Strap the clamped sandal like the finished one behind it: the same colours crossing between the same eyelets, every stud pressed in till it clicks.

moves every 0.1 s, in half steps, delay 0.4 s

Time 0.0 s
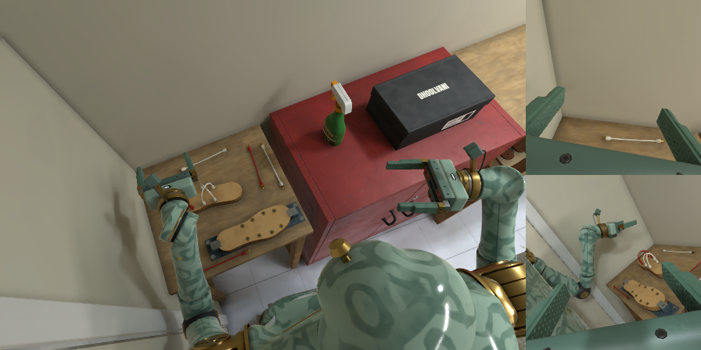C565 R564658316400506505507530595110e633707266 L427673343461529588592509538110e451711246

hold
B501496501
B505485502
B510471504
R509502505 B514458507
B517449508
L503498500 B519445509
B519445509
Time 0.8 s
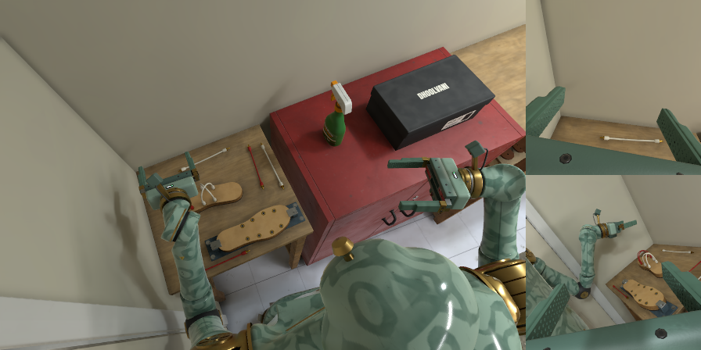C565 R568657319400507505506530595110e638707270 L430673345461529587592509538110e457711249

B517449508
B514457507
B510469505
B506484503
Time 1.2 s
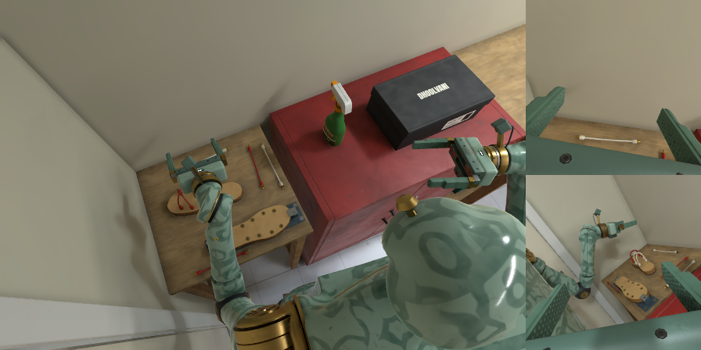C565 R589658335400506502504530595110e657707285 L451673356458529586591509541110e476711260

hold
hold
hold
hold
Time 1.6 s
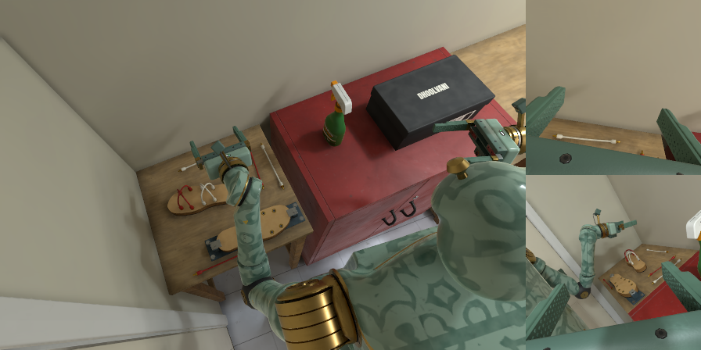C565 R599658342400506500502530595110e668707294 L460673362457529586590510542110e488711267

hold
hold
hold
hold
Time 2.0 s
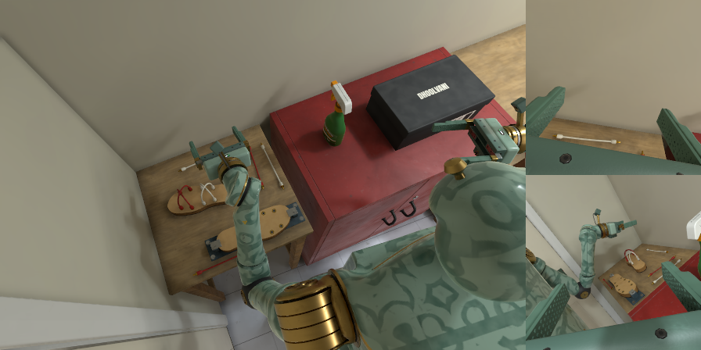C565 R598658342400506500502530595110e668707294 L459673361457529586590509542110e488711266

hold
R507498495495494482474 L506514505493502496474
R514496491490486462460 L511530512484504491460
R526492491485486441460 L518544519474504488460
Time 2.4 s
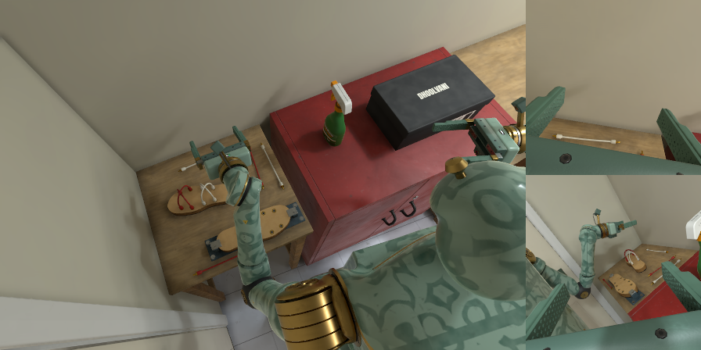C565 R598658342400506500502530595110e668707294 L459673361457529586590509542110e488711266

R538486490478494431460 L527552521468506485460e522494548
R543474484470506428462 L533562523464508484466e529492555
R540464479463520433500 L539566526461508484500
R528454471457532446500 L543564530461506487500
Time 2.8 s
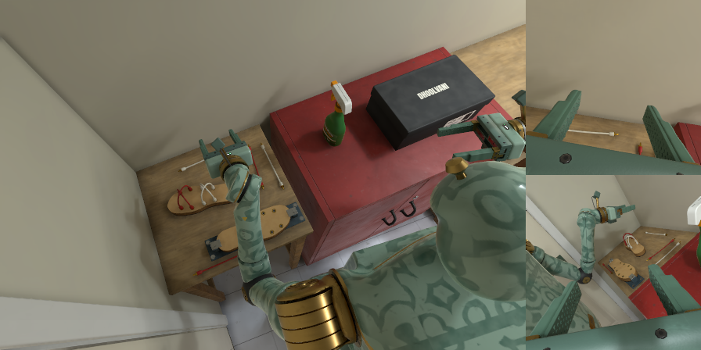C565 R600657340405530492503535593070e680695306 L461679363461540583592509539066e489711270

R513450464452542461500 L546562530467502489500
R496452459447544475500e505426531 L547558531474498493500
R480458456442542484500e483458541 L545552531481496497500
R464468456440536487500e464484556 L543548533490496499500
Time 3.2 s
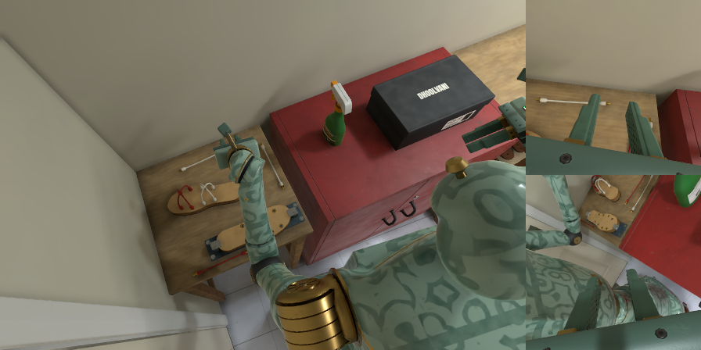C565 R608649335430570488540553575032e694664321 L470694370471567568594508532032e495709282

R454476455440530487500 L542550531497494500500
R447484454441528483500 L540554530504496498500
R443490456443528477500 L540554530508498497500
R438496459445530468500 L540562530511500494500
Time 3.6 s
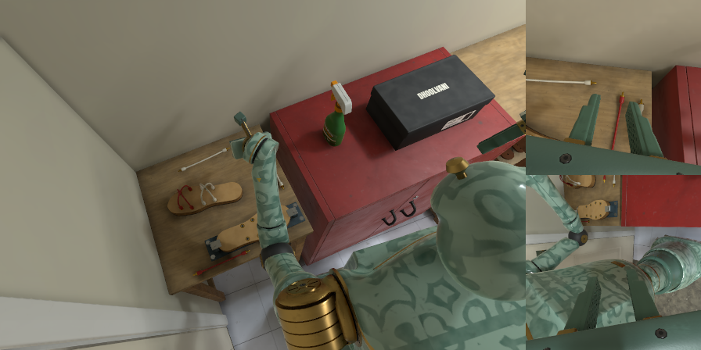C565 R604641326435572477564569534032e692652330 L479705377471575559594510533032e501707287

R438500462451528465500 L539566529514502491500e501512477
R448502468464524468500 L531560519511502491500
R464502477476518476500 L524544513508502494500
R482500487486510488500 L513524503504502495500
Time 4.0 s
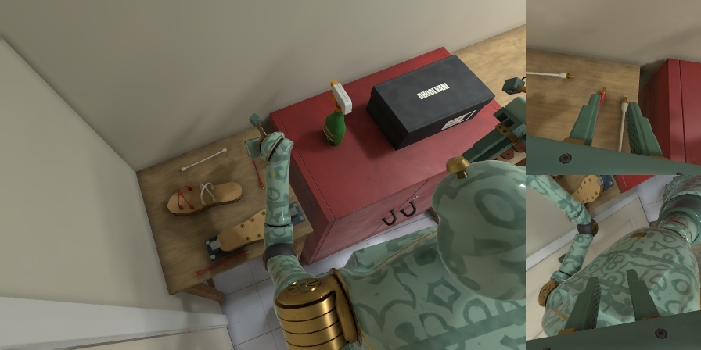C565 R593640318441572463578562496032e677651345 L487716383471573562593507535032e501708285

R494500495 L506508500
hold
hold
hold
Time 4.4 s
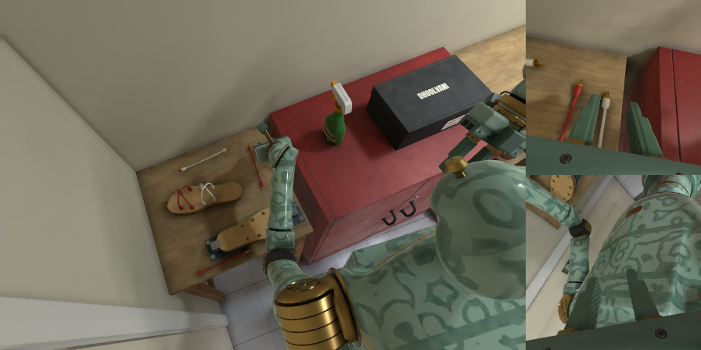C565 R585640313449574456586544474032e665648353 L492726386475571566594500535032e502710281

hold
hold
L498496499
hold
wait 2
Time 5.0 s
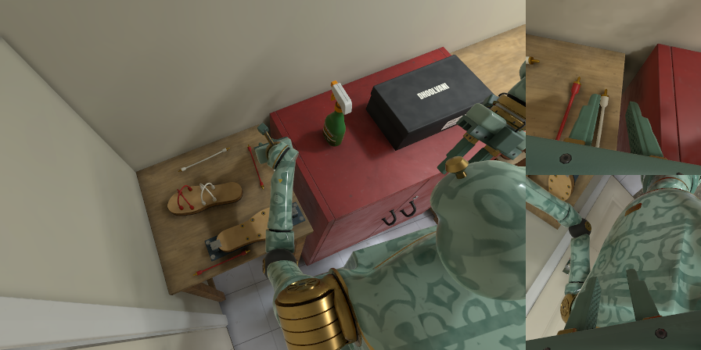C565 R585640313449573455586544474032e665648353 L492726386476571566594500534032e501710281

L491522508500500500495
L483546514
L480552517503498500500
L486544517
L492528512
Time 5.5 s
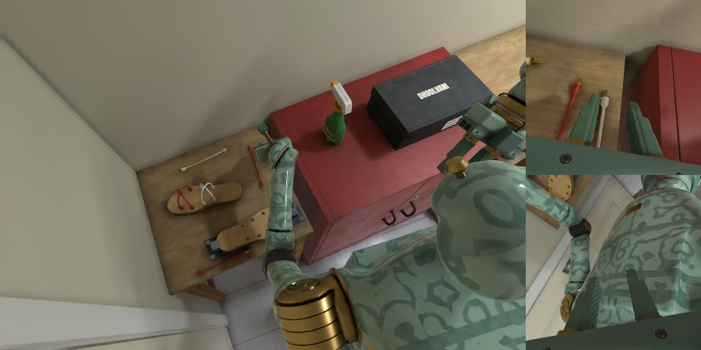C565 R585640313449573455586544474032e665648353 L492726386476571566594500534032e501710282

L496516507500502500473
hold
hold
hold
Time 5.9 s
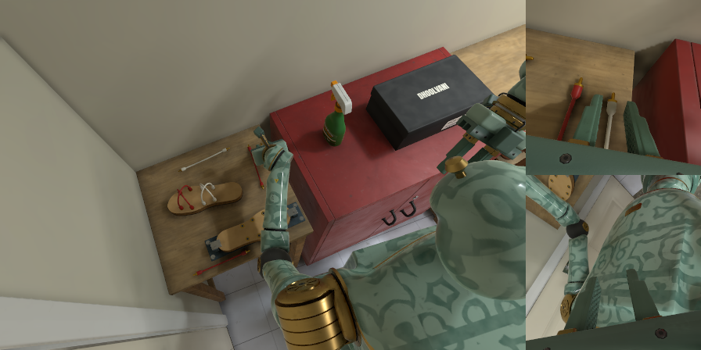C565 R585640313449573455586544474032e665648353 L488736390475571566594500535027e498709282

R496502502498502499500 L501498498
R476514503492506491500 L501478498498500499500
R454530505482514481500 L501452496500502494500
R430548508474522472500 L499424492502504486500e502498504
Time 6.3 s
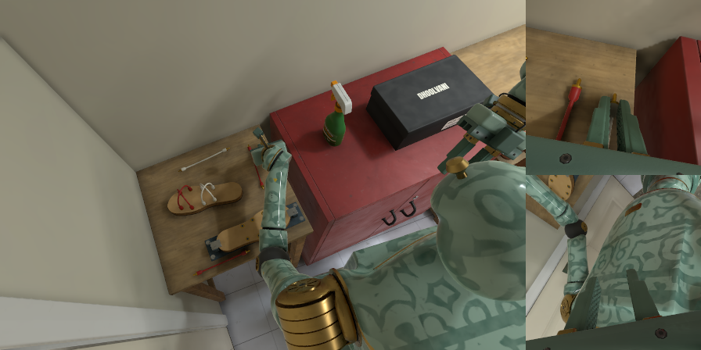C565 R585640313449573455586544474032e665648353 L488737391476570567594500534010e497709282

R416560508471528467500 L499408486507504477500e503500503
R407566509471532464500 L500406476508502470500
R406566511472536465500 L501416466506500463500
R406566511475536465500 L500430457505500461500
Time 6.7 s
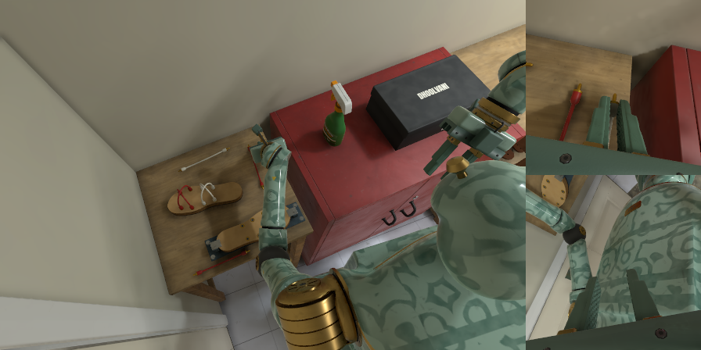C565 R577646314453574451587530462032e657650356 L488728390480571567594495533010e497708283

R409568510478536465500 L498442453502500462500
R407570509478538465500 L498448448502498462500e505504491
R406570511479538466500 L498454442500496463500e508506491
R409570510479538466500 L498462435498494466500e505508486
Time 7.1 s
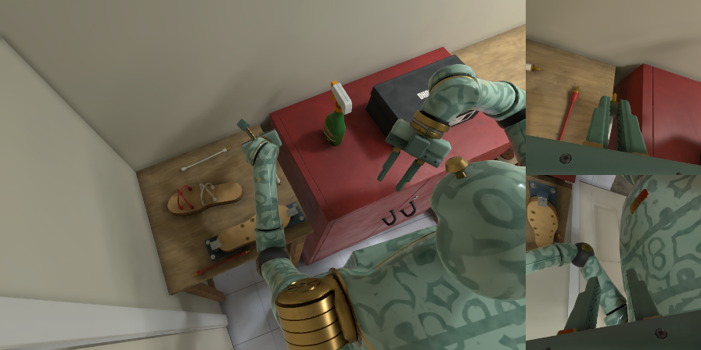C565 R557660317461574445579497439032e640655360 L488711383498570571590471532010e497709282

R410570509479538466500 L497468431495490469500e499508480
R410570509478540465500 L498472426494486471500e495508472
R410572509478540465500 L499476422492484469500e491510465
R410572509478542465500 L499476419492480469500e485510460
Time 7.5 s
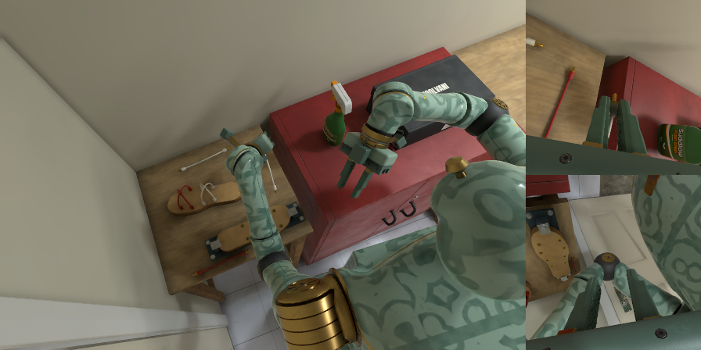C565 R535676319466574442553464423032e623661359 L487700370515568572577446534010e498710280

R414570507476542466500 L499478422491478471500e477508453
R431558506481534473500 L500482436493480478500e474504456
R452542503489524479500 L503488454495486482500e476502466
R476522503495514490500 L503494476e485502481
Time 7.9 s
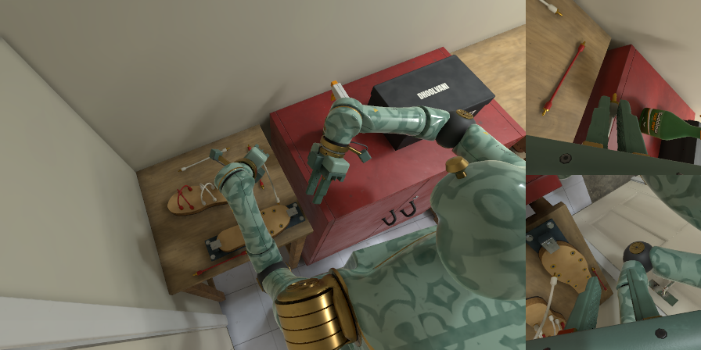C565 R518690321468573439522443421032e606666353 L487695356520567571561435544010e497712273

Le494500495
L501498498
R500498500
L500500497500498500500
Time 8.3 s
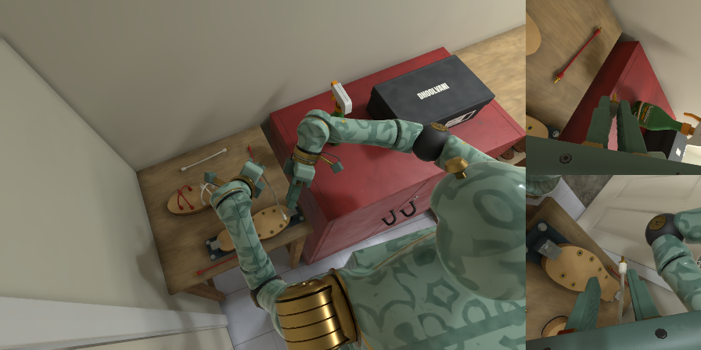C565 R508699321469571437499434425032e596669348 L487693346521567571548429552010e493713266

L500500500
hold
hold
hold
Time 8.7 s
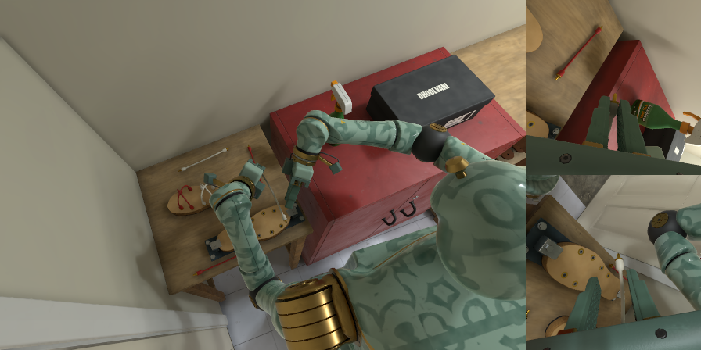C565 R507699322468571438499434425032e597669348 L487693345521567571547429553010e492713265

hold
hold
hold
hold
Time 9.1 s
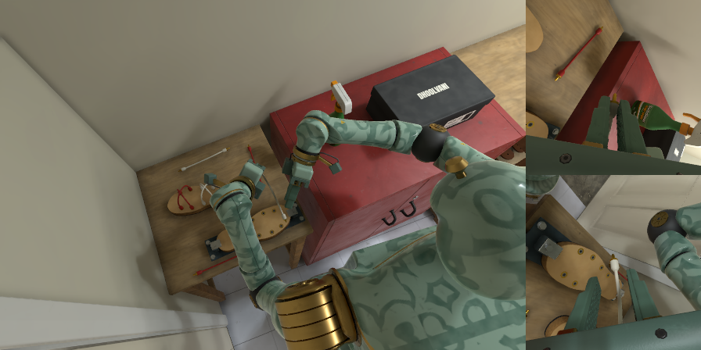C565 R507699322468571438499434425032e597669348 L487693346521567571547429553010e493713266

hold
R495514488502498501500
R487528475
R484534470503498503500
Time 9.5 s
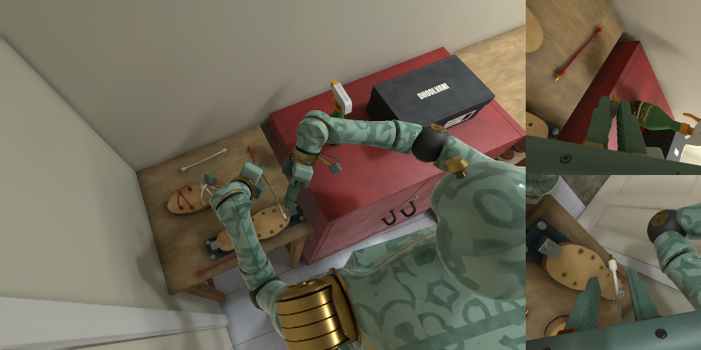C565 R507699322468571438499434425032e597669348 L487693346521567571547429553010e493713266

R485530471503498503500
R490522478
R495512488500500500468
R498504496
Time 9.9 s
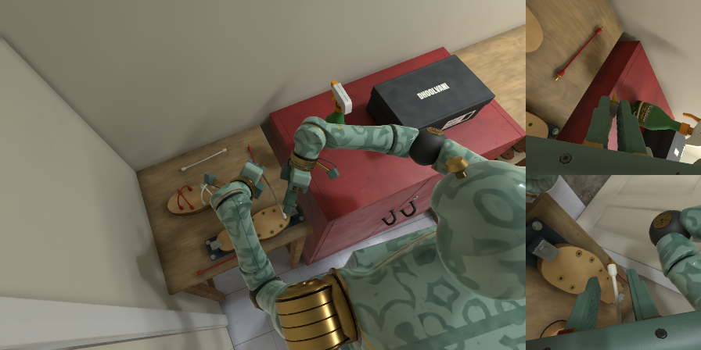C565 R505704318468572438500435424032e595671346 L487693346521567571547429553010e493713266

hold
hold
R498500499502498501500 L498502496497498497500
R491506498509498508500 L492518482490490484500
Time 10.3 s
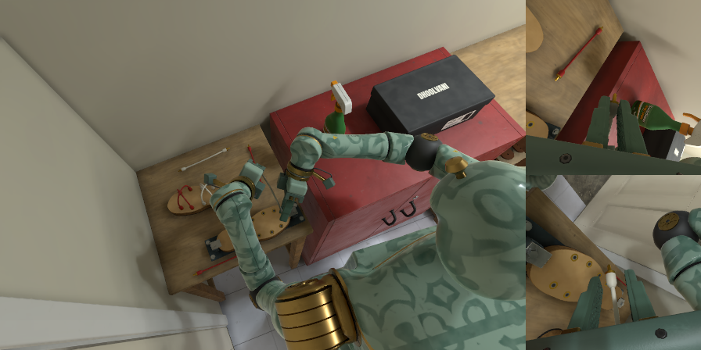C565 R504707315468572438501435424010e593673344 L487693346521567571547429553010e493713266

R483514495521496516500 L483538464479480469500
R476520495530494524500 L477554448470468452500e479500442
R471522493534492527500 L473562439462458440500e477498432
R471524493535490530500 L473562439459452438500e478496431
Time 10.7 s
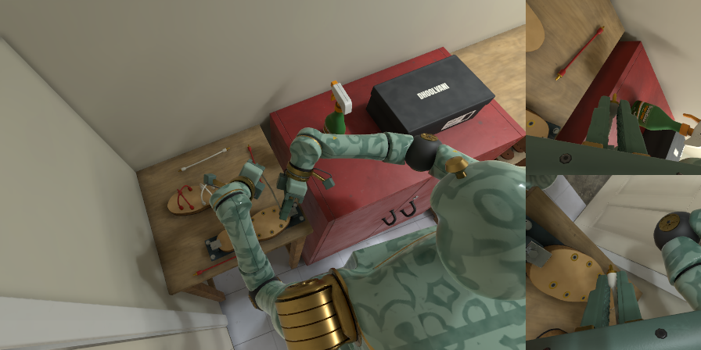C565 R503708315467573440503437423010e593673344 L486694344522568570542429556010e492713264

R470522492533490529500 L475556444461450439500e483494435
R471524491534488527500 L475552446462446440500e492494437
R471524488534486525500 L477548448464444441500e499494441
R467526487534486522500 L478544452466444441500e508494446
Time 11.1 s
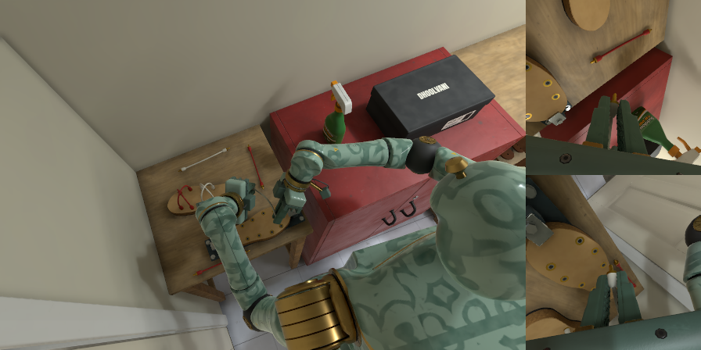C565 R496713313454578457520462410010e594676343 L480708331534574558488442580010e487713250

R466526484530488518500 L479542457469446444500e511494451
R471522485524490513500 L482532466476456455500e512496462
R478516489517492507500 L489520477482468469500
R488508495 L495510488490482484500
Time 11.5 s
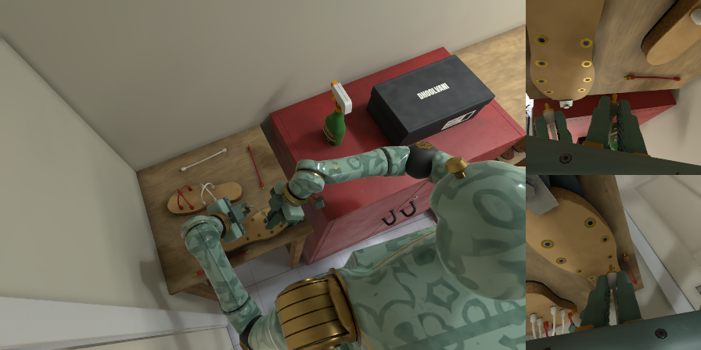C565 R490718311445578470532486406010e592678340 L476717322542572555442474577010e487712238

hold
hold
hold
hold
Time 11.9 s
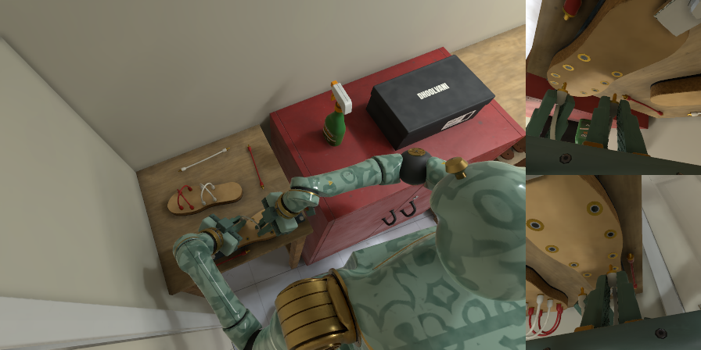C565 R485721309442578477537500407010e588679337 L473722317545568557421501562010e489711232

hold
L503500500
hold
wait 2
R498504496 L498504496
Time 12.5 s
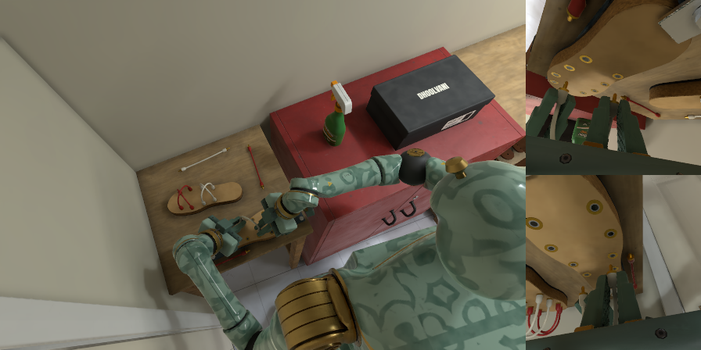C565 R485721309442578477537500407010e588679337 L473722317545568557421501562010e489711232

R497508495 L497510495
R495510493500500503500 L495512493
R495510493 L497512492
R500510494 L498514496
R500510497 L500514497
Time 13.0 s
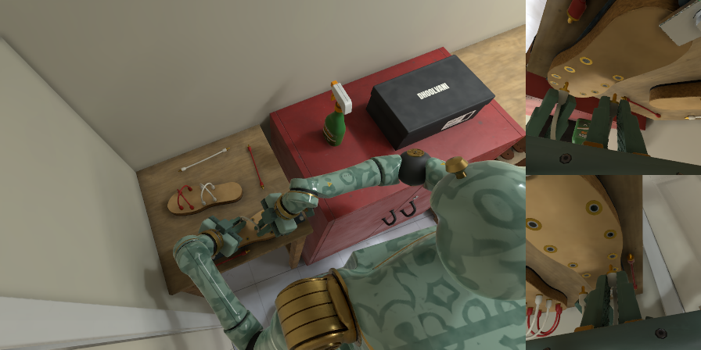C565 R485722308442578477537500407010e588679336 L473723316545568557421501562010e490711231

R500510500 L500512500
R500512500 L500512500
R501514498 L502514501
R501514498 L501516498e513506509
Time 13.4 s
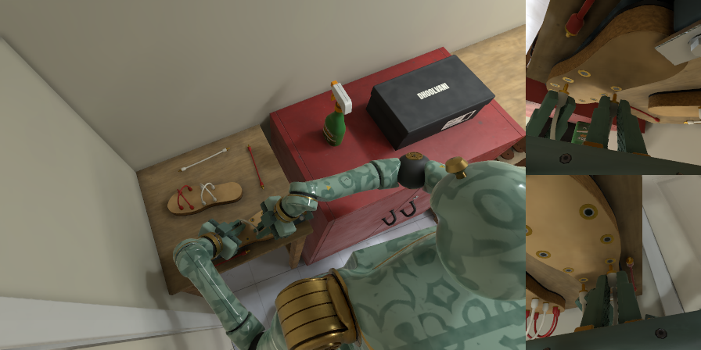C565 R485725307441577477537500407010e588681335 L472726315545568557421501562010e492712231

R500514500 L500514500
hold
L500508500497500500500
hold
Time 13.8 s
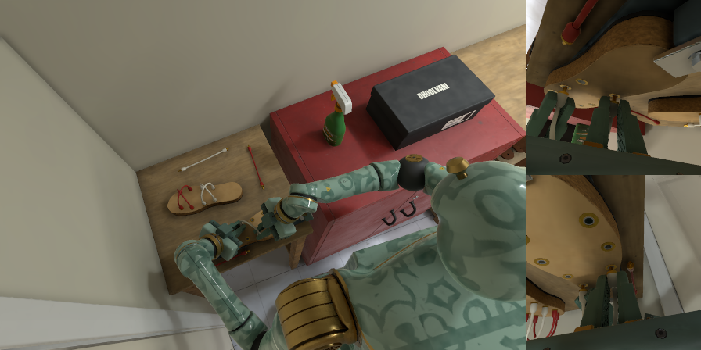C565 R485727307440577477537501407010e588682334 L472729315546568558421500562010e494713232

hold
R500504500 L500504500
R500502500500500497510 L500500500497500500510
R500500500500500497508 L500500500497500500508
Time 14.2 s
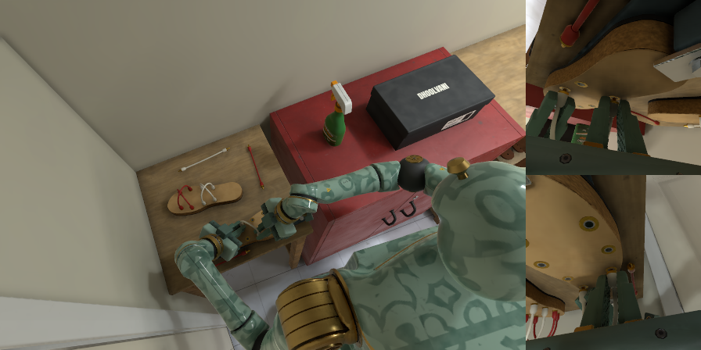C565 R485727307440577477537501407010e588682334 L472729315546568558421501562010e494713232

hold
R501498498
R501496498 L503494500
R498482499 L506476505
R496468499 L509460511
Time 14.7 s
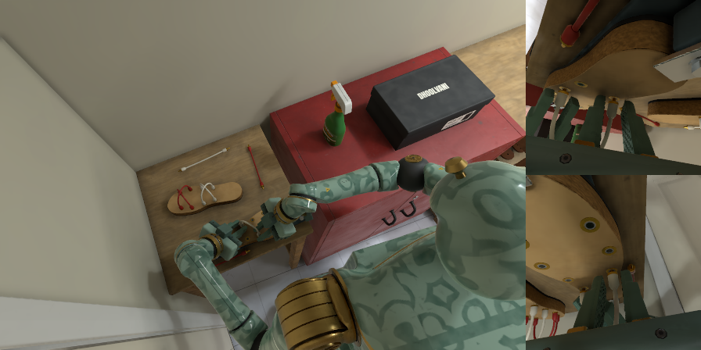C565 R484727307441577477537500407018e588682334 L472729315546568557421502562018e493713232

R496474499 L508468509
hold
R501498498
hold
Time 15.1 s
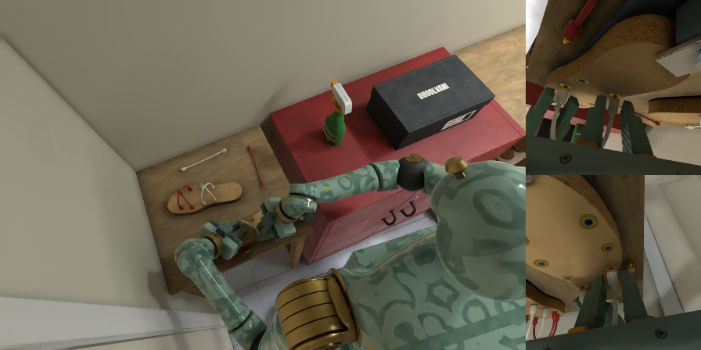C565 R484725307441577477537500407018e587680335 L473726316546569557421501562018e490712232

hold
R500500500500500500482 L500500500500500500482
hold
hold
hold
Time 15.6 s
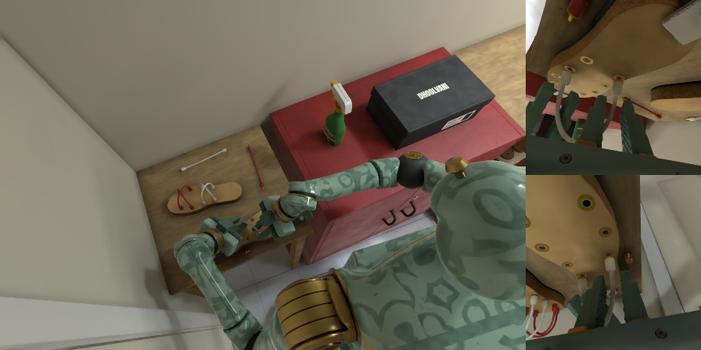C565 R484723307441578477537500407018e587680335 L474723317546568557421501562018e489711232

hold
R500504500 L501502498
R498508499 L500508500
R498516499 L500516500e518508510
R500524500 L500524500500500500500e522510511
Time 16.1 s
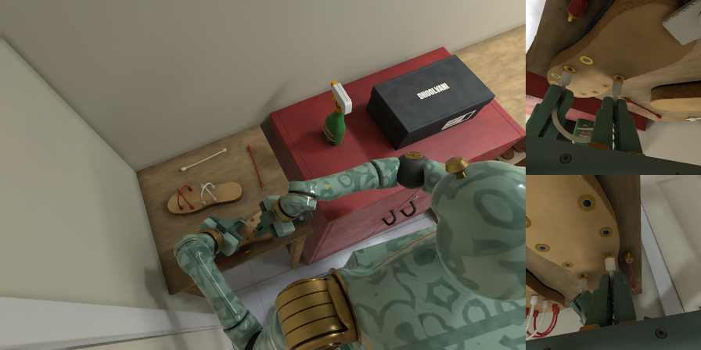C565 R484723307441578477537500407004e587680335 L474723317546568557421501562004e489711232

R502528501 L500530500
R499528502 L500530500
L498526499
R499528502
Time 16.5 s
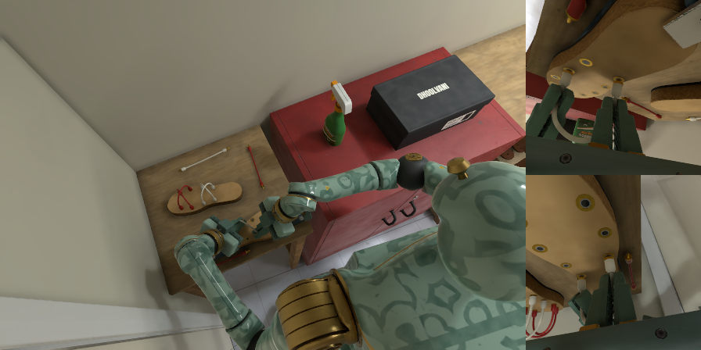C565 R484724307441577476537500407004e587681334 L474724317546567558421501562004e492712233

hold
hold
R500512500 L500510500
R500500500500502494518 L500498500493500502518
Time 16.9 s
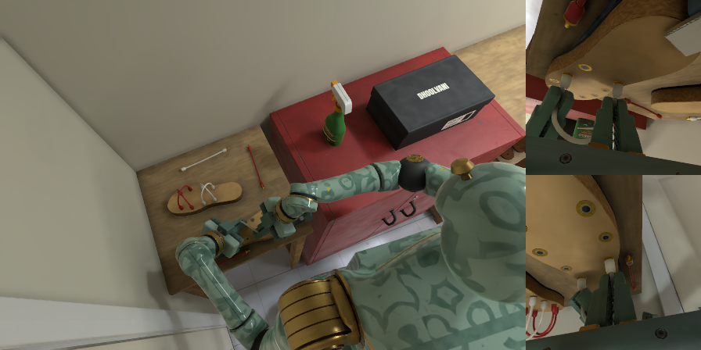C565 R484724307439576476537501407004e587681334 L474725317546566559421500562004e493712233

R500496500 L502494501
hold
hold
R504494501500498500503 L498496496500500500503
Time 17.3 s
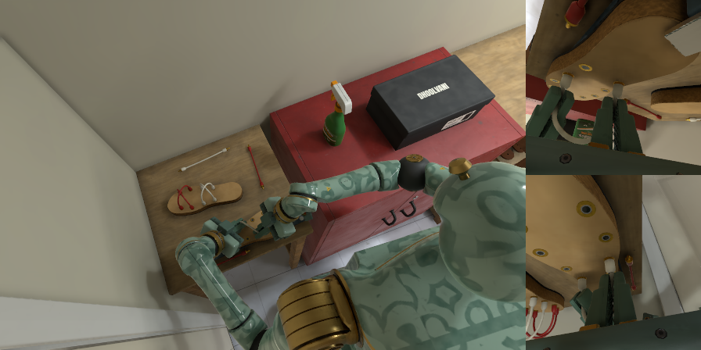C565 R484724307441577477537500407022e587681334 L474725317546568557421501561022e491712232

R516476506 L486478482
R532450512500500500504 L476456473503500503504e469482475
R548426515500498500500 L468440482504508522500e458478487
R554416518500498500503 L468436504507516546503e450480509
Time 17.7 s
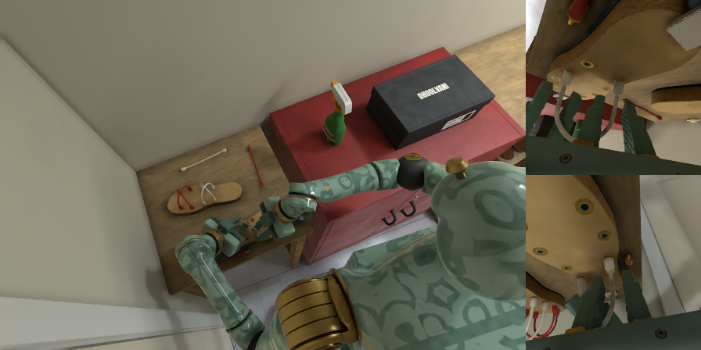C565 R484723307441577476537500407025e587681335 L474724316546568557421501562025e491712232

R549428517497498497500 L476448540510524565500e460494542
R542448513493498496500 L485468569512528574500e481510574
R533462508490500496500 L493482587511534576500e498516594
R529472504488502495500 L502488595508538576500e512516601
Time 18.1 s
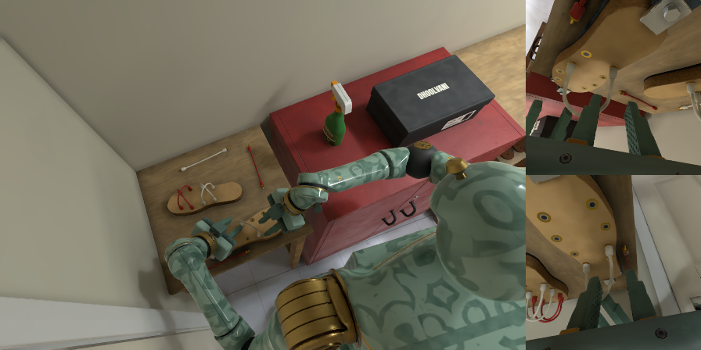C565 R493710310441577476538501407032e594675343 L468713314537573557426486566032e482707229

R526480504487502494500 L509496599504542575500e518510598
R523486504487502494500 L514502600499546574500e516504588
R521490503487504494500 L516508597495550570500e505496573
R517492502487504494500 L522514594495554567500
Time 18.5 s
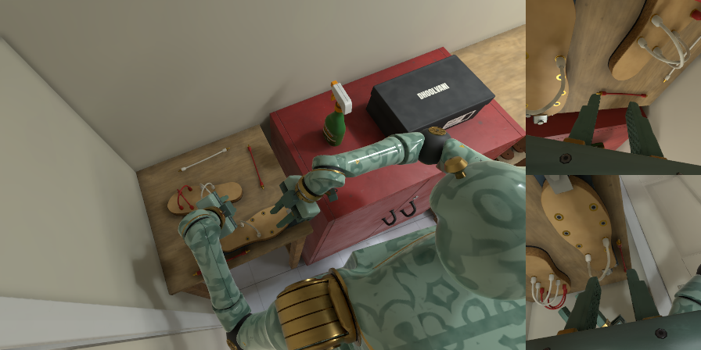C565 R500701312443577472538494408032e600671348 L466708331508582557461450577032e480710247

R517494502488502492500 L523520589494558564500
R517496502488502492500 L524526588494560561500
R514496502490502494500 L524534588494562559500
R516498500491502492500 L527540585495566557500
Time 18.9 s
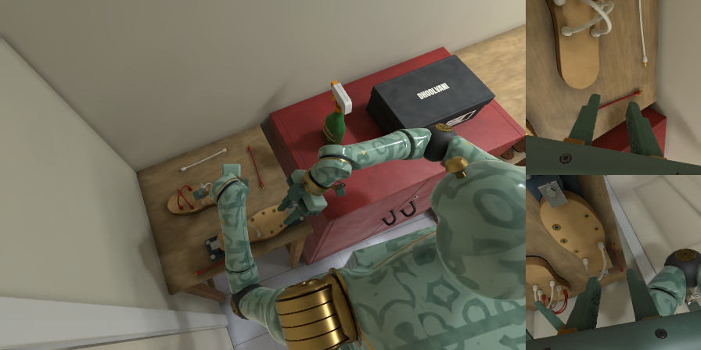C565 R505698313446577465535482408032e603671350 L469710353484581556526449582032e480709263

R516500500491502492500 L528548580495568554500
R514500502491502492500 L528552575496566550500
R511500502492502493500 L524546558498554538500
R507500501495502496500 L517536539499540528500
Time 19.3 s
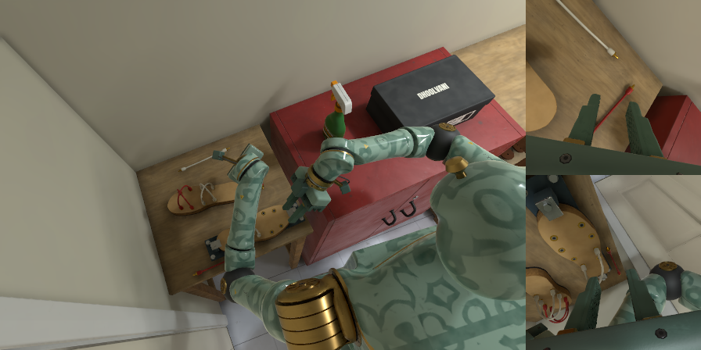C565 R508698313450577460533474409032e605672350 L474715370477576560571471564032e474703271

R504500498 L508520518501522514500
L505508504
hold
hold
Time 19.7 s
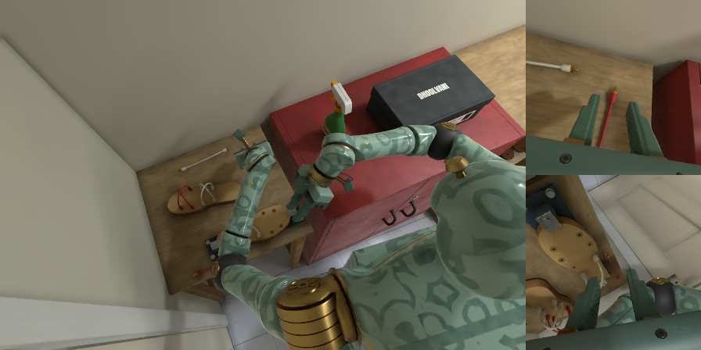C565 R511698314452577457530468410032e606672351 L478725383479571567596500529032e470698277

hold
hold
L495522512500500500495
L489544525e517506514
L489552528
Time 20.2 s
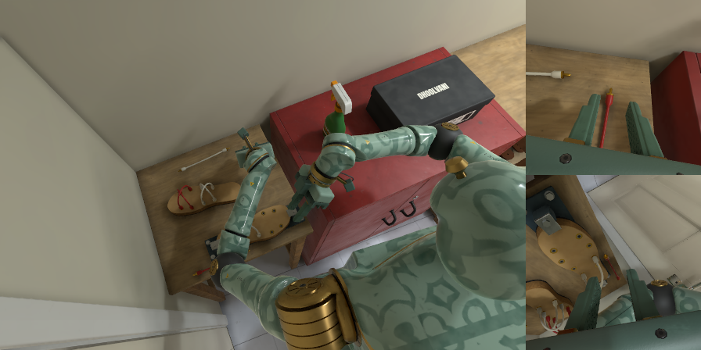C565 R511698314452577457530468410032e606672351 L478725383480571568596500528032e469698277

L492544525
L494528516
L498516509500500500473
hold
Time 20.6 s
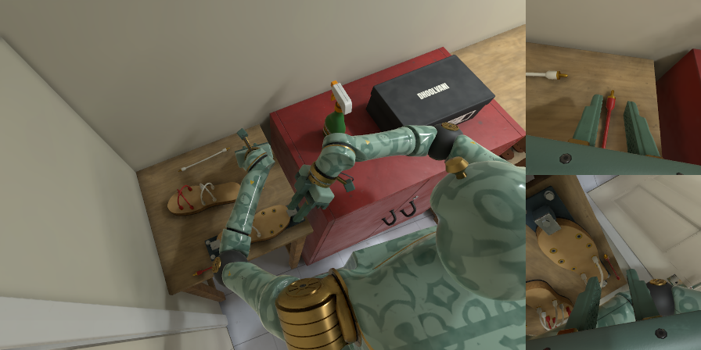C565 R511698314452577457530468410032e606672351 L477733387481571568596500528027e472699279

hold
hold
R500500500498500499500 L501500498500498500500
R502500501497500497500 L501476498499496502500
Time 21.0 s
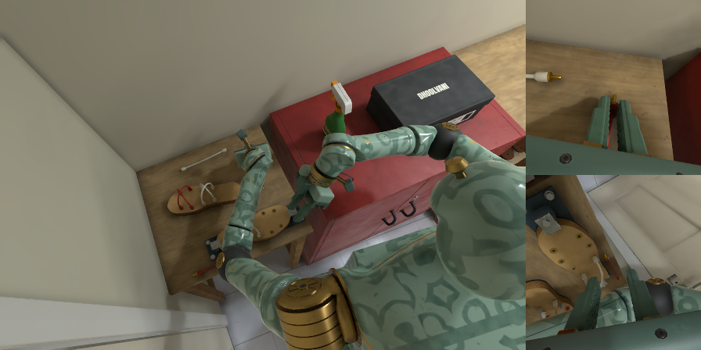C565 R511698313452577457530468410032e606672351 L476737390480571568596500528010e473699281

R505502504495500493500 L500444494497492503500
R507506504494502489500 L496412486496486505500
R509508502492504485500 L494396476497478503500
R507508504488506484500 L495394461495468496500e522506517
R505510507486506483500 L495404445494462489500e538514517
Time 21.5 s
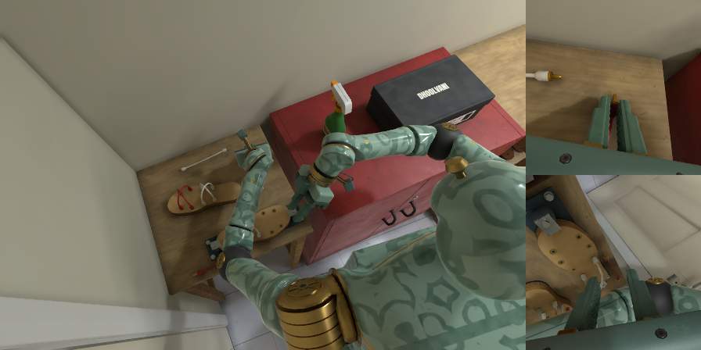C565 R511698314454577455529465411032e606672351 L476732389478571567595501531010e473698282

R501510511483510483500 L502416428496462478500e547524510
R495506512482512481500 L510428413498466466500
R489504512479514479500 L519446400503476454500
R483500514477514477500 L526460395511486448500
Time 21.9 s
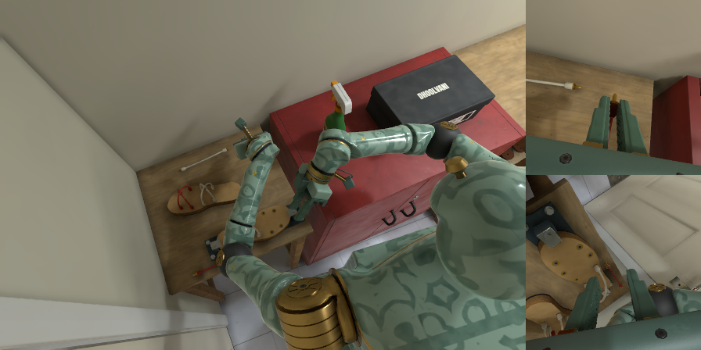C565 R512700315460578451522457413032e604671350 L475713383468573561589500546010e476699284

R477496514476514479500 L534474391513498445500e551544441
R476492516476514482500 L537482394515506447500e522534423
R479492511481510486500 L535488414513510458500e486518419
R486494507488506489500 L529492440508510473500
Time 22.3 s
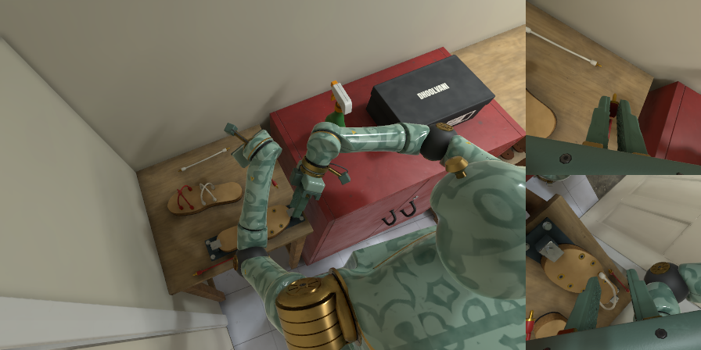C565 R511701318467575443508442419032e600670349 L478699364478580556575477562010e487707280

R492496503494504495500 L516496469502506486500
hold
hold
L501500498
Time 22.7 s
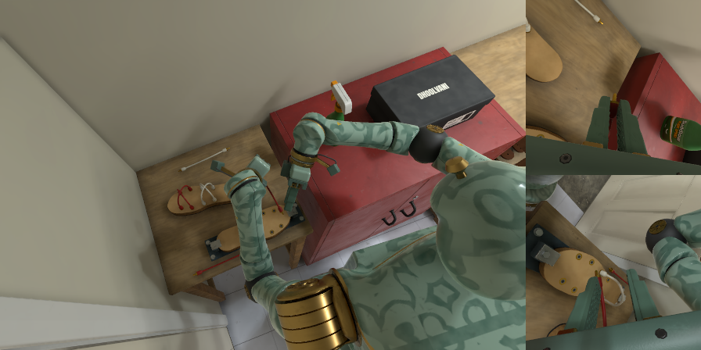C565 R506700320472569433493429430032e593668346 L486696344507576565564447555010e488712265

hold
hold
hold
hold
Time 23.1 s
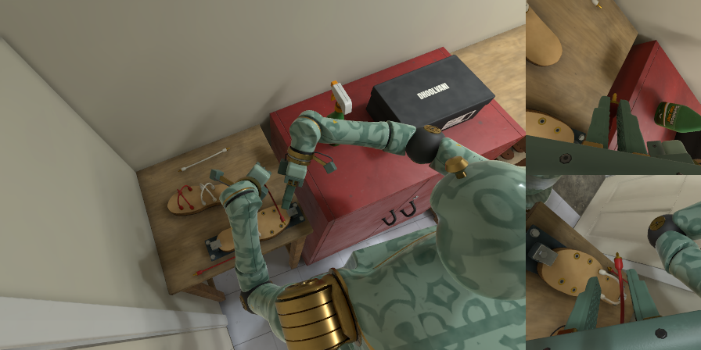C565 R506700321472569433491429431032e593668346 L486696343510576565563445555010e487712263

hold
R501498498
R500502494
R493514481499496502500
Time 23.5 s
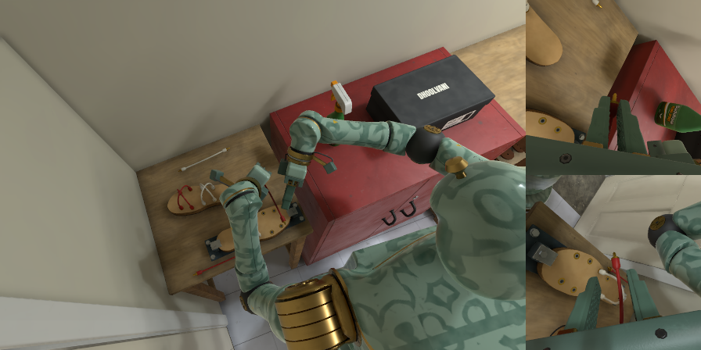C565 R506700321472569433491429430032e593668346 L486696343510576565563445555010e487712263

R488524468497494500500
R485528463497496500500
R488528465499496502500
R494520476
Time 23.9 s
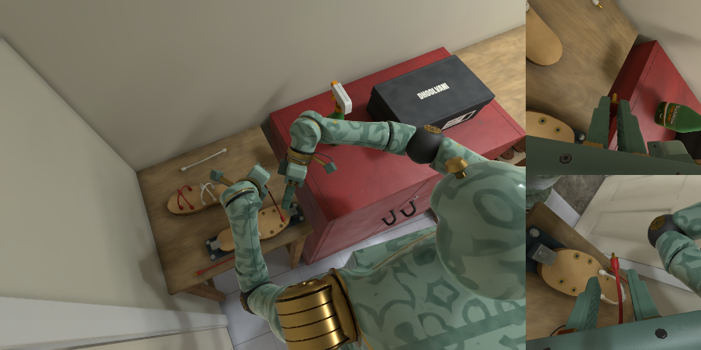C565 R505701319472568433492428431032e592668345 L487696343510576565563445555010e487712263

R498510490500500500468
hold
hold
hold
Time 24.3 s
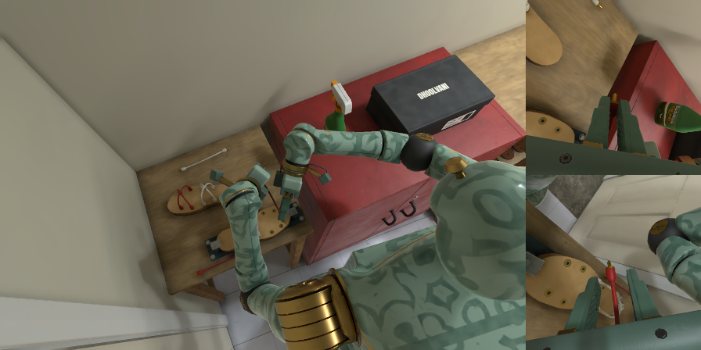C565 R503706313474567431495427431032e589672342 L486696343510576565563445555010e487712263

R497502497503500503500 L500504497500496494500
R489514498512500513500 L499514492494484479500
R478526494519500524500 L498526485488472463500
R470536489524502534500 L498536477479460448500e497502473
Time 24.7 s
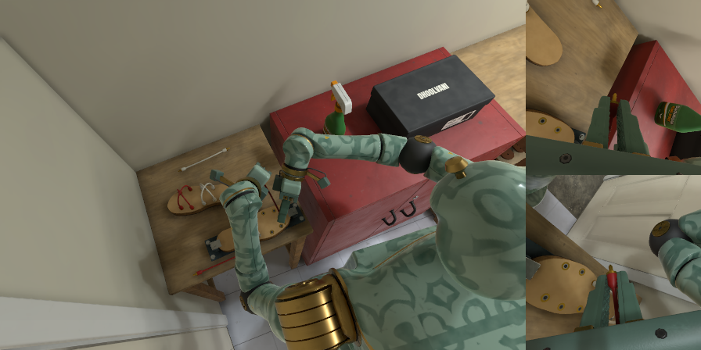C565 R502707312474567431494427431011e589672342 L486696343510576565563445555010e487712263

R466540484524504542500 L498544475472454438500e492500469
R472538481519508548500 L500548473466456433500e482496466
R482532484517510547500 L502552470460462433500e469490462
R500524494526506544500 L505556464452470434500e456484462
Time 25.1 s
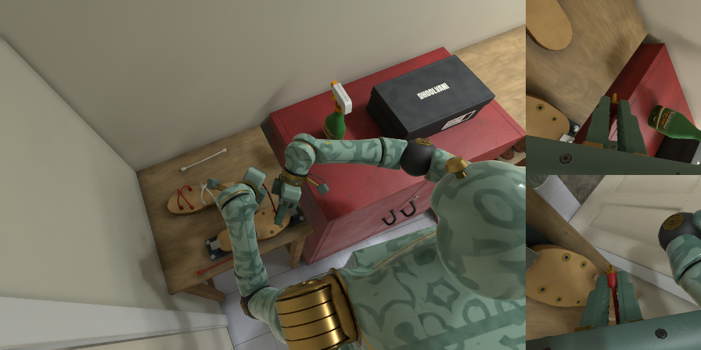C565 R498712311463570439505436423011e591676340 L486701340517578561537438569010e487712259

R517514507541496536500 L506556460449480434500e448478465
R532510518556482517500 L509552460448488438500e450474472
R534508525564474503500 L510544464452494445500e456476483
R527508527555476492500 L508530473465498461500
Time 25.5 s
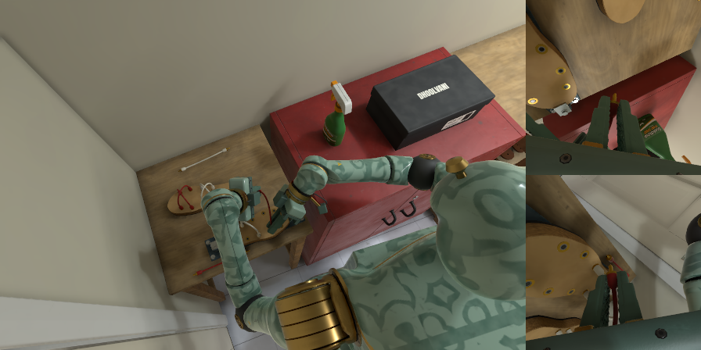C565 R494719309438562453519454413011e601689336 L486712334541579546487456589010e481710252

R520508520538482490500 L506518481480500477500
R511502509519490493500
hold
R500498500 L500500500500500500500
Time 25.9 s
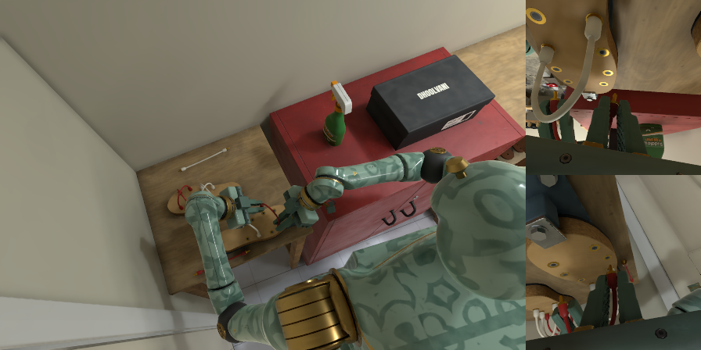C565 R500721313439574472535493407011e605684343 L488722326568569524471496596010e473706248

L500500500
hold
R500502500 L500502500
R497510497 L502510501499500502500
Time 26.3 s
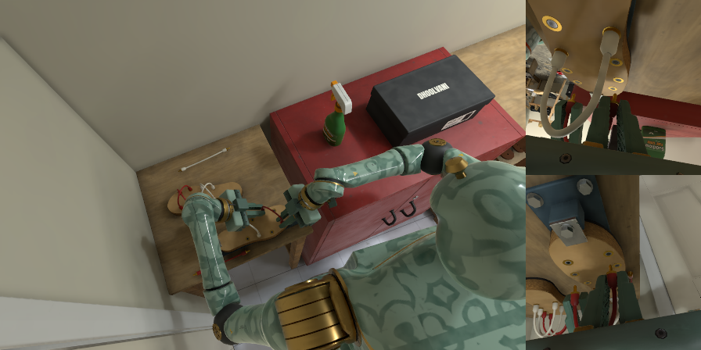C565 R502721315442578476539500408011e604681345 L489723325571567521471500596010e472705247

R495518496 L502518501497500503500
R496518499 L502518501
R498514499 L501514498
R501512498 L501512498
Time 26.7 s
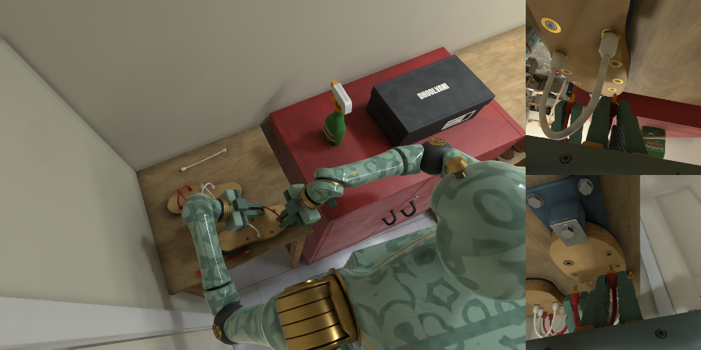C565 R501723314442578476539500408011e604681344 L489724325571567521471501596010e472705247

R501512498 L500512500
R500514500 L500514500
R500516500 L500516500
hold
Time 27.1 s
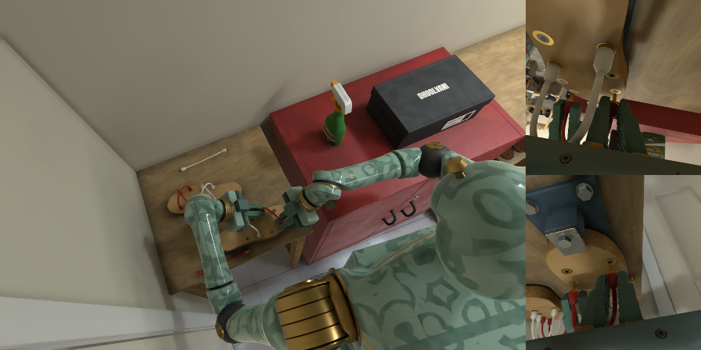C565 R501726314442578476539500408011e603683343 L489727325571568520471501596010e474706248

R498512499
L501508498
hold
hold
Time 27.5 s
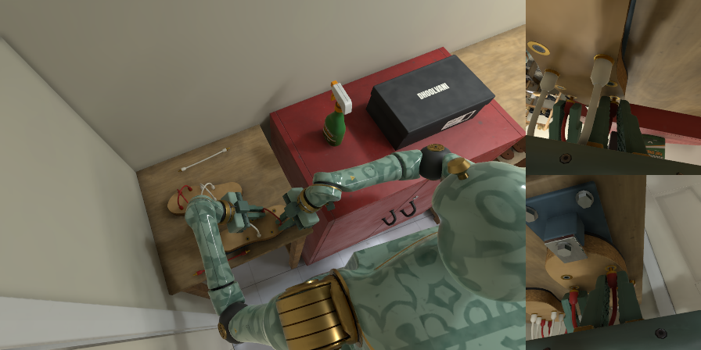C565 R501728314442578476539500408011e604684342 L489729325571567521471501596010e474707248

R500504500 L500504500e507504504
R500502500500500500510 L502500501499500502510
R500502500500500500507 L502500501499500502508
hold
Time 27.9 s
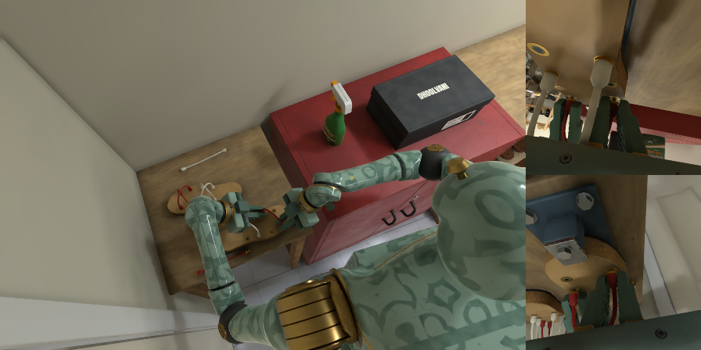C565 R501728314442578476539500408011e604684342 L489729325571567521471501596010e474707248

R501498498
R501492498 L503492500
R500474500 L509472502
R498464499 L513458503
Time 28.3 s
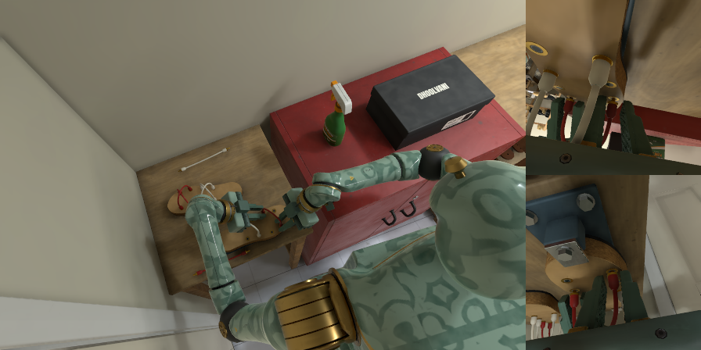C565 R501728315442578476539500408018e604684342 L489729326571568520471501596018e475707248

R498476499 L510470501
hold
R500498500
hold
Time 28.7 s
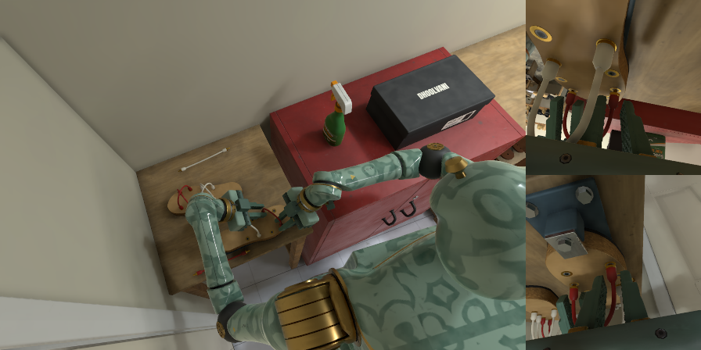C565 R501724314442578476539500408018e603682343 L490724326570568520471501596018e473706248

hold
R500500500500500500482 L500500500500500500482
hold
hold
hold
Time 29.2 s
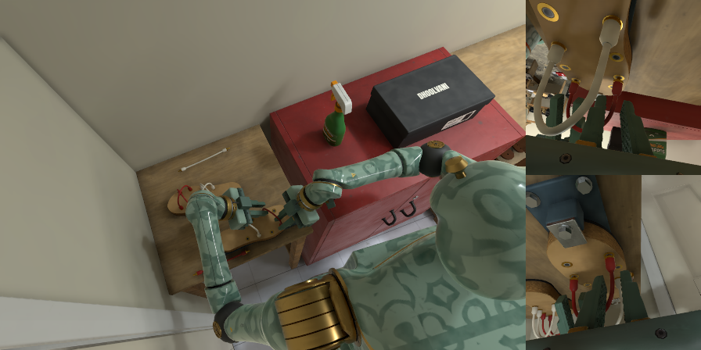C565 R501723314442578476539500408018e603682344 L491723326570568520471501596018e472705248

hold
R501502496 L500502500
R501506496 L500506500
R500514497 L500512500
R501520498 L500522500
R503526500 L500528500
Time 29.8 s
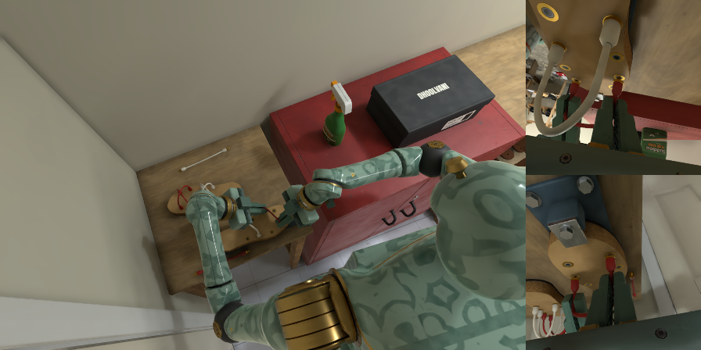C565 R501723315442578476539500408004e603682344 L491723326571568520471501596004e472705248

R503526500 L498532499e521514503
R500528500 L497528500
hold
hold
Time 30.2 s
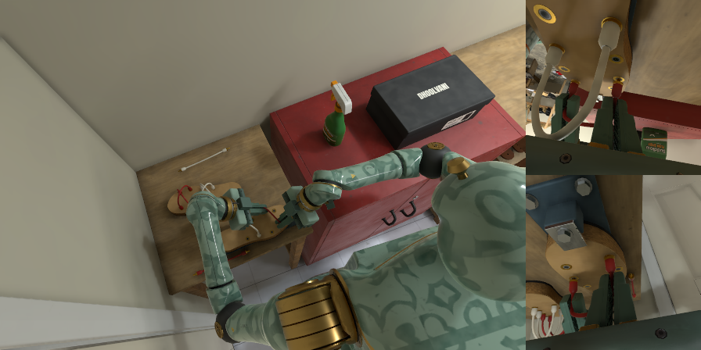C565 R501724314441577476539501408004e604683343 L491725326571567521471501596004e473706248

R501512498 L500512500
R503500500500500494518 L501498498496500505518
R503496500 L503494500
hold
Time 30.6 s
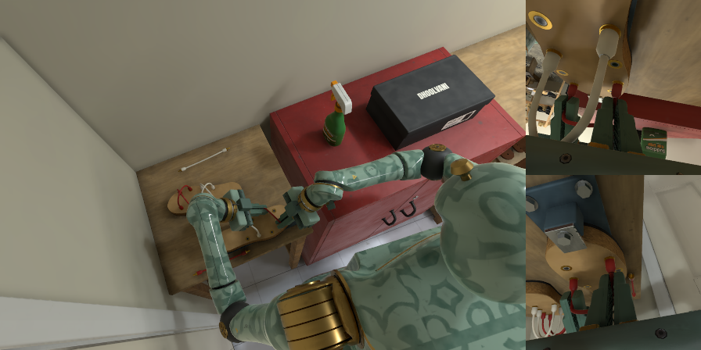C565 R501724314440576476539501408004e604684343 L491725326572566522471500596004e475707249

hold
R502494501500500500503 L496496499502500501503
R515474508 L480478496
R531450514502500501504 L464456492503496500504
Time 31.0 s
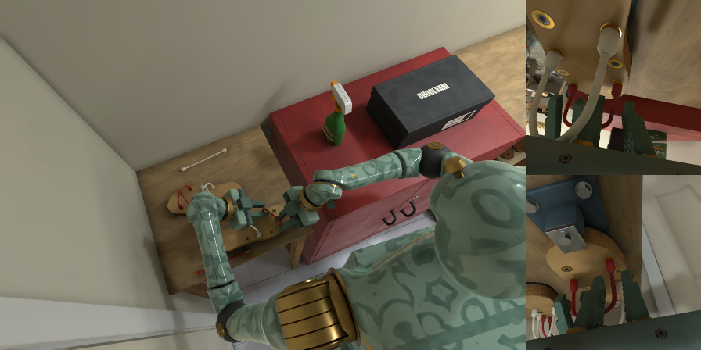C565 R501724314442578475539500408022e604683343 L491724326571568520471501596022e473706248

R541432523511496502500 L451442510497474492500e471478493
R542426528523490501503 L448442535490448481503e489492501
R530436529529488504500 L450456554478432473500e496498510
R520452526527490505500 L454472561471428469500e498500517
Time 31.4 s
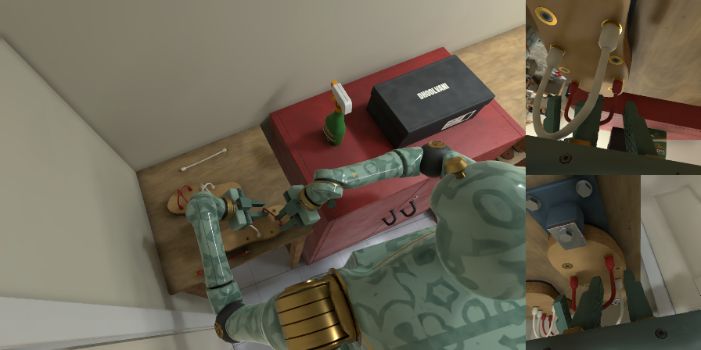C565 R504718316442577476539500408029e607681346 L487719325570568522470500595029e469704247

R511466523523492507500 L459482562464430468500e496498523
R507474522523492507500 L462490562460430467500e492494527
R503482521522490506500 L463496561454432468500e486488531
R498484520522490506500 L466500560452434466500e481482534
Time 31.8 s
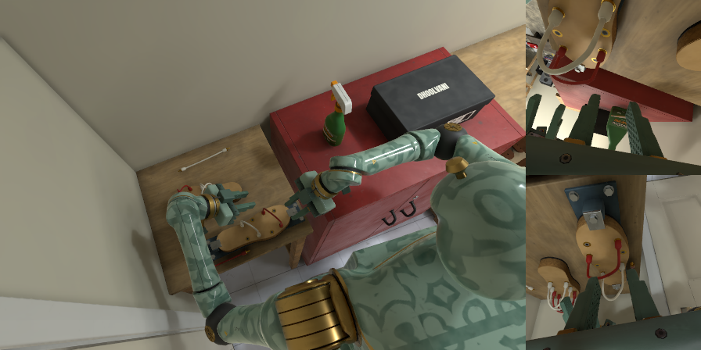C565 R511705321441579486544518412032e611670353 L477710335567561544434520572032e467702249

R497488519520492504500 L466502560452436466500e480480538
R497490519520492504500 L467504556451436465500e480478541
R495494517520490504500 L470506553451436465500e482476542
R495496517520490504500 L471508554452436463500e485476545
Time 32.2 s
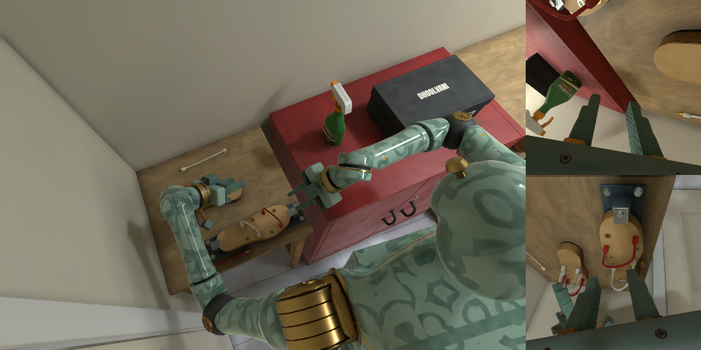C565 R512701325438578494548532418032e613665356 L469708346558561554419551530032e464699255

R495498517519490503500 L474510551455438460500e490478545
R495496517518490500500 L476512551456436459500e495480546
R494498516518490500500 L479514548457436457500e499482544
R492500515517488502500 L479518545460436457500e502484544
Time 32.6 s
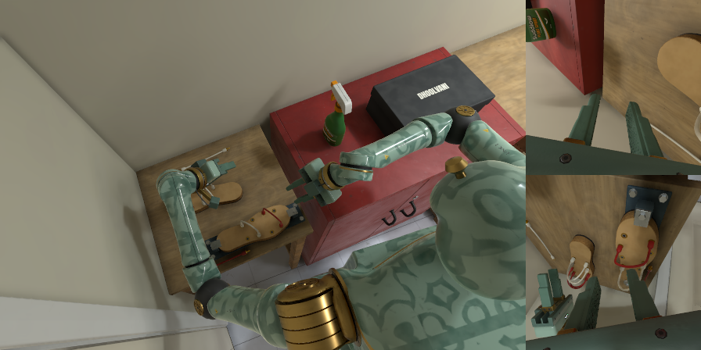C565 R511699329435576501552545428032e613662357 L463709358549567556435571472032e460694264

R492500515517488502500 L480522544462438456500e506486542
R495500514516488500500 L484524542461438453500e507488543
R495500514516490500500 L487528539461436453500e510488540
R495498514514490502500 L487532536463436454500e512490537
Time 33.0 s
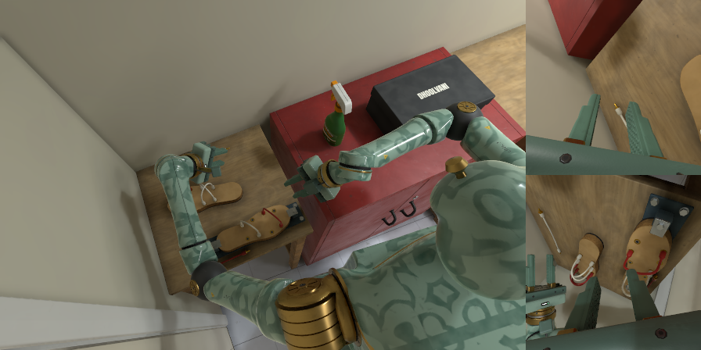C565 R509699333434575507557555439032e612659357 L457712369545570556482569430032e459690274

R492498512514490502500 L488538532463436454500
R495502512514490499500 L491540529464440456500
R495500509511490499500 L493534523472452465500
R498500506507494501500 L495524514481466476500
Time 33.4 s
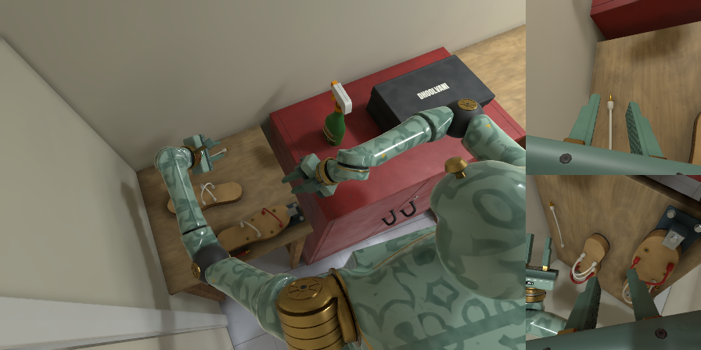C565 R508699337433573510561563452032e612656358 L453718379543570557544539419032e461687283

L499514504489480488500
hold
L501500498500500500500
hold
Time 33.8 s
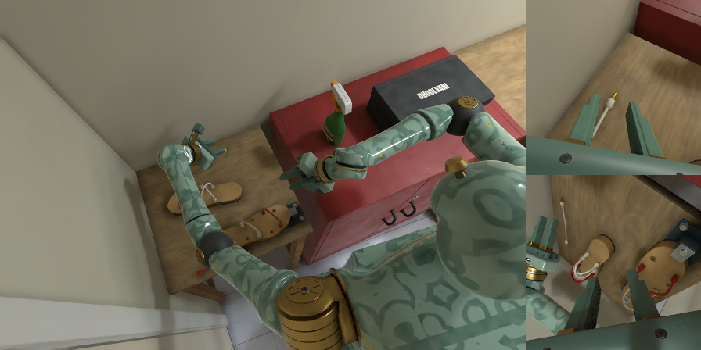C565 R507699339432573512564566461032e611655358 L452725384542571557575509434032e464685289

hold
L508522509500502500495
L515542519500504500500
L518550521
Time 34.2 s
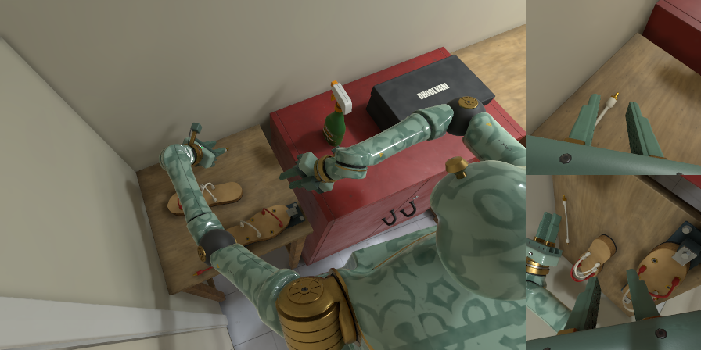C565 R507699339432572512564567461032e611655358 L451726384541571557579504438032e464686289

L515542519500502500500
L511530512
L506516505500500500473
L502506501
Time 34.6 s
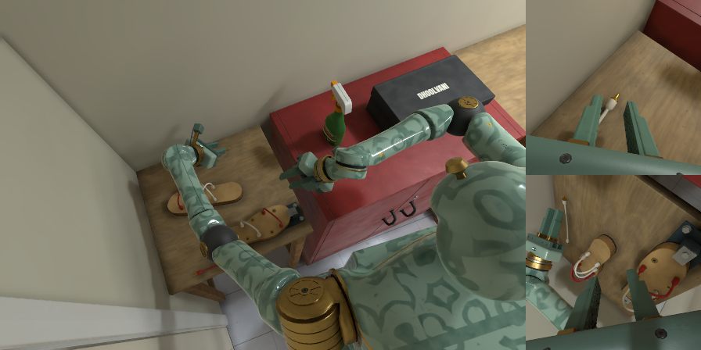C565 R507699339432572512564567461032e611655358 L454733387543571557578504437027e467684294

hold
hold
R499500502501498498500 L501498498
R493500508507490498500 L501474498500502500500
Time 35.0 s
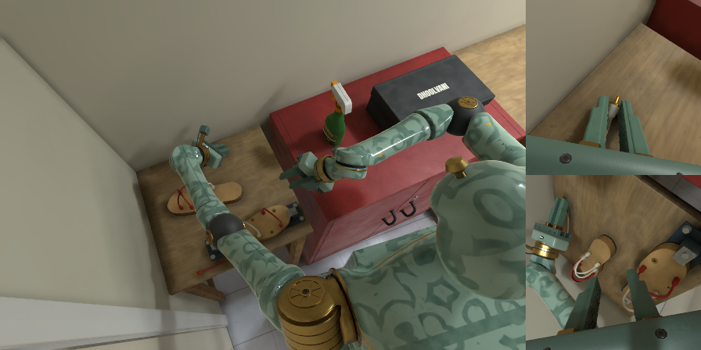C565 R507699339432572512564567461032e611655358 L455737389543570556577503436010e469682298

R488498516511482499500e495480503 L504444495503506503500
R483498522514476499500 L512416484512524513500
R482498527515472498500 L525406469519542524500
R479496527515472498500 L541416453522554530500
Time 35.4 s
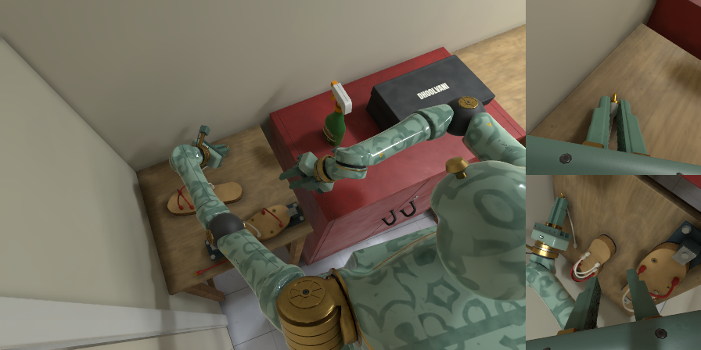C565 R506700340432573512565567464032e611655358 L455735389543570556577503436010e469683297

R481496528514474496500 L554434441524562534500
R482496527513478498500 L562450432525566535500
R480496525510482498500 L568462429526568534500
R480496525507484498500 L573472423527570529500
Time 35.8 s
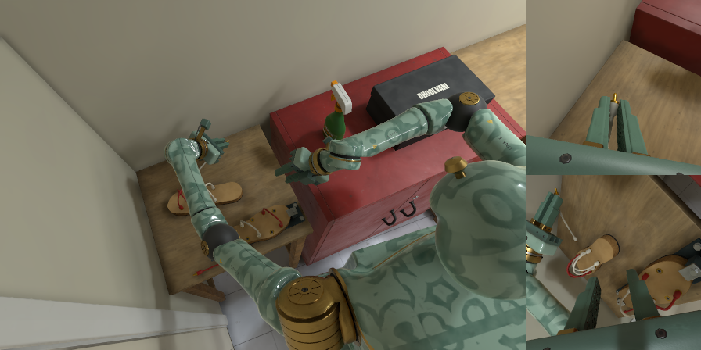C565 R503699344431572507571569482032e609650358 L459719385545571554562519424010e464686288

R482496524507486498500 L574478419527572527500
R483496522504486498500 L577482416529572525500e495514451
R480498523503486497500 L578484414530572521500e500516455
R480500520502488494500 L582484412532572518500e501516456
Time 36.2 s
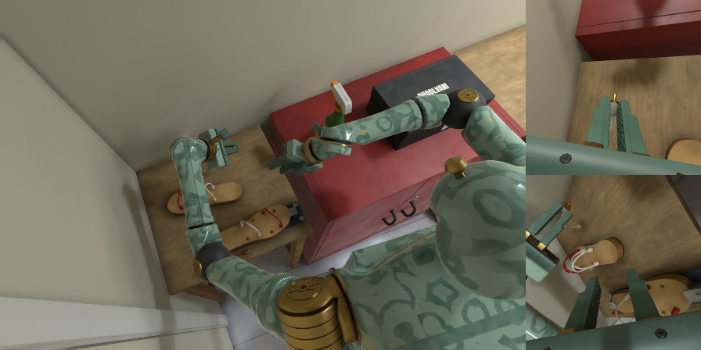C565 R498699350432573502574568500032e606648358 L474709369550574544507548412010e460690277

R480502517504488493500 L582486412531572516500e500512460
R480502514505486494500 L581484414532572515500e503510466
R481504510505486494500 L580482418533570511500e505510473
R483506504504488495500 L565484435527558505500e506510481
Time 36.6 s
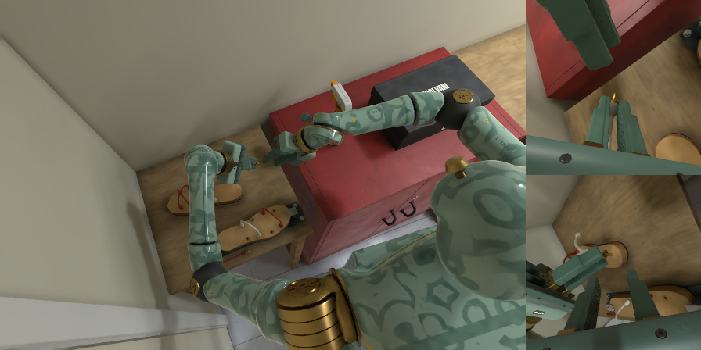C565 R494698355434575498574566509032e601647356 L488706354556575535462560430010e459693266

R487504499503490497500 L545488454519540503500e505506491
L525492477510522501500
hold
hold
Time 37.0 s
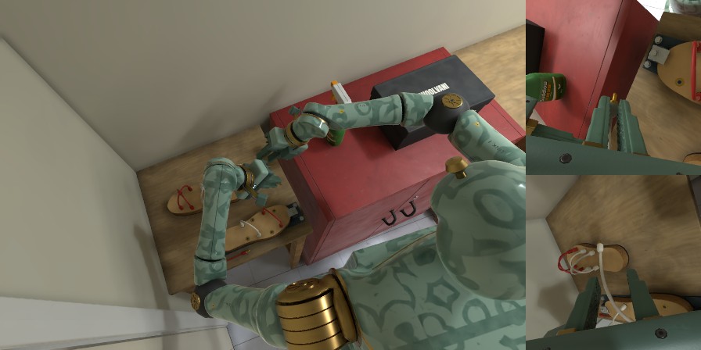C565 R489700357438578493576562519032e595647353 L506703335563574522429567476010e460696260

hold
hold
hold
R493518499493510499500
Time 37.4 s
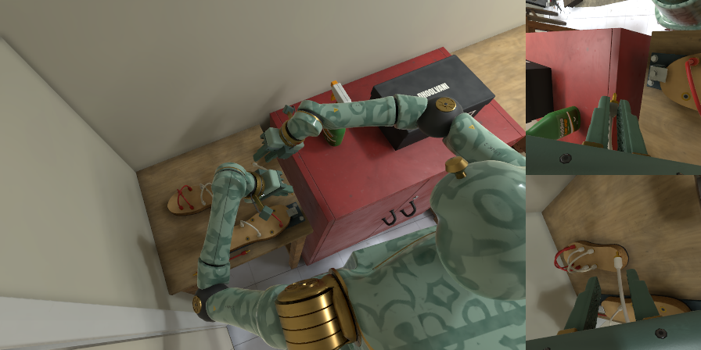C565 R489700357439579492576561521032e593647352 L509702332565574519427567486010e461696260

R483538498484518500500
R476546495484518500500
R474542496490514499500
R480528496
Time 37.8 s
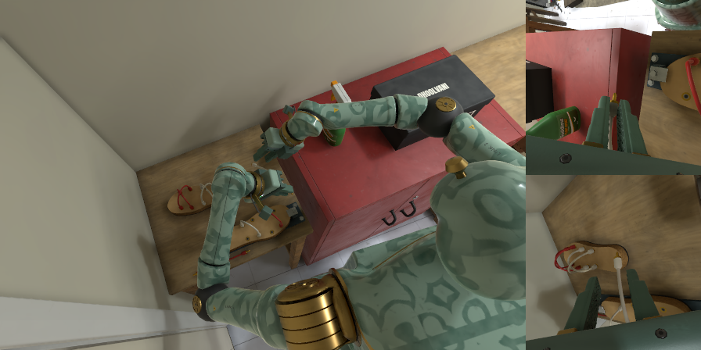C565 R488701357439579493577562518032e593648352 L509702332565574519427567486010e461696260

R490514496499502502468
hold
R500500500
hold
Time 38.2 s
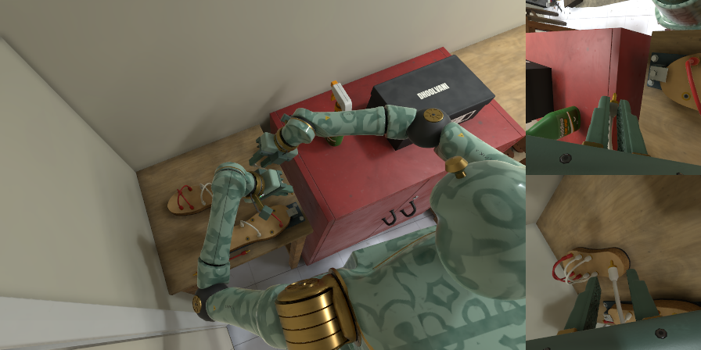C565 R483709357438578492578562505032e587654347 L509702332565574519427567486010e461696260

R498500496498502499500 L496502499503498503500
R498498485491510498500 L475512505515490508500
R497496470482520500500 L445522508531478514500e540540442
R493496457472530499500 L412530503541468523500e565554419
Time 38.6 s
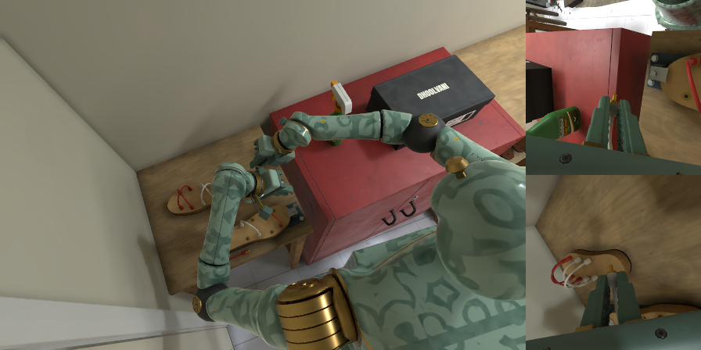C565 R482710357438578492578563505010e587655347 L509702332565574519427567486010e461696260

R492498448463538500500 L387532492545464531500e589556410
R493500444459542498500 L378530476541466536500e598548416
R496502444456544499500 L382526458534474537500e597536428
R498506442451544495500 L393522443530488542500e588524439
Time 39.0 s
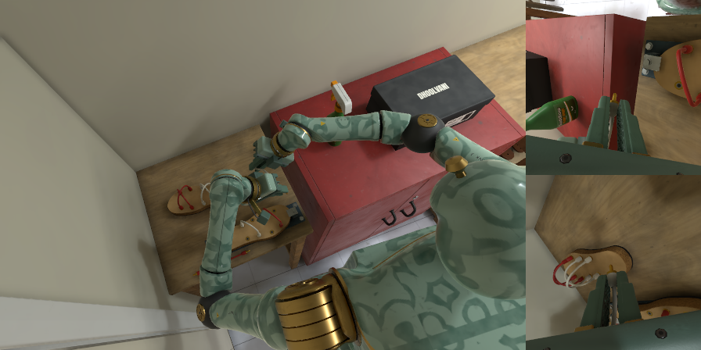C565 R482710353437577491578562491010e587655347 L501705333557574536424564488010e468703249

R497510439450546493500 L410520432527506545500e574514445
R496518438450546491500 L444526427520530550500e553502448
R497522439452546488500 L479532426513550549500e533494450
R499528441456544483500e486518483 L518536436510566543500e524490454
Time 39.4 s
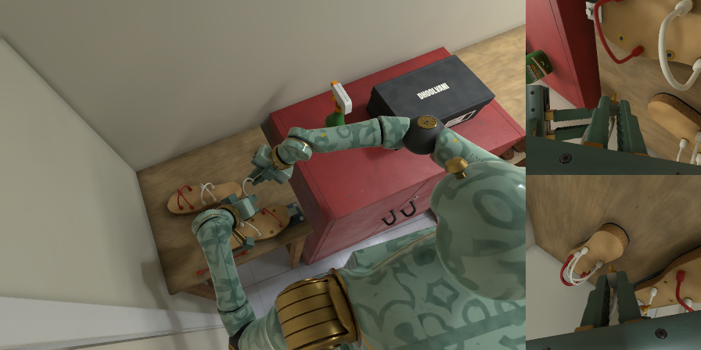C565 R480711340435575486568548445010e587658347 L474711325526569567411544489010e488711233

R499534443462542483500e483516480 L548536449511572533500e517488462
R500530455472534483500 L553528464511560521500e512492474
R501524469482522487500 L541518477509544511500e509496484
R500514484491512492500 L524508491505524504500e502498494
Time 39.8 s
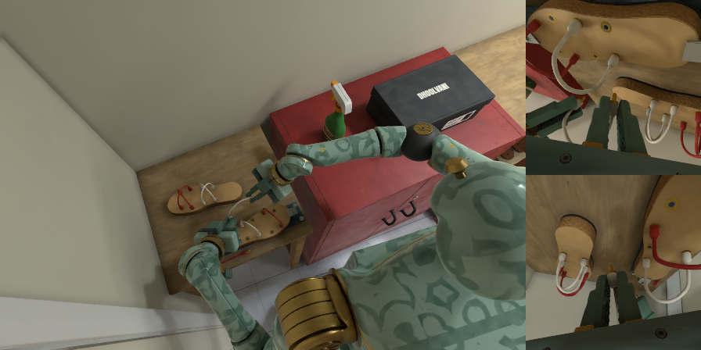C565 R480715329436574481550522416010e586663344 L467717312523569569403515517010e496710223

L510502498502508501500e500498497
hold
hold
hold
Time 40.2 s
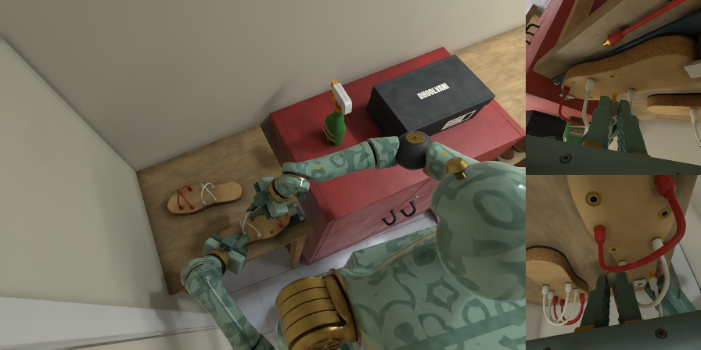C565 R479721320440578481532501405010e583665340 L476722305539568562416500553010e499709219

hold
R501508498 L498510499503500500500
R500516497500500497500 L497518497504500501500
R500518497 L500520497
R500516497 L501516498
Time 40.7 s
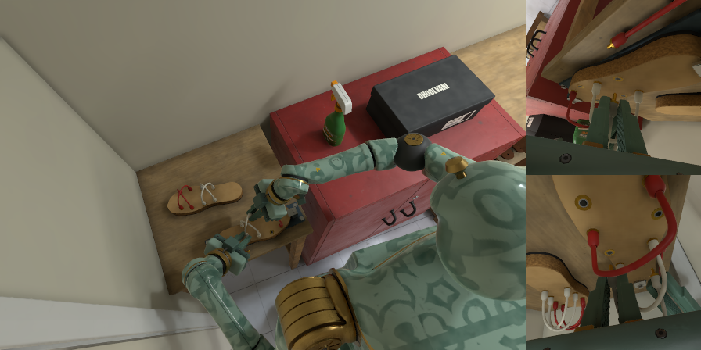C565 R479721320440578481531500405010e583665340 L477722305539568561416499554010e499709219

R500514500 L500514500
R500512500 L500512500
R501512498 L501514498
R501514498 L501516498
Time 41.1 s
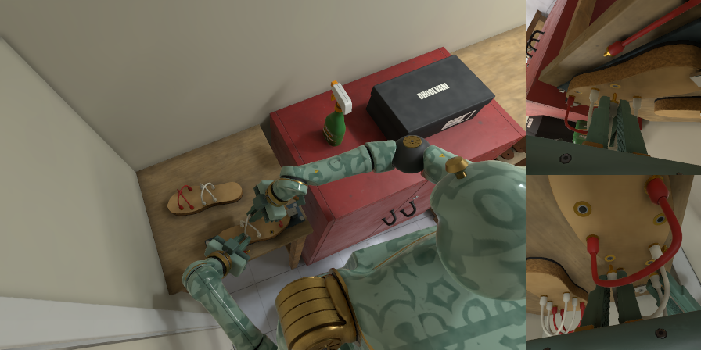C565 R479724320442579481531500405010e582667339 L476726305539567563416498554010e502710219

R500514500 L500514500e512506511
Le506504508
hold
hold
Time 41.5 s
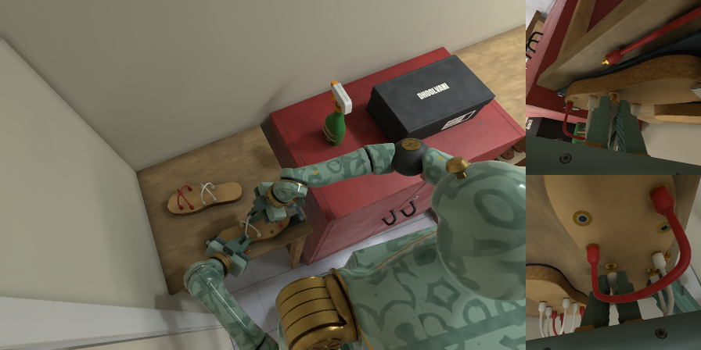C565 R479727320441579481531500405010e582669338 L477728305539567563416498554010e504711220

R500504500 L500504500
R502502501501500498510 L500500500497500500510
R502502501501500498508 L500500500499500502508
hold
hold
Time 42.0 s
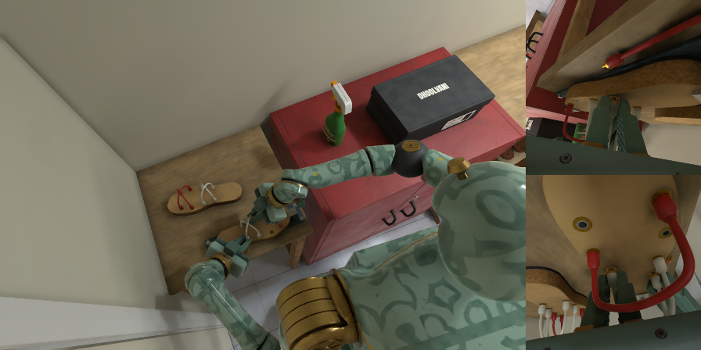C565 R479727320441578481531500405010e582669338 L477729305539567563416498555010e504711221

R500494500 L503494500
R496480499 L506476505
R494468498 L508460509
R497474497 L506468508
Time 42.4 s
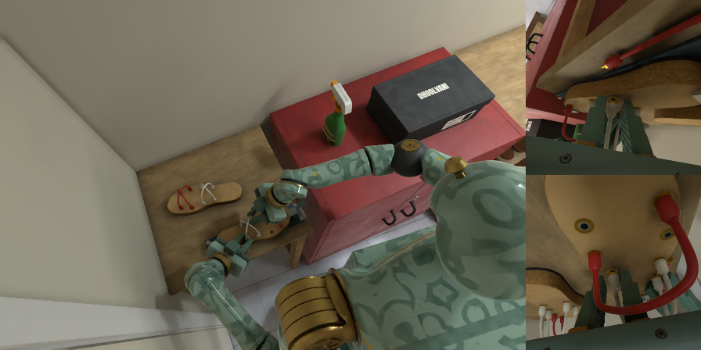C565 R479728320441579481531500405018e582669338 L476729305539567563416497555018e504711221

hold
hold
R500500500
hold
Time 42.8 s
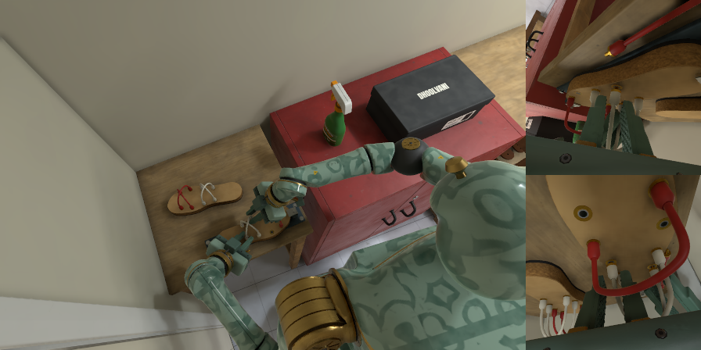C565 R479723319442579481531500405018e581666339 L478723306539567563416497555018e501710219

R498500499
R498500499500500500482 L500500500500500500482
R500500497
hold
hold
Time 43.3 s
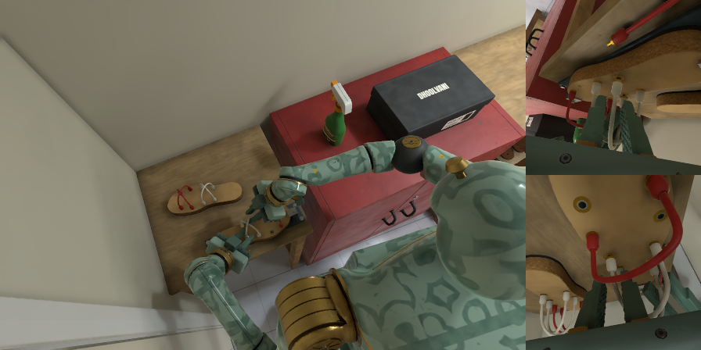C565 R479723319442579481531500405018e581666339 L478723306539567563416497555018e500710219

hold
R500502500 L500502500
R500508500 L502508501
R500514500 L502516501e513508509
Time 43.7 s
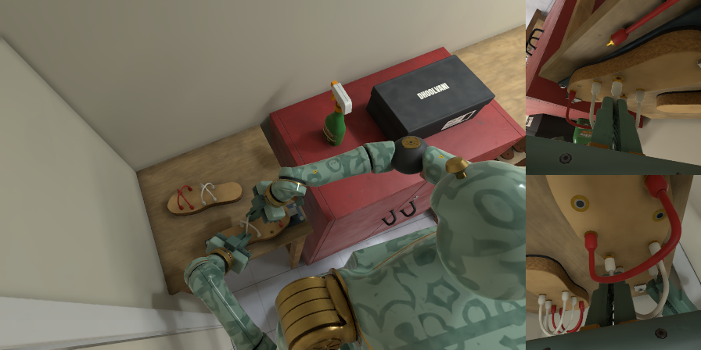C565 R478723319441579481531500405004e581666339 L478723307539567563416498555004e500710219

R500520500 L500524500e516508512
R502526501498500499500 L498528499497500500500e516506509
R502526501 L498530499
R502526501 L498526499
hold
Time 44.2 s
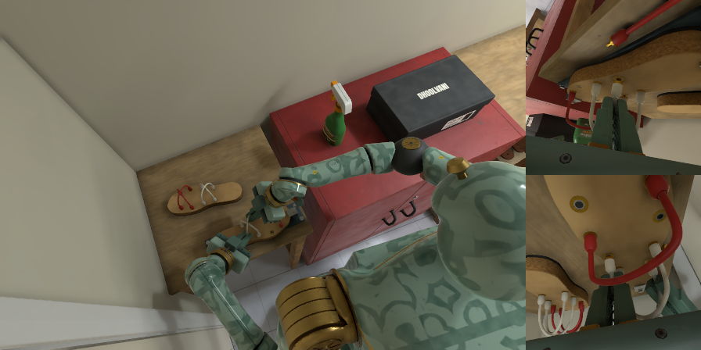C565 R478724319441578481531501405004e581667338 L478724307539566564416497555004e502711221

hold
R502512501 L500510500
R502500501500500494518 L500498500493500502518
R502496501 L500494500
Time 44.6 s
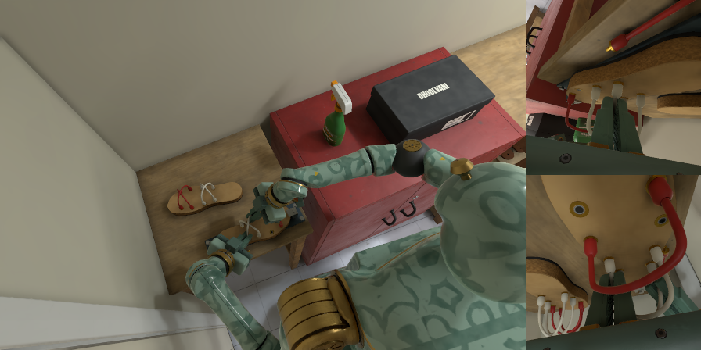C565 R478724319439577481531501405004e582668338 L478725307539565565416496554004e504711221

L503494500
hold
R503494500500500500503 L498496496500500500503
R514476505 L490478484
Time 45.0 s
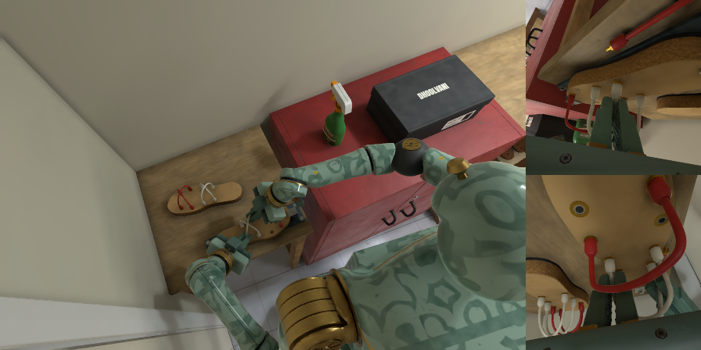C565 R478725319441578481531500405022e582667338 L478725307539567563416497554022e502711220

R532450509497498500504 L478456467502500501504e473480471
R549426511497494503500 L457440457504504520500e464474466
R559416514496492505503 L435438456507510541503e461474471
R555426513493494502500 L419456471505512561500e473490495
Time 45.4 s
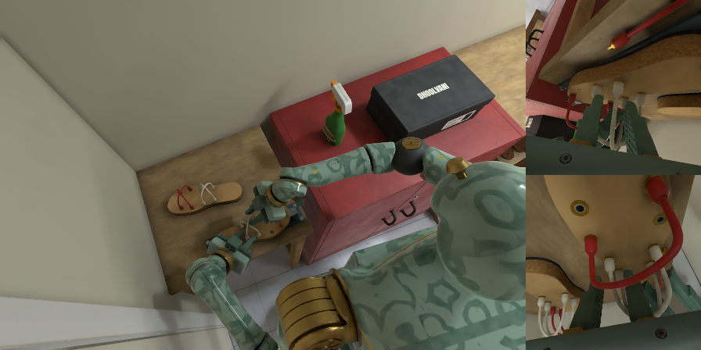C565 R480722320441579481531500405025e583666340 L477723305539567563416498554025e500709218

R546446508487498499500 L410478488501512575500e492512525
R534464503483502495500 L409498500491510580500e500524545
R527474502481504494500 L414510502478508579500e504528554
R520484502483506493500 L426522496464508572500e498520548
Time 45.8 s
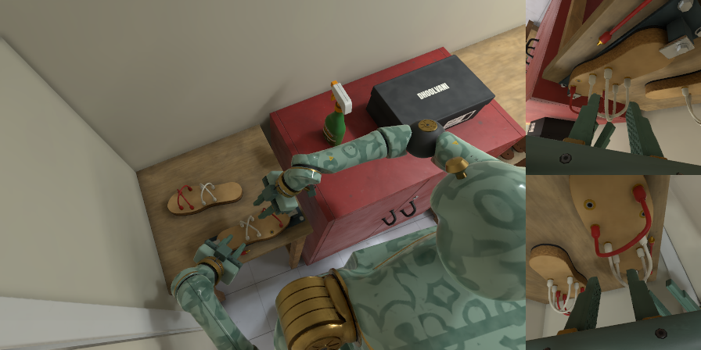C565 R489708322440577477535499406032e594658350 L467712297527572564421479558032e493705213

R516490500484506491500 L438528489451508566500e491510535
R513494501485506490500 L457530479442506561500e486502519
R511494499487504491500 L475532468434506554500e485498505
R510496498485504492500 L494540458429506547500e490496499
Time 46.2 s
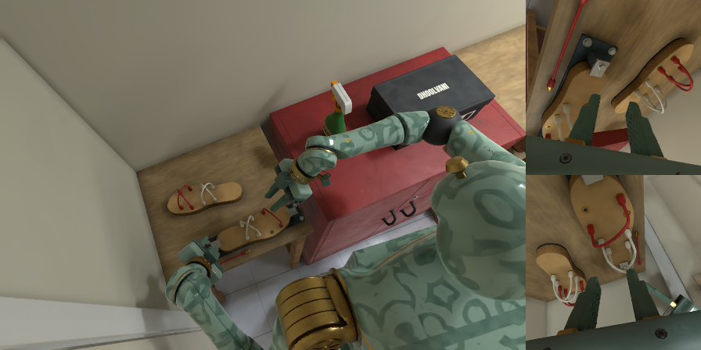C565 R496700323442575469533487406032e600657354 L448712297488583555447448567032e493709223

R508496499485506492500 L508544451429504542500
R508500499490504494500 L514540457442502529500
R506498500494502495500 L512528468457502518500
L507518483476500509500
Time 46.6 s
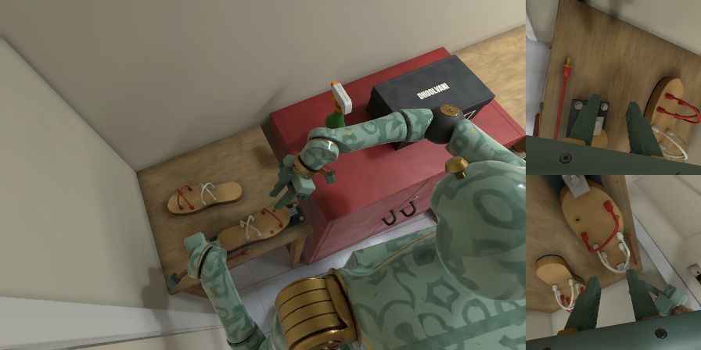C565 R499699323446576463528475407032e600657354 L441718291455587519470465589032e490709225

hold
hold
hold
L493522496498494499495
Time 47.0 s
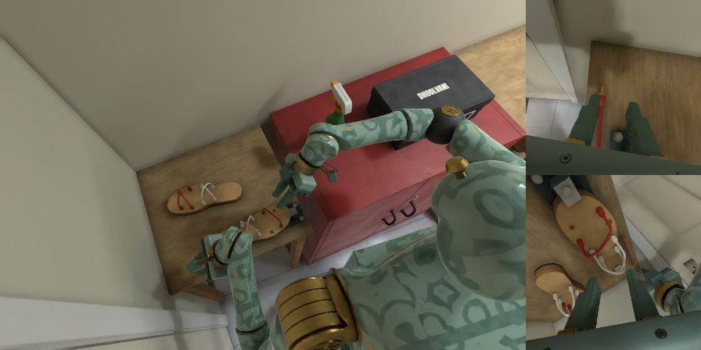C565 R500698323448575459524467409032e601657354 L443726283438577487476497597032e491709224

L484544491497490497500
L481552489497490497500
L484544491498494499500
L490530494
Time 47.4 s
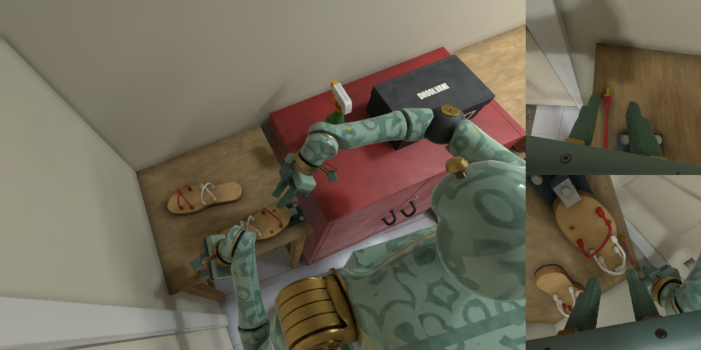C565 R500698323448575459524468409032e601657354 L443727283438577486475497597032e491709224

L494516498500500500473
hold
hold
hold
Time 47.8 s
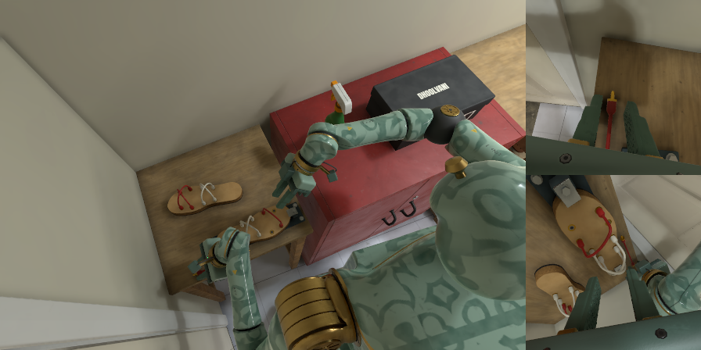C565 R500698323448575459524468409032e601657354 L439737282440578481469500595027e487707222

R500500500498500499500 L497500500
R500502500495502496500 L499480502505506494500
R500502500492502493500 L499452507512514489500
R501500498491504492500 L502424525523524483500e481488489
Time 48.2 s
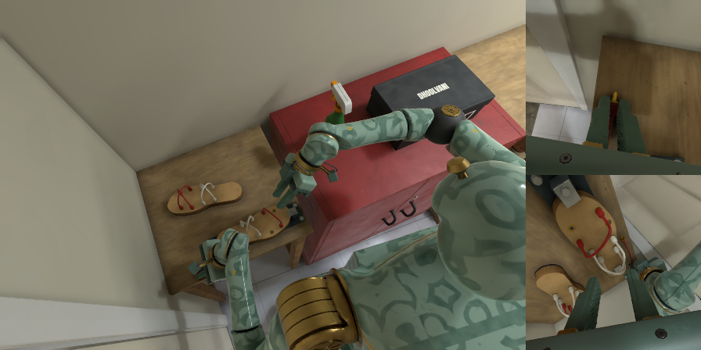C565 R500698323448575459524467409032e601658354 L439737281440577480469500595010e487707222

R503500500489504491500 L503410545533532478500e471486496
R503500500489504491500 L506410566544534474500e471492512
R503500500491504489500 L511414581552530471500e473496522
R503502500489504488500 L523424589552530471500e474498530
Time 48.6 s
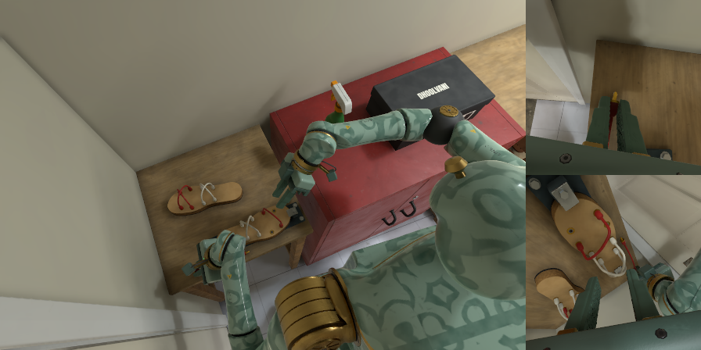C565 R500699323450575457521462410032e600658353 L439728284445583493478493597010e485705220

R504500501488504487500 L536430593548532473500e476500537
R504502501488506487500 L550440592541534475500e479504543
R504502501489506485500 L561450591531536479500e479504548
R507502501488506484500 L572464587522536487500e481504552
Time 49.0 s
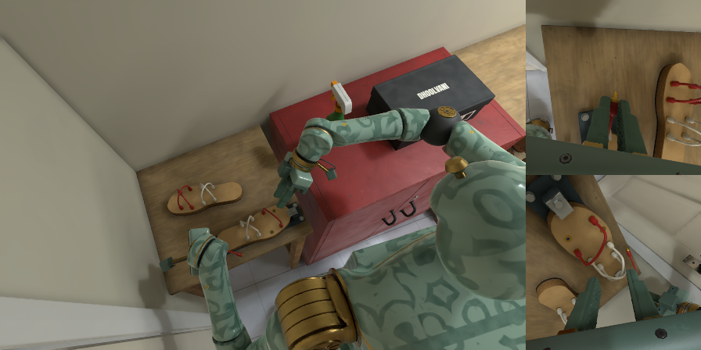C565 R501699323455576452515454413032e598657353 L441711300465587534496463593010e479704224

R507500501489504482500 L579472583514534493500e481502555
R510500501490504481500 L583482575504532501500e477498560
R513500501493504478500 L587488571498534509500e475492565
R517502502494502473500 L589494565493536517500e471486573
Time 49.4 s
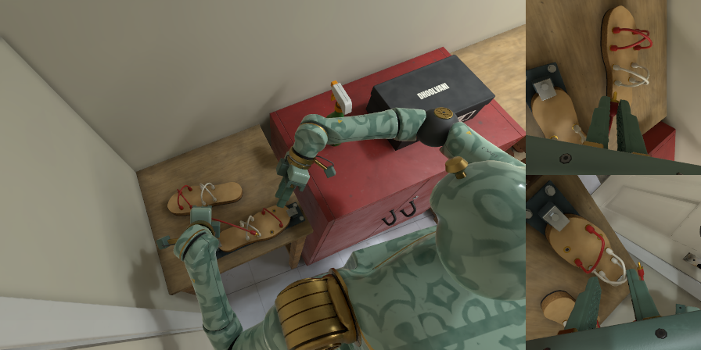C565 R502700324462575446505444418032e596657352 L455699321491579560514441580010e474705234

R518502500495502469500 L587498558490536526500e473482580
R518500500498502472500 L571500546490532526500e481484571
R516500500498500477500 L550500531493522520500e489488555
L528500514495512512500
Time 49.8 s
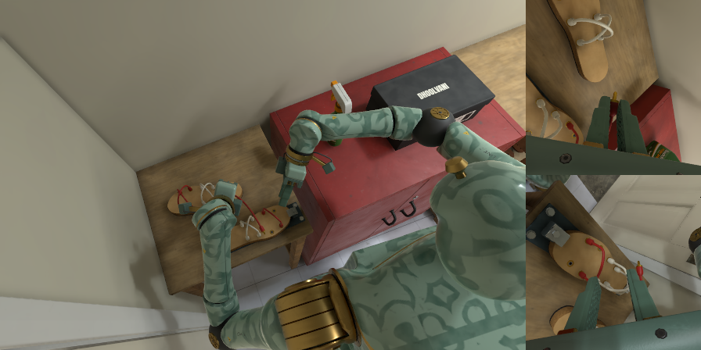C565 R504700324473577443495440420032e591654350 L471697334499580560534444575010e468703248

R504500498501500496500 L510502504499504504500
hold
R501500498500500500500
hold
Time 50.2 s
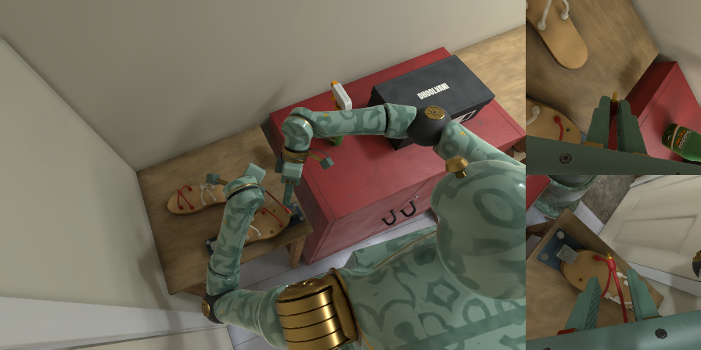C565 R507700324485580442485440422032e587650348 L482697341496583556554455571010e465700260

hold
hold
hold
hold
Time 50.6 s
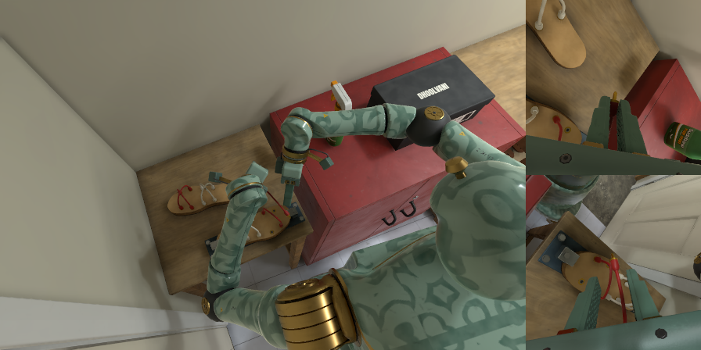C565 R507700324485580442485440421032e587650348 L482697341496583556555455570010e465700260

R496514486503496497500
R490528472505492494500
R488536465505494494500
R491534471504496495500
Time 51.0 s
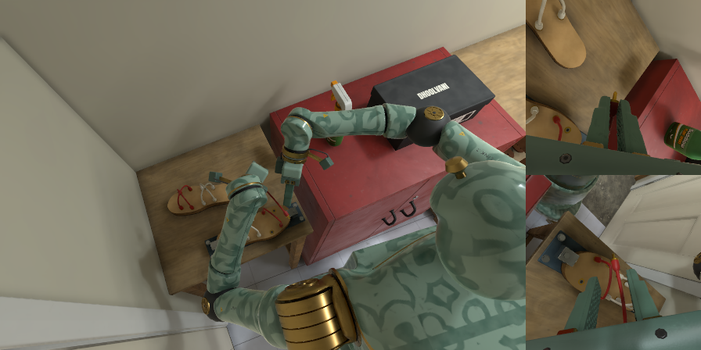C565 R507700324485580442485440421032e587650348 L482697341496583556555455570010e465700260

R496526480
R498514490500498500468
hold
R501500498
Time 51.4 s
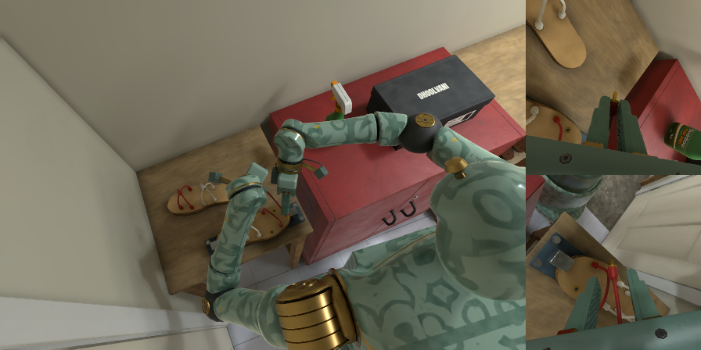C565 R505707318491582444486443419032e582652344 L482697341496583556555455570010e465700260

hold
R500500500502500504500 L501500496500500497500
R495500509501492520500 L507512480497496479500
R491502516500480537500 L516524458496492456500
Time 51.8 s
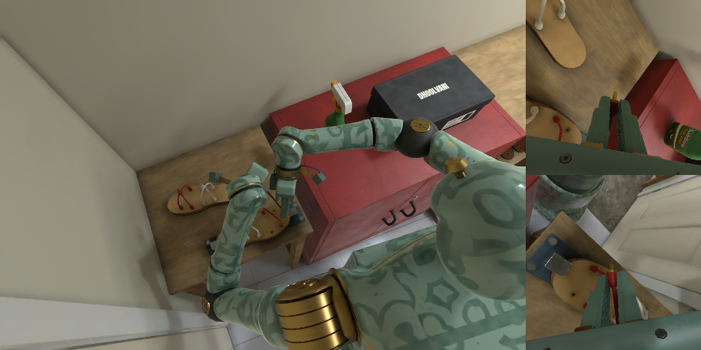C565 R505709317492582444486443419010e581653343 L482697341496583556555455570010e465700260

R492504525503468551500 L521534433492484437500e530522412
R492508527511462557500 L526538416487476427500e544524395
R492512525516458554500 L528536413481468425500e547516392
R493516520520456547500 L530536417475460428500e549506399
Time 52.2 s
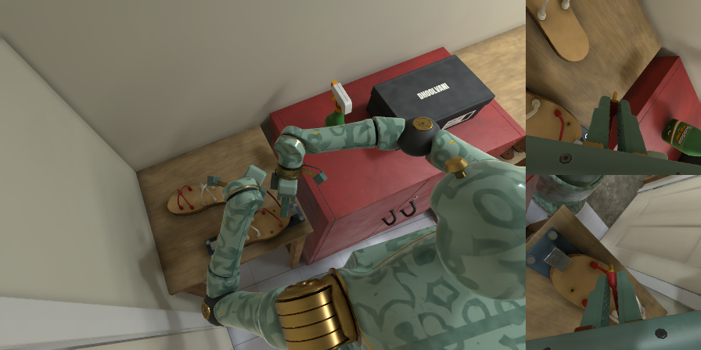C565 R504709318484581443500442418010e584655345 L484700337508583555545448572010e466701253

R491520516521456540500 L533536428473454431500e558506410
R491522513521458534500 L536536444472450435500e571508424
R489522509519460530500 L537536461473444439500e588512439
R488522508519462527500 L531536474478438443500e606512449
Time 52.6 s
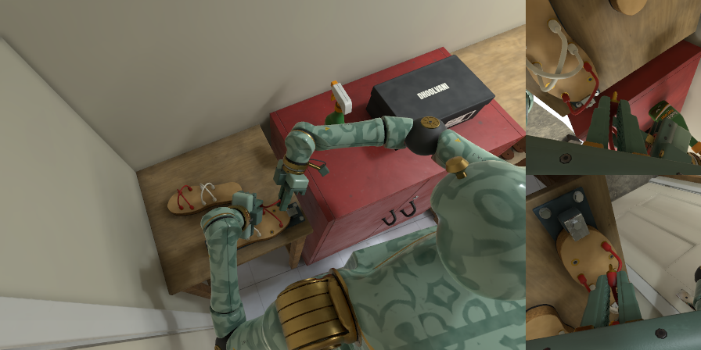C565 R502712324470578445544460420010e590660348 L489708319539576551497445584010e476705231

R485524505516466524500 L517536486483434450500e621514462
R485522502511470523500 L504534495486432456500e623510480
R487518499508478518500 L494530500489442467500
R492512501507486514500 L490522502492460479500
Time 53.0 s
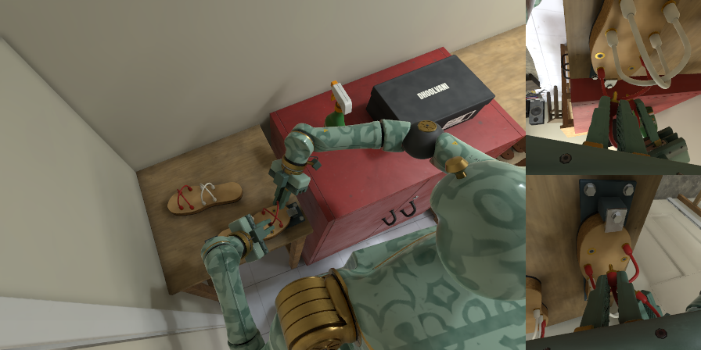C565 R500717326468578447573484433010e588662346 L496715310550565557443474578010e495707217

R494506500 L493512502495480490500
hold
R498498499500500500500 L501500498500498500500
hold
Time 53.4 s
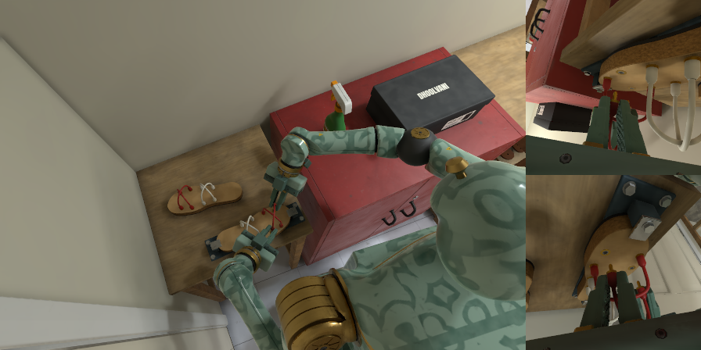C565 R497721326467578447584499446010e585664343 L496722310539559571413499549010e515709215

hold
R500508500501500498500 L500508503
R501518498503500497500 L500518503
R500520497 L502520501
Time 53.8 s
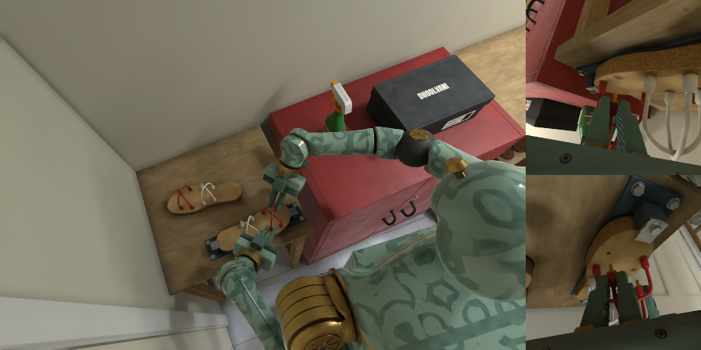C565 R497721326467578447585500447010e585664342 L495722310537559572411500546010e517709215

R500514500 L500516500
R500512500 L500514500e510502506
R501512498 L500512500e510502506
R501514498 L500512500e509502505
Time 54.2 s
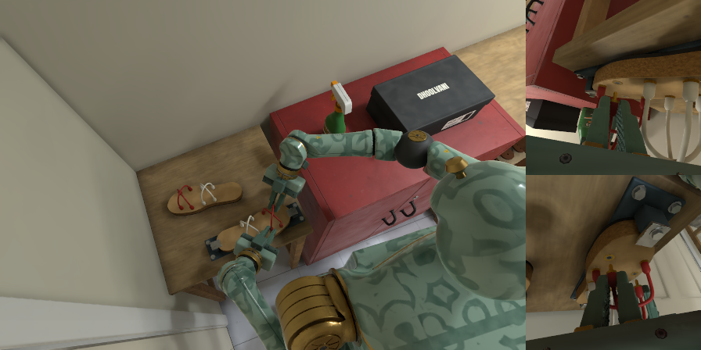C565 R497724326468579447585500447010e584665341 L495726310538559572411500546010e519709215

R501514498 L501516498e509502505
R500512500 L500516500
L502512501
hold
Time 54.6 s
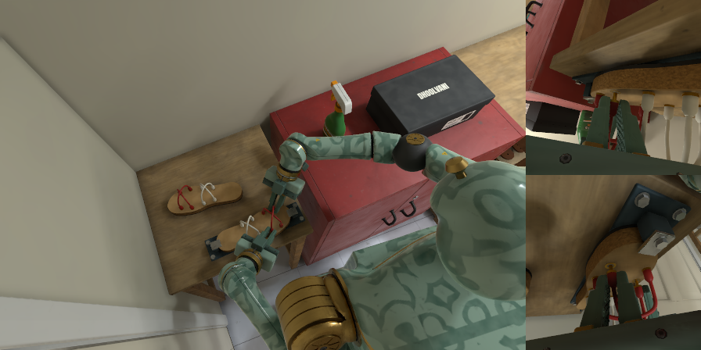C565 R497726326467579448585500447010e583667340 L495727310538558572411500546010e521709216

hold
R500504500 L502504501
R502502501500500500510 L500500500498500499510
R502502501500500500508 L500500500498502499508
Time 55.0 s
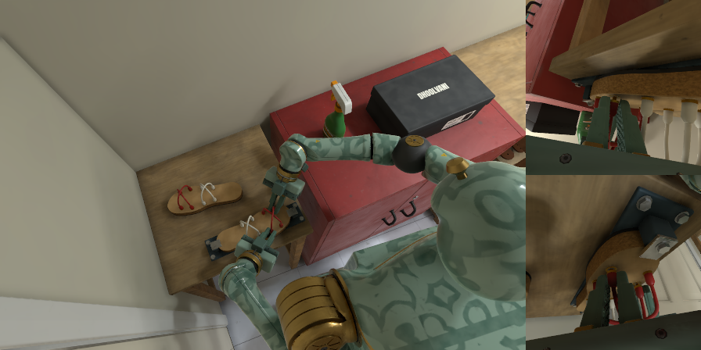C565 R497727326467579447585500447010e583667340 L495729310537558572411500546010e521709216

hold
L501498498
R501494498 L503494500
R500480497 L505476507
R497468497 L506460511
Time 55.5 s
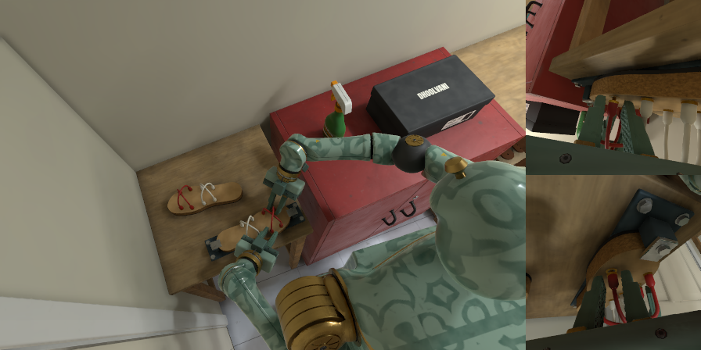C565 R497728326467578447585500447018e583667340 L495729310538558572412501547018e520709216

R497474497 L505470507
L502488501
Le508502507
hold
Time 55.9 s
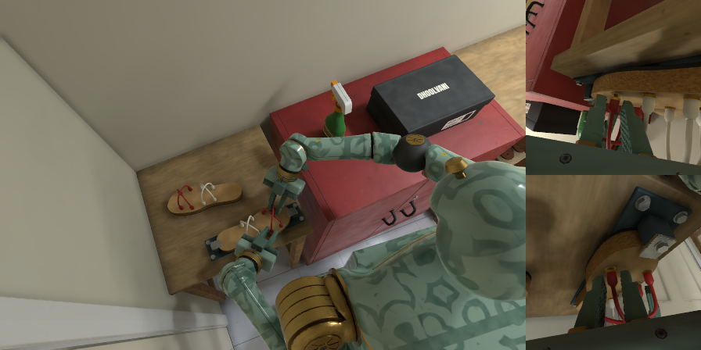C565 R496724326467579447585500447018e584666341 L496724311538558572412501547018e518709216

hold
R501500498 L500502500
R501500496500500500482 L497502500500500500482
hold
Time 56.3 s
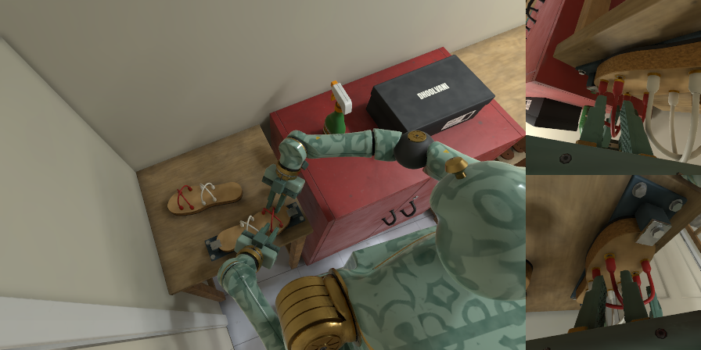C565 R496723326467578447585500447018e584665341 L496723312538558572412501547018e518710217

L500500500
R500500500
hold
R498504499 L501502498
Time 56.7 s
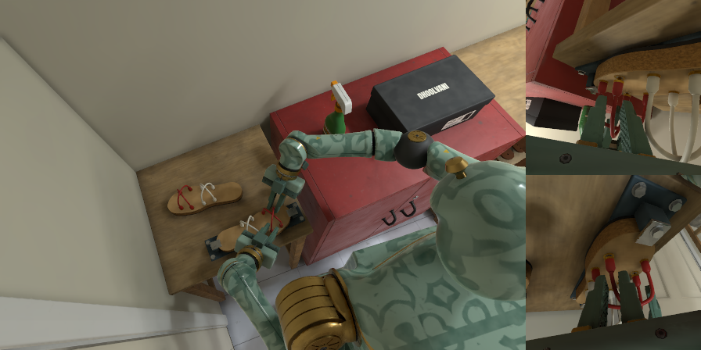C565 R496723325467578447585500447004e584665342 L496723312538558572412501547004e518710217

R498508499 L501506498
R500514500 L501514498
R500522500 L500522500
R500526500 L498528499
R500526500 L498530499
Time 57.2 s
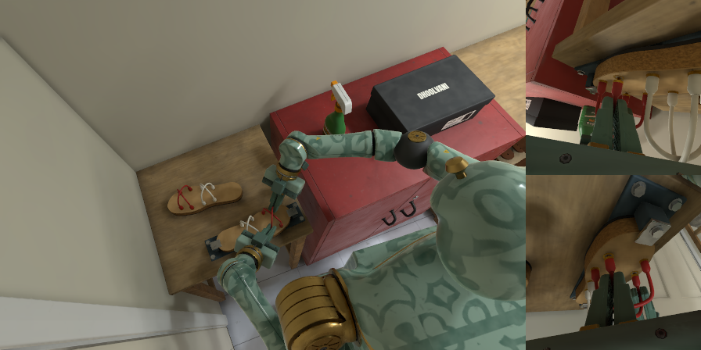C565 R496723325467578447585500447004e584665341 L496723312538558572412501547004e518710217

R500528500 L497526497
hold
hold
R500512500 L498510499
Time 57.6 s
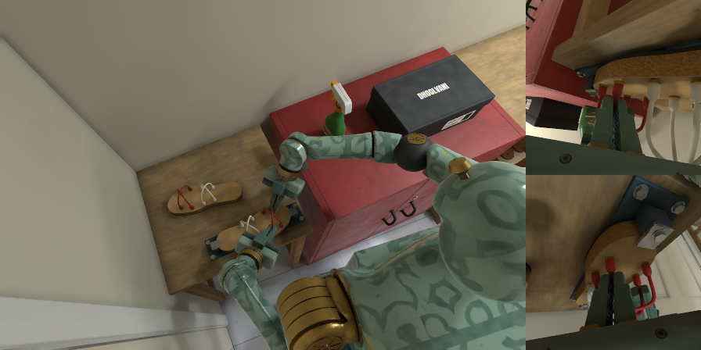C565 R496724325466578447585500447004e583666340 L497725312539556573412500547004e520710217

R502498501504500495518 L501498498492500503518
R502496501 L500494500
L501494498497500500500
R503496497
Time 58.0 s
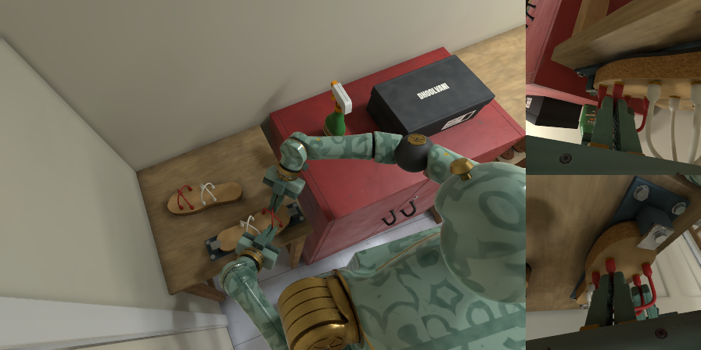C565 R496724326466577447585501447004e584666341 L497725312539556574412500547004e520710217

R503496500500500500508 L500498497500500500508
R506484511 L493488486
R513468522 L486474474e484490478
R521450531 L477450469507500495500e474484469
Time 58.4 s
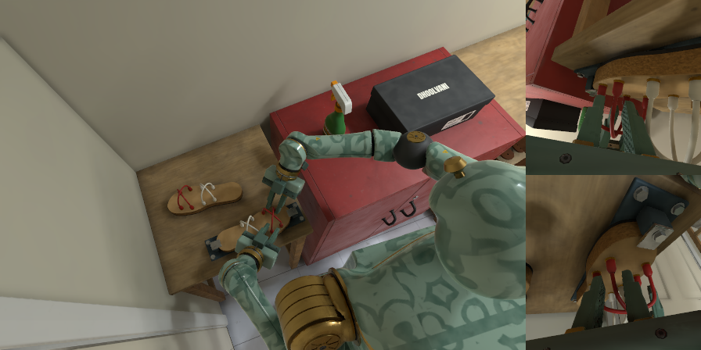C565 R496724326467579448585500447022e584665341 L497724311538558572411501546022e518709216

R525438538 L470430471515500492500e461480466
R524428540 L459418480519500490500e447482472
R519424533 L451418489519500490500e439486484
R513436522 L453432499516500490500
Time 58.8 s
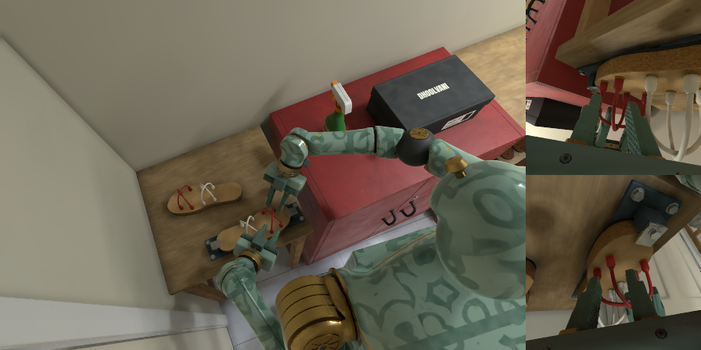C565 R498719329467579448585500447030e587662345 L494720308538558572411501546030e515707212

R508456512 L460452503514500493500
R506478505 L478474504
R503492503 L493488502
L500498500
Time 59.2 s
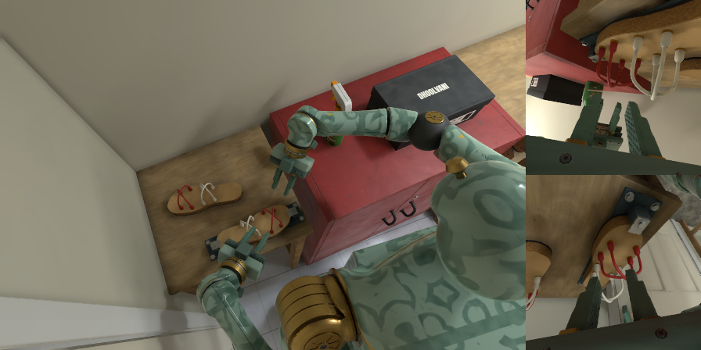C565 R503704336467579448585500447030e592653351 L486704304542546578412500547030e503704208

hold
hold
L500500500
hold
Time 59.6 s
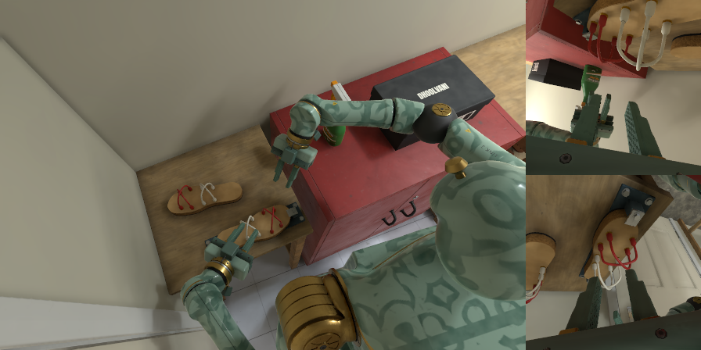C565 R504700338467579448585500447030e592652351 L482699305543542580412500547030e500703208

L500502500
hold
hold
hold
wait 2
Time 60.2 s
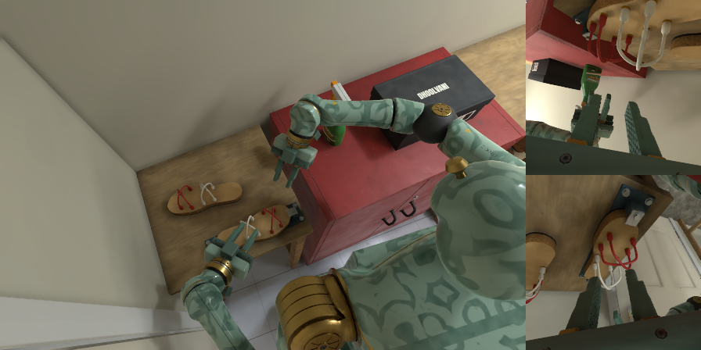C565 R504700337467579448585500447030e592652351 L482699305542541580412500547030e500704208

hold
hold
hold
hold
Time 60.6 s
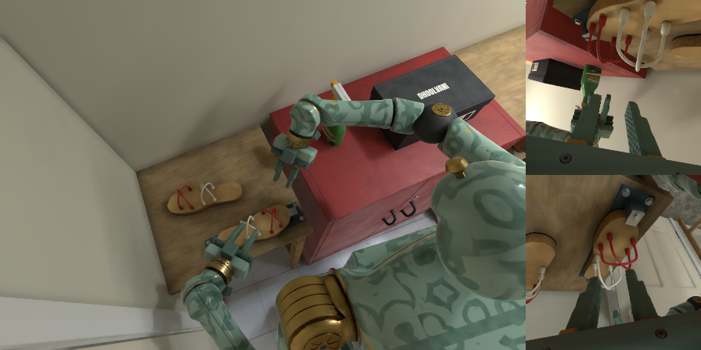C565 R504700337467579448585500447030e592652351 L482699305542542580411500547030e500704208

hold
hold
hold
hold
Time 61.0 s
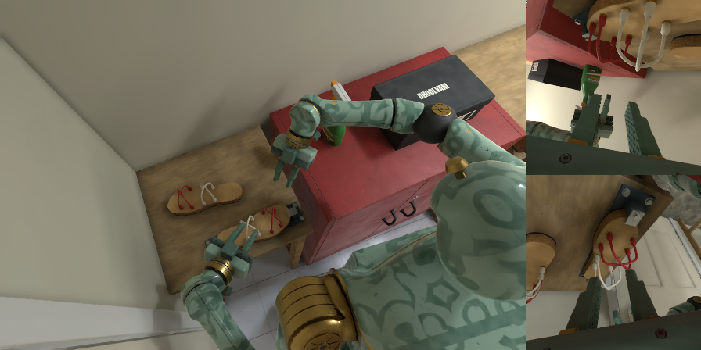C565 R504700337467579448585500447030e592652351 L482699305542542580411500547030e500704208

done
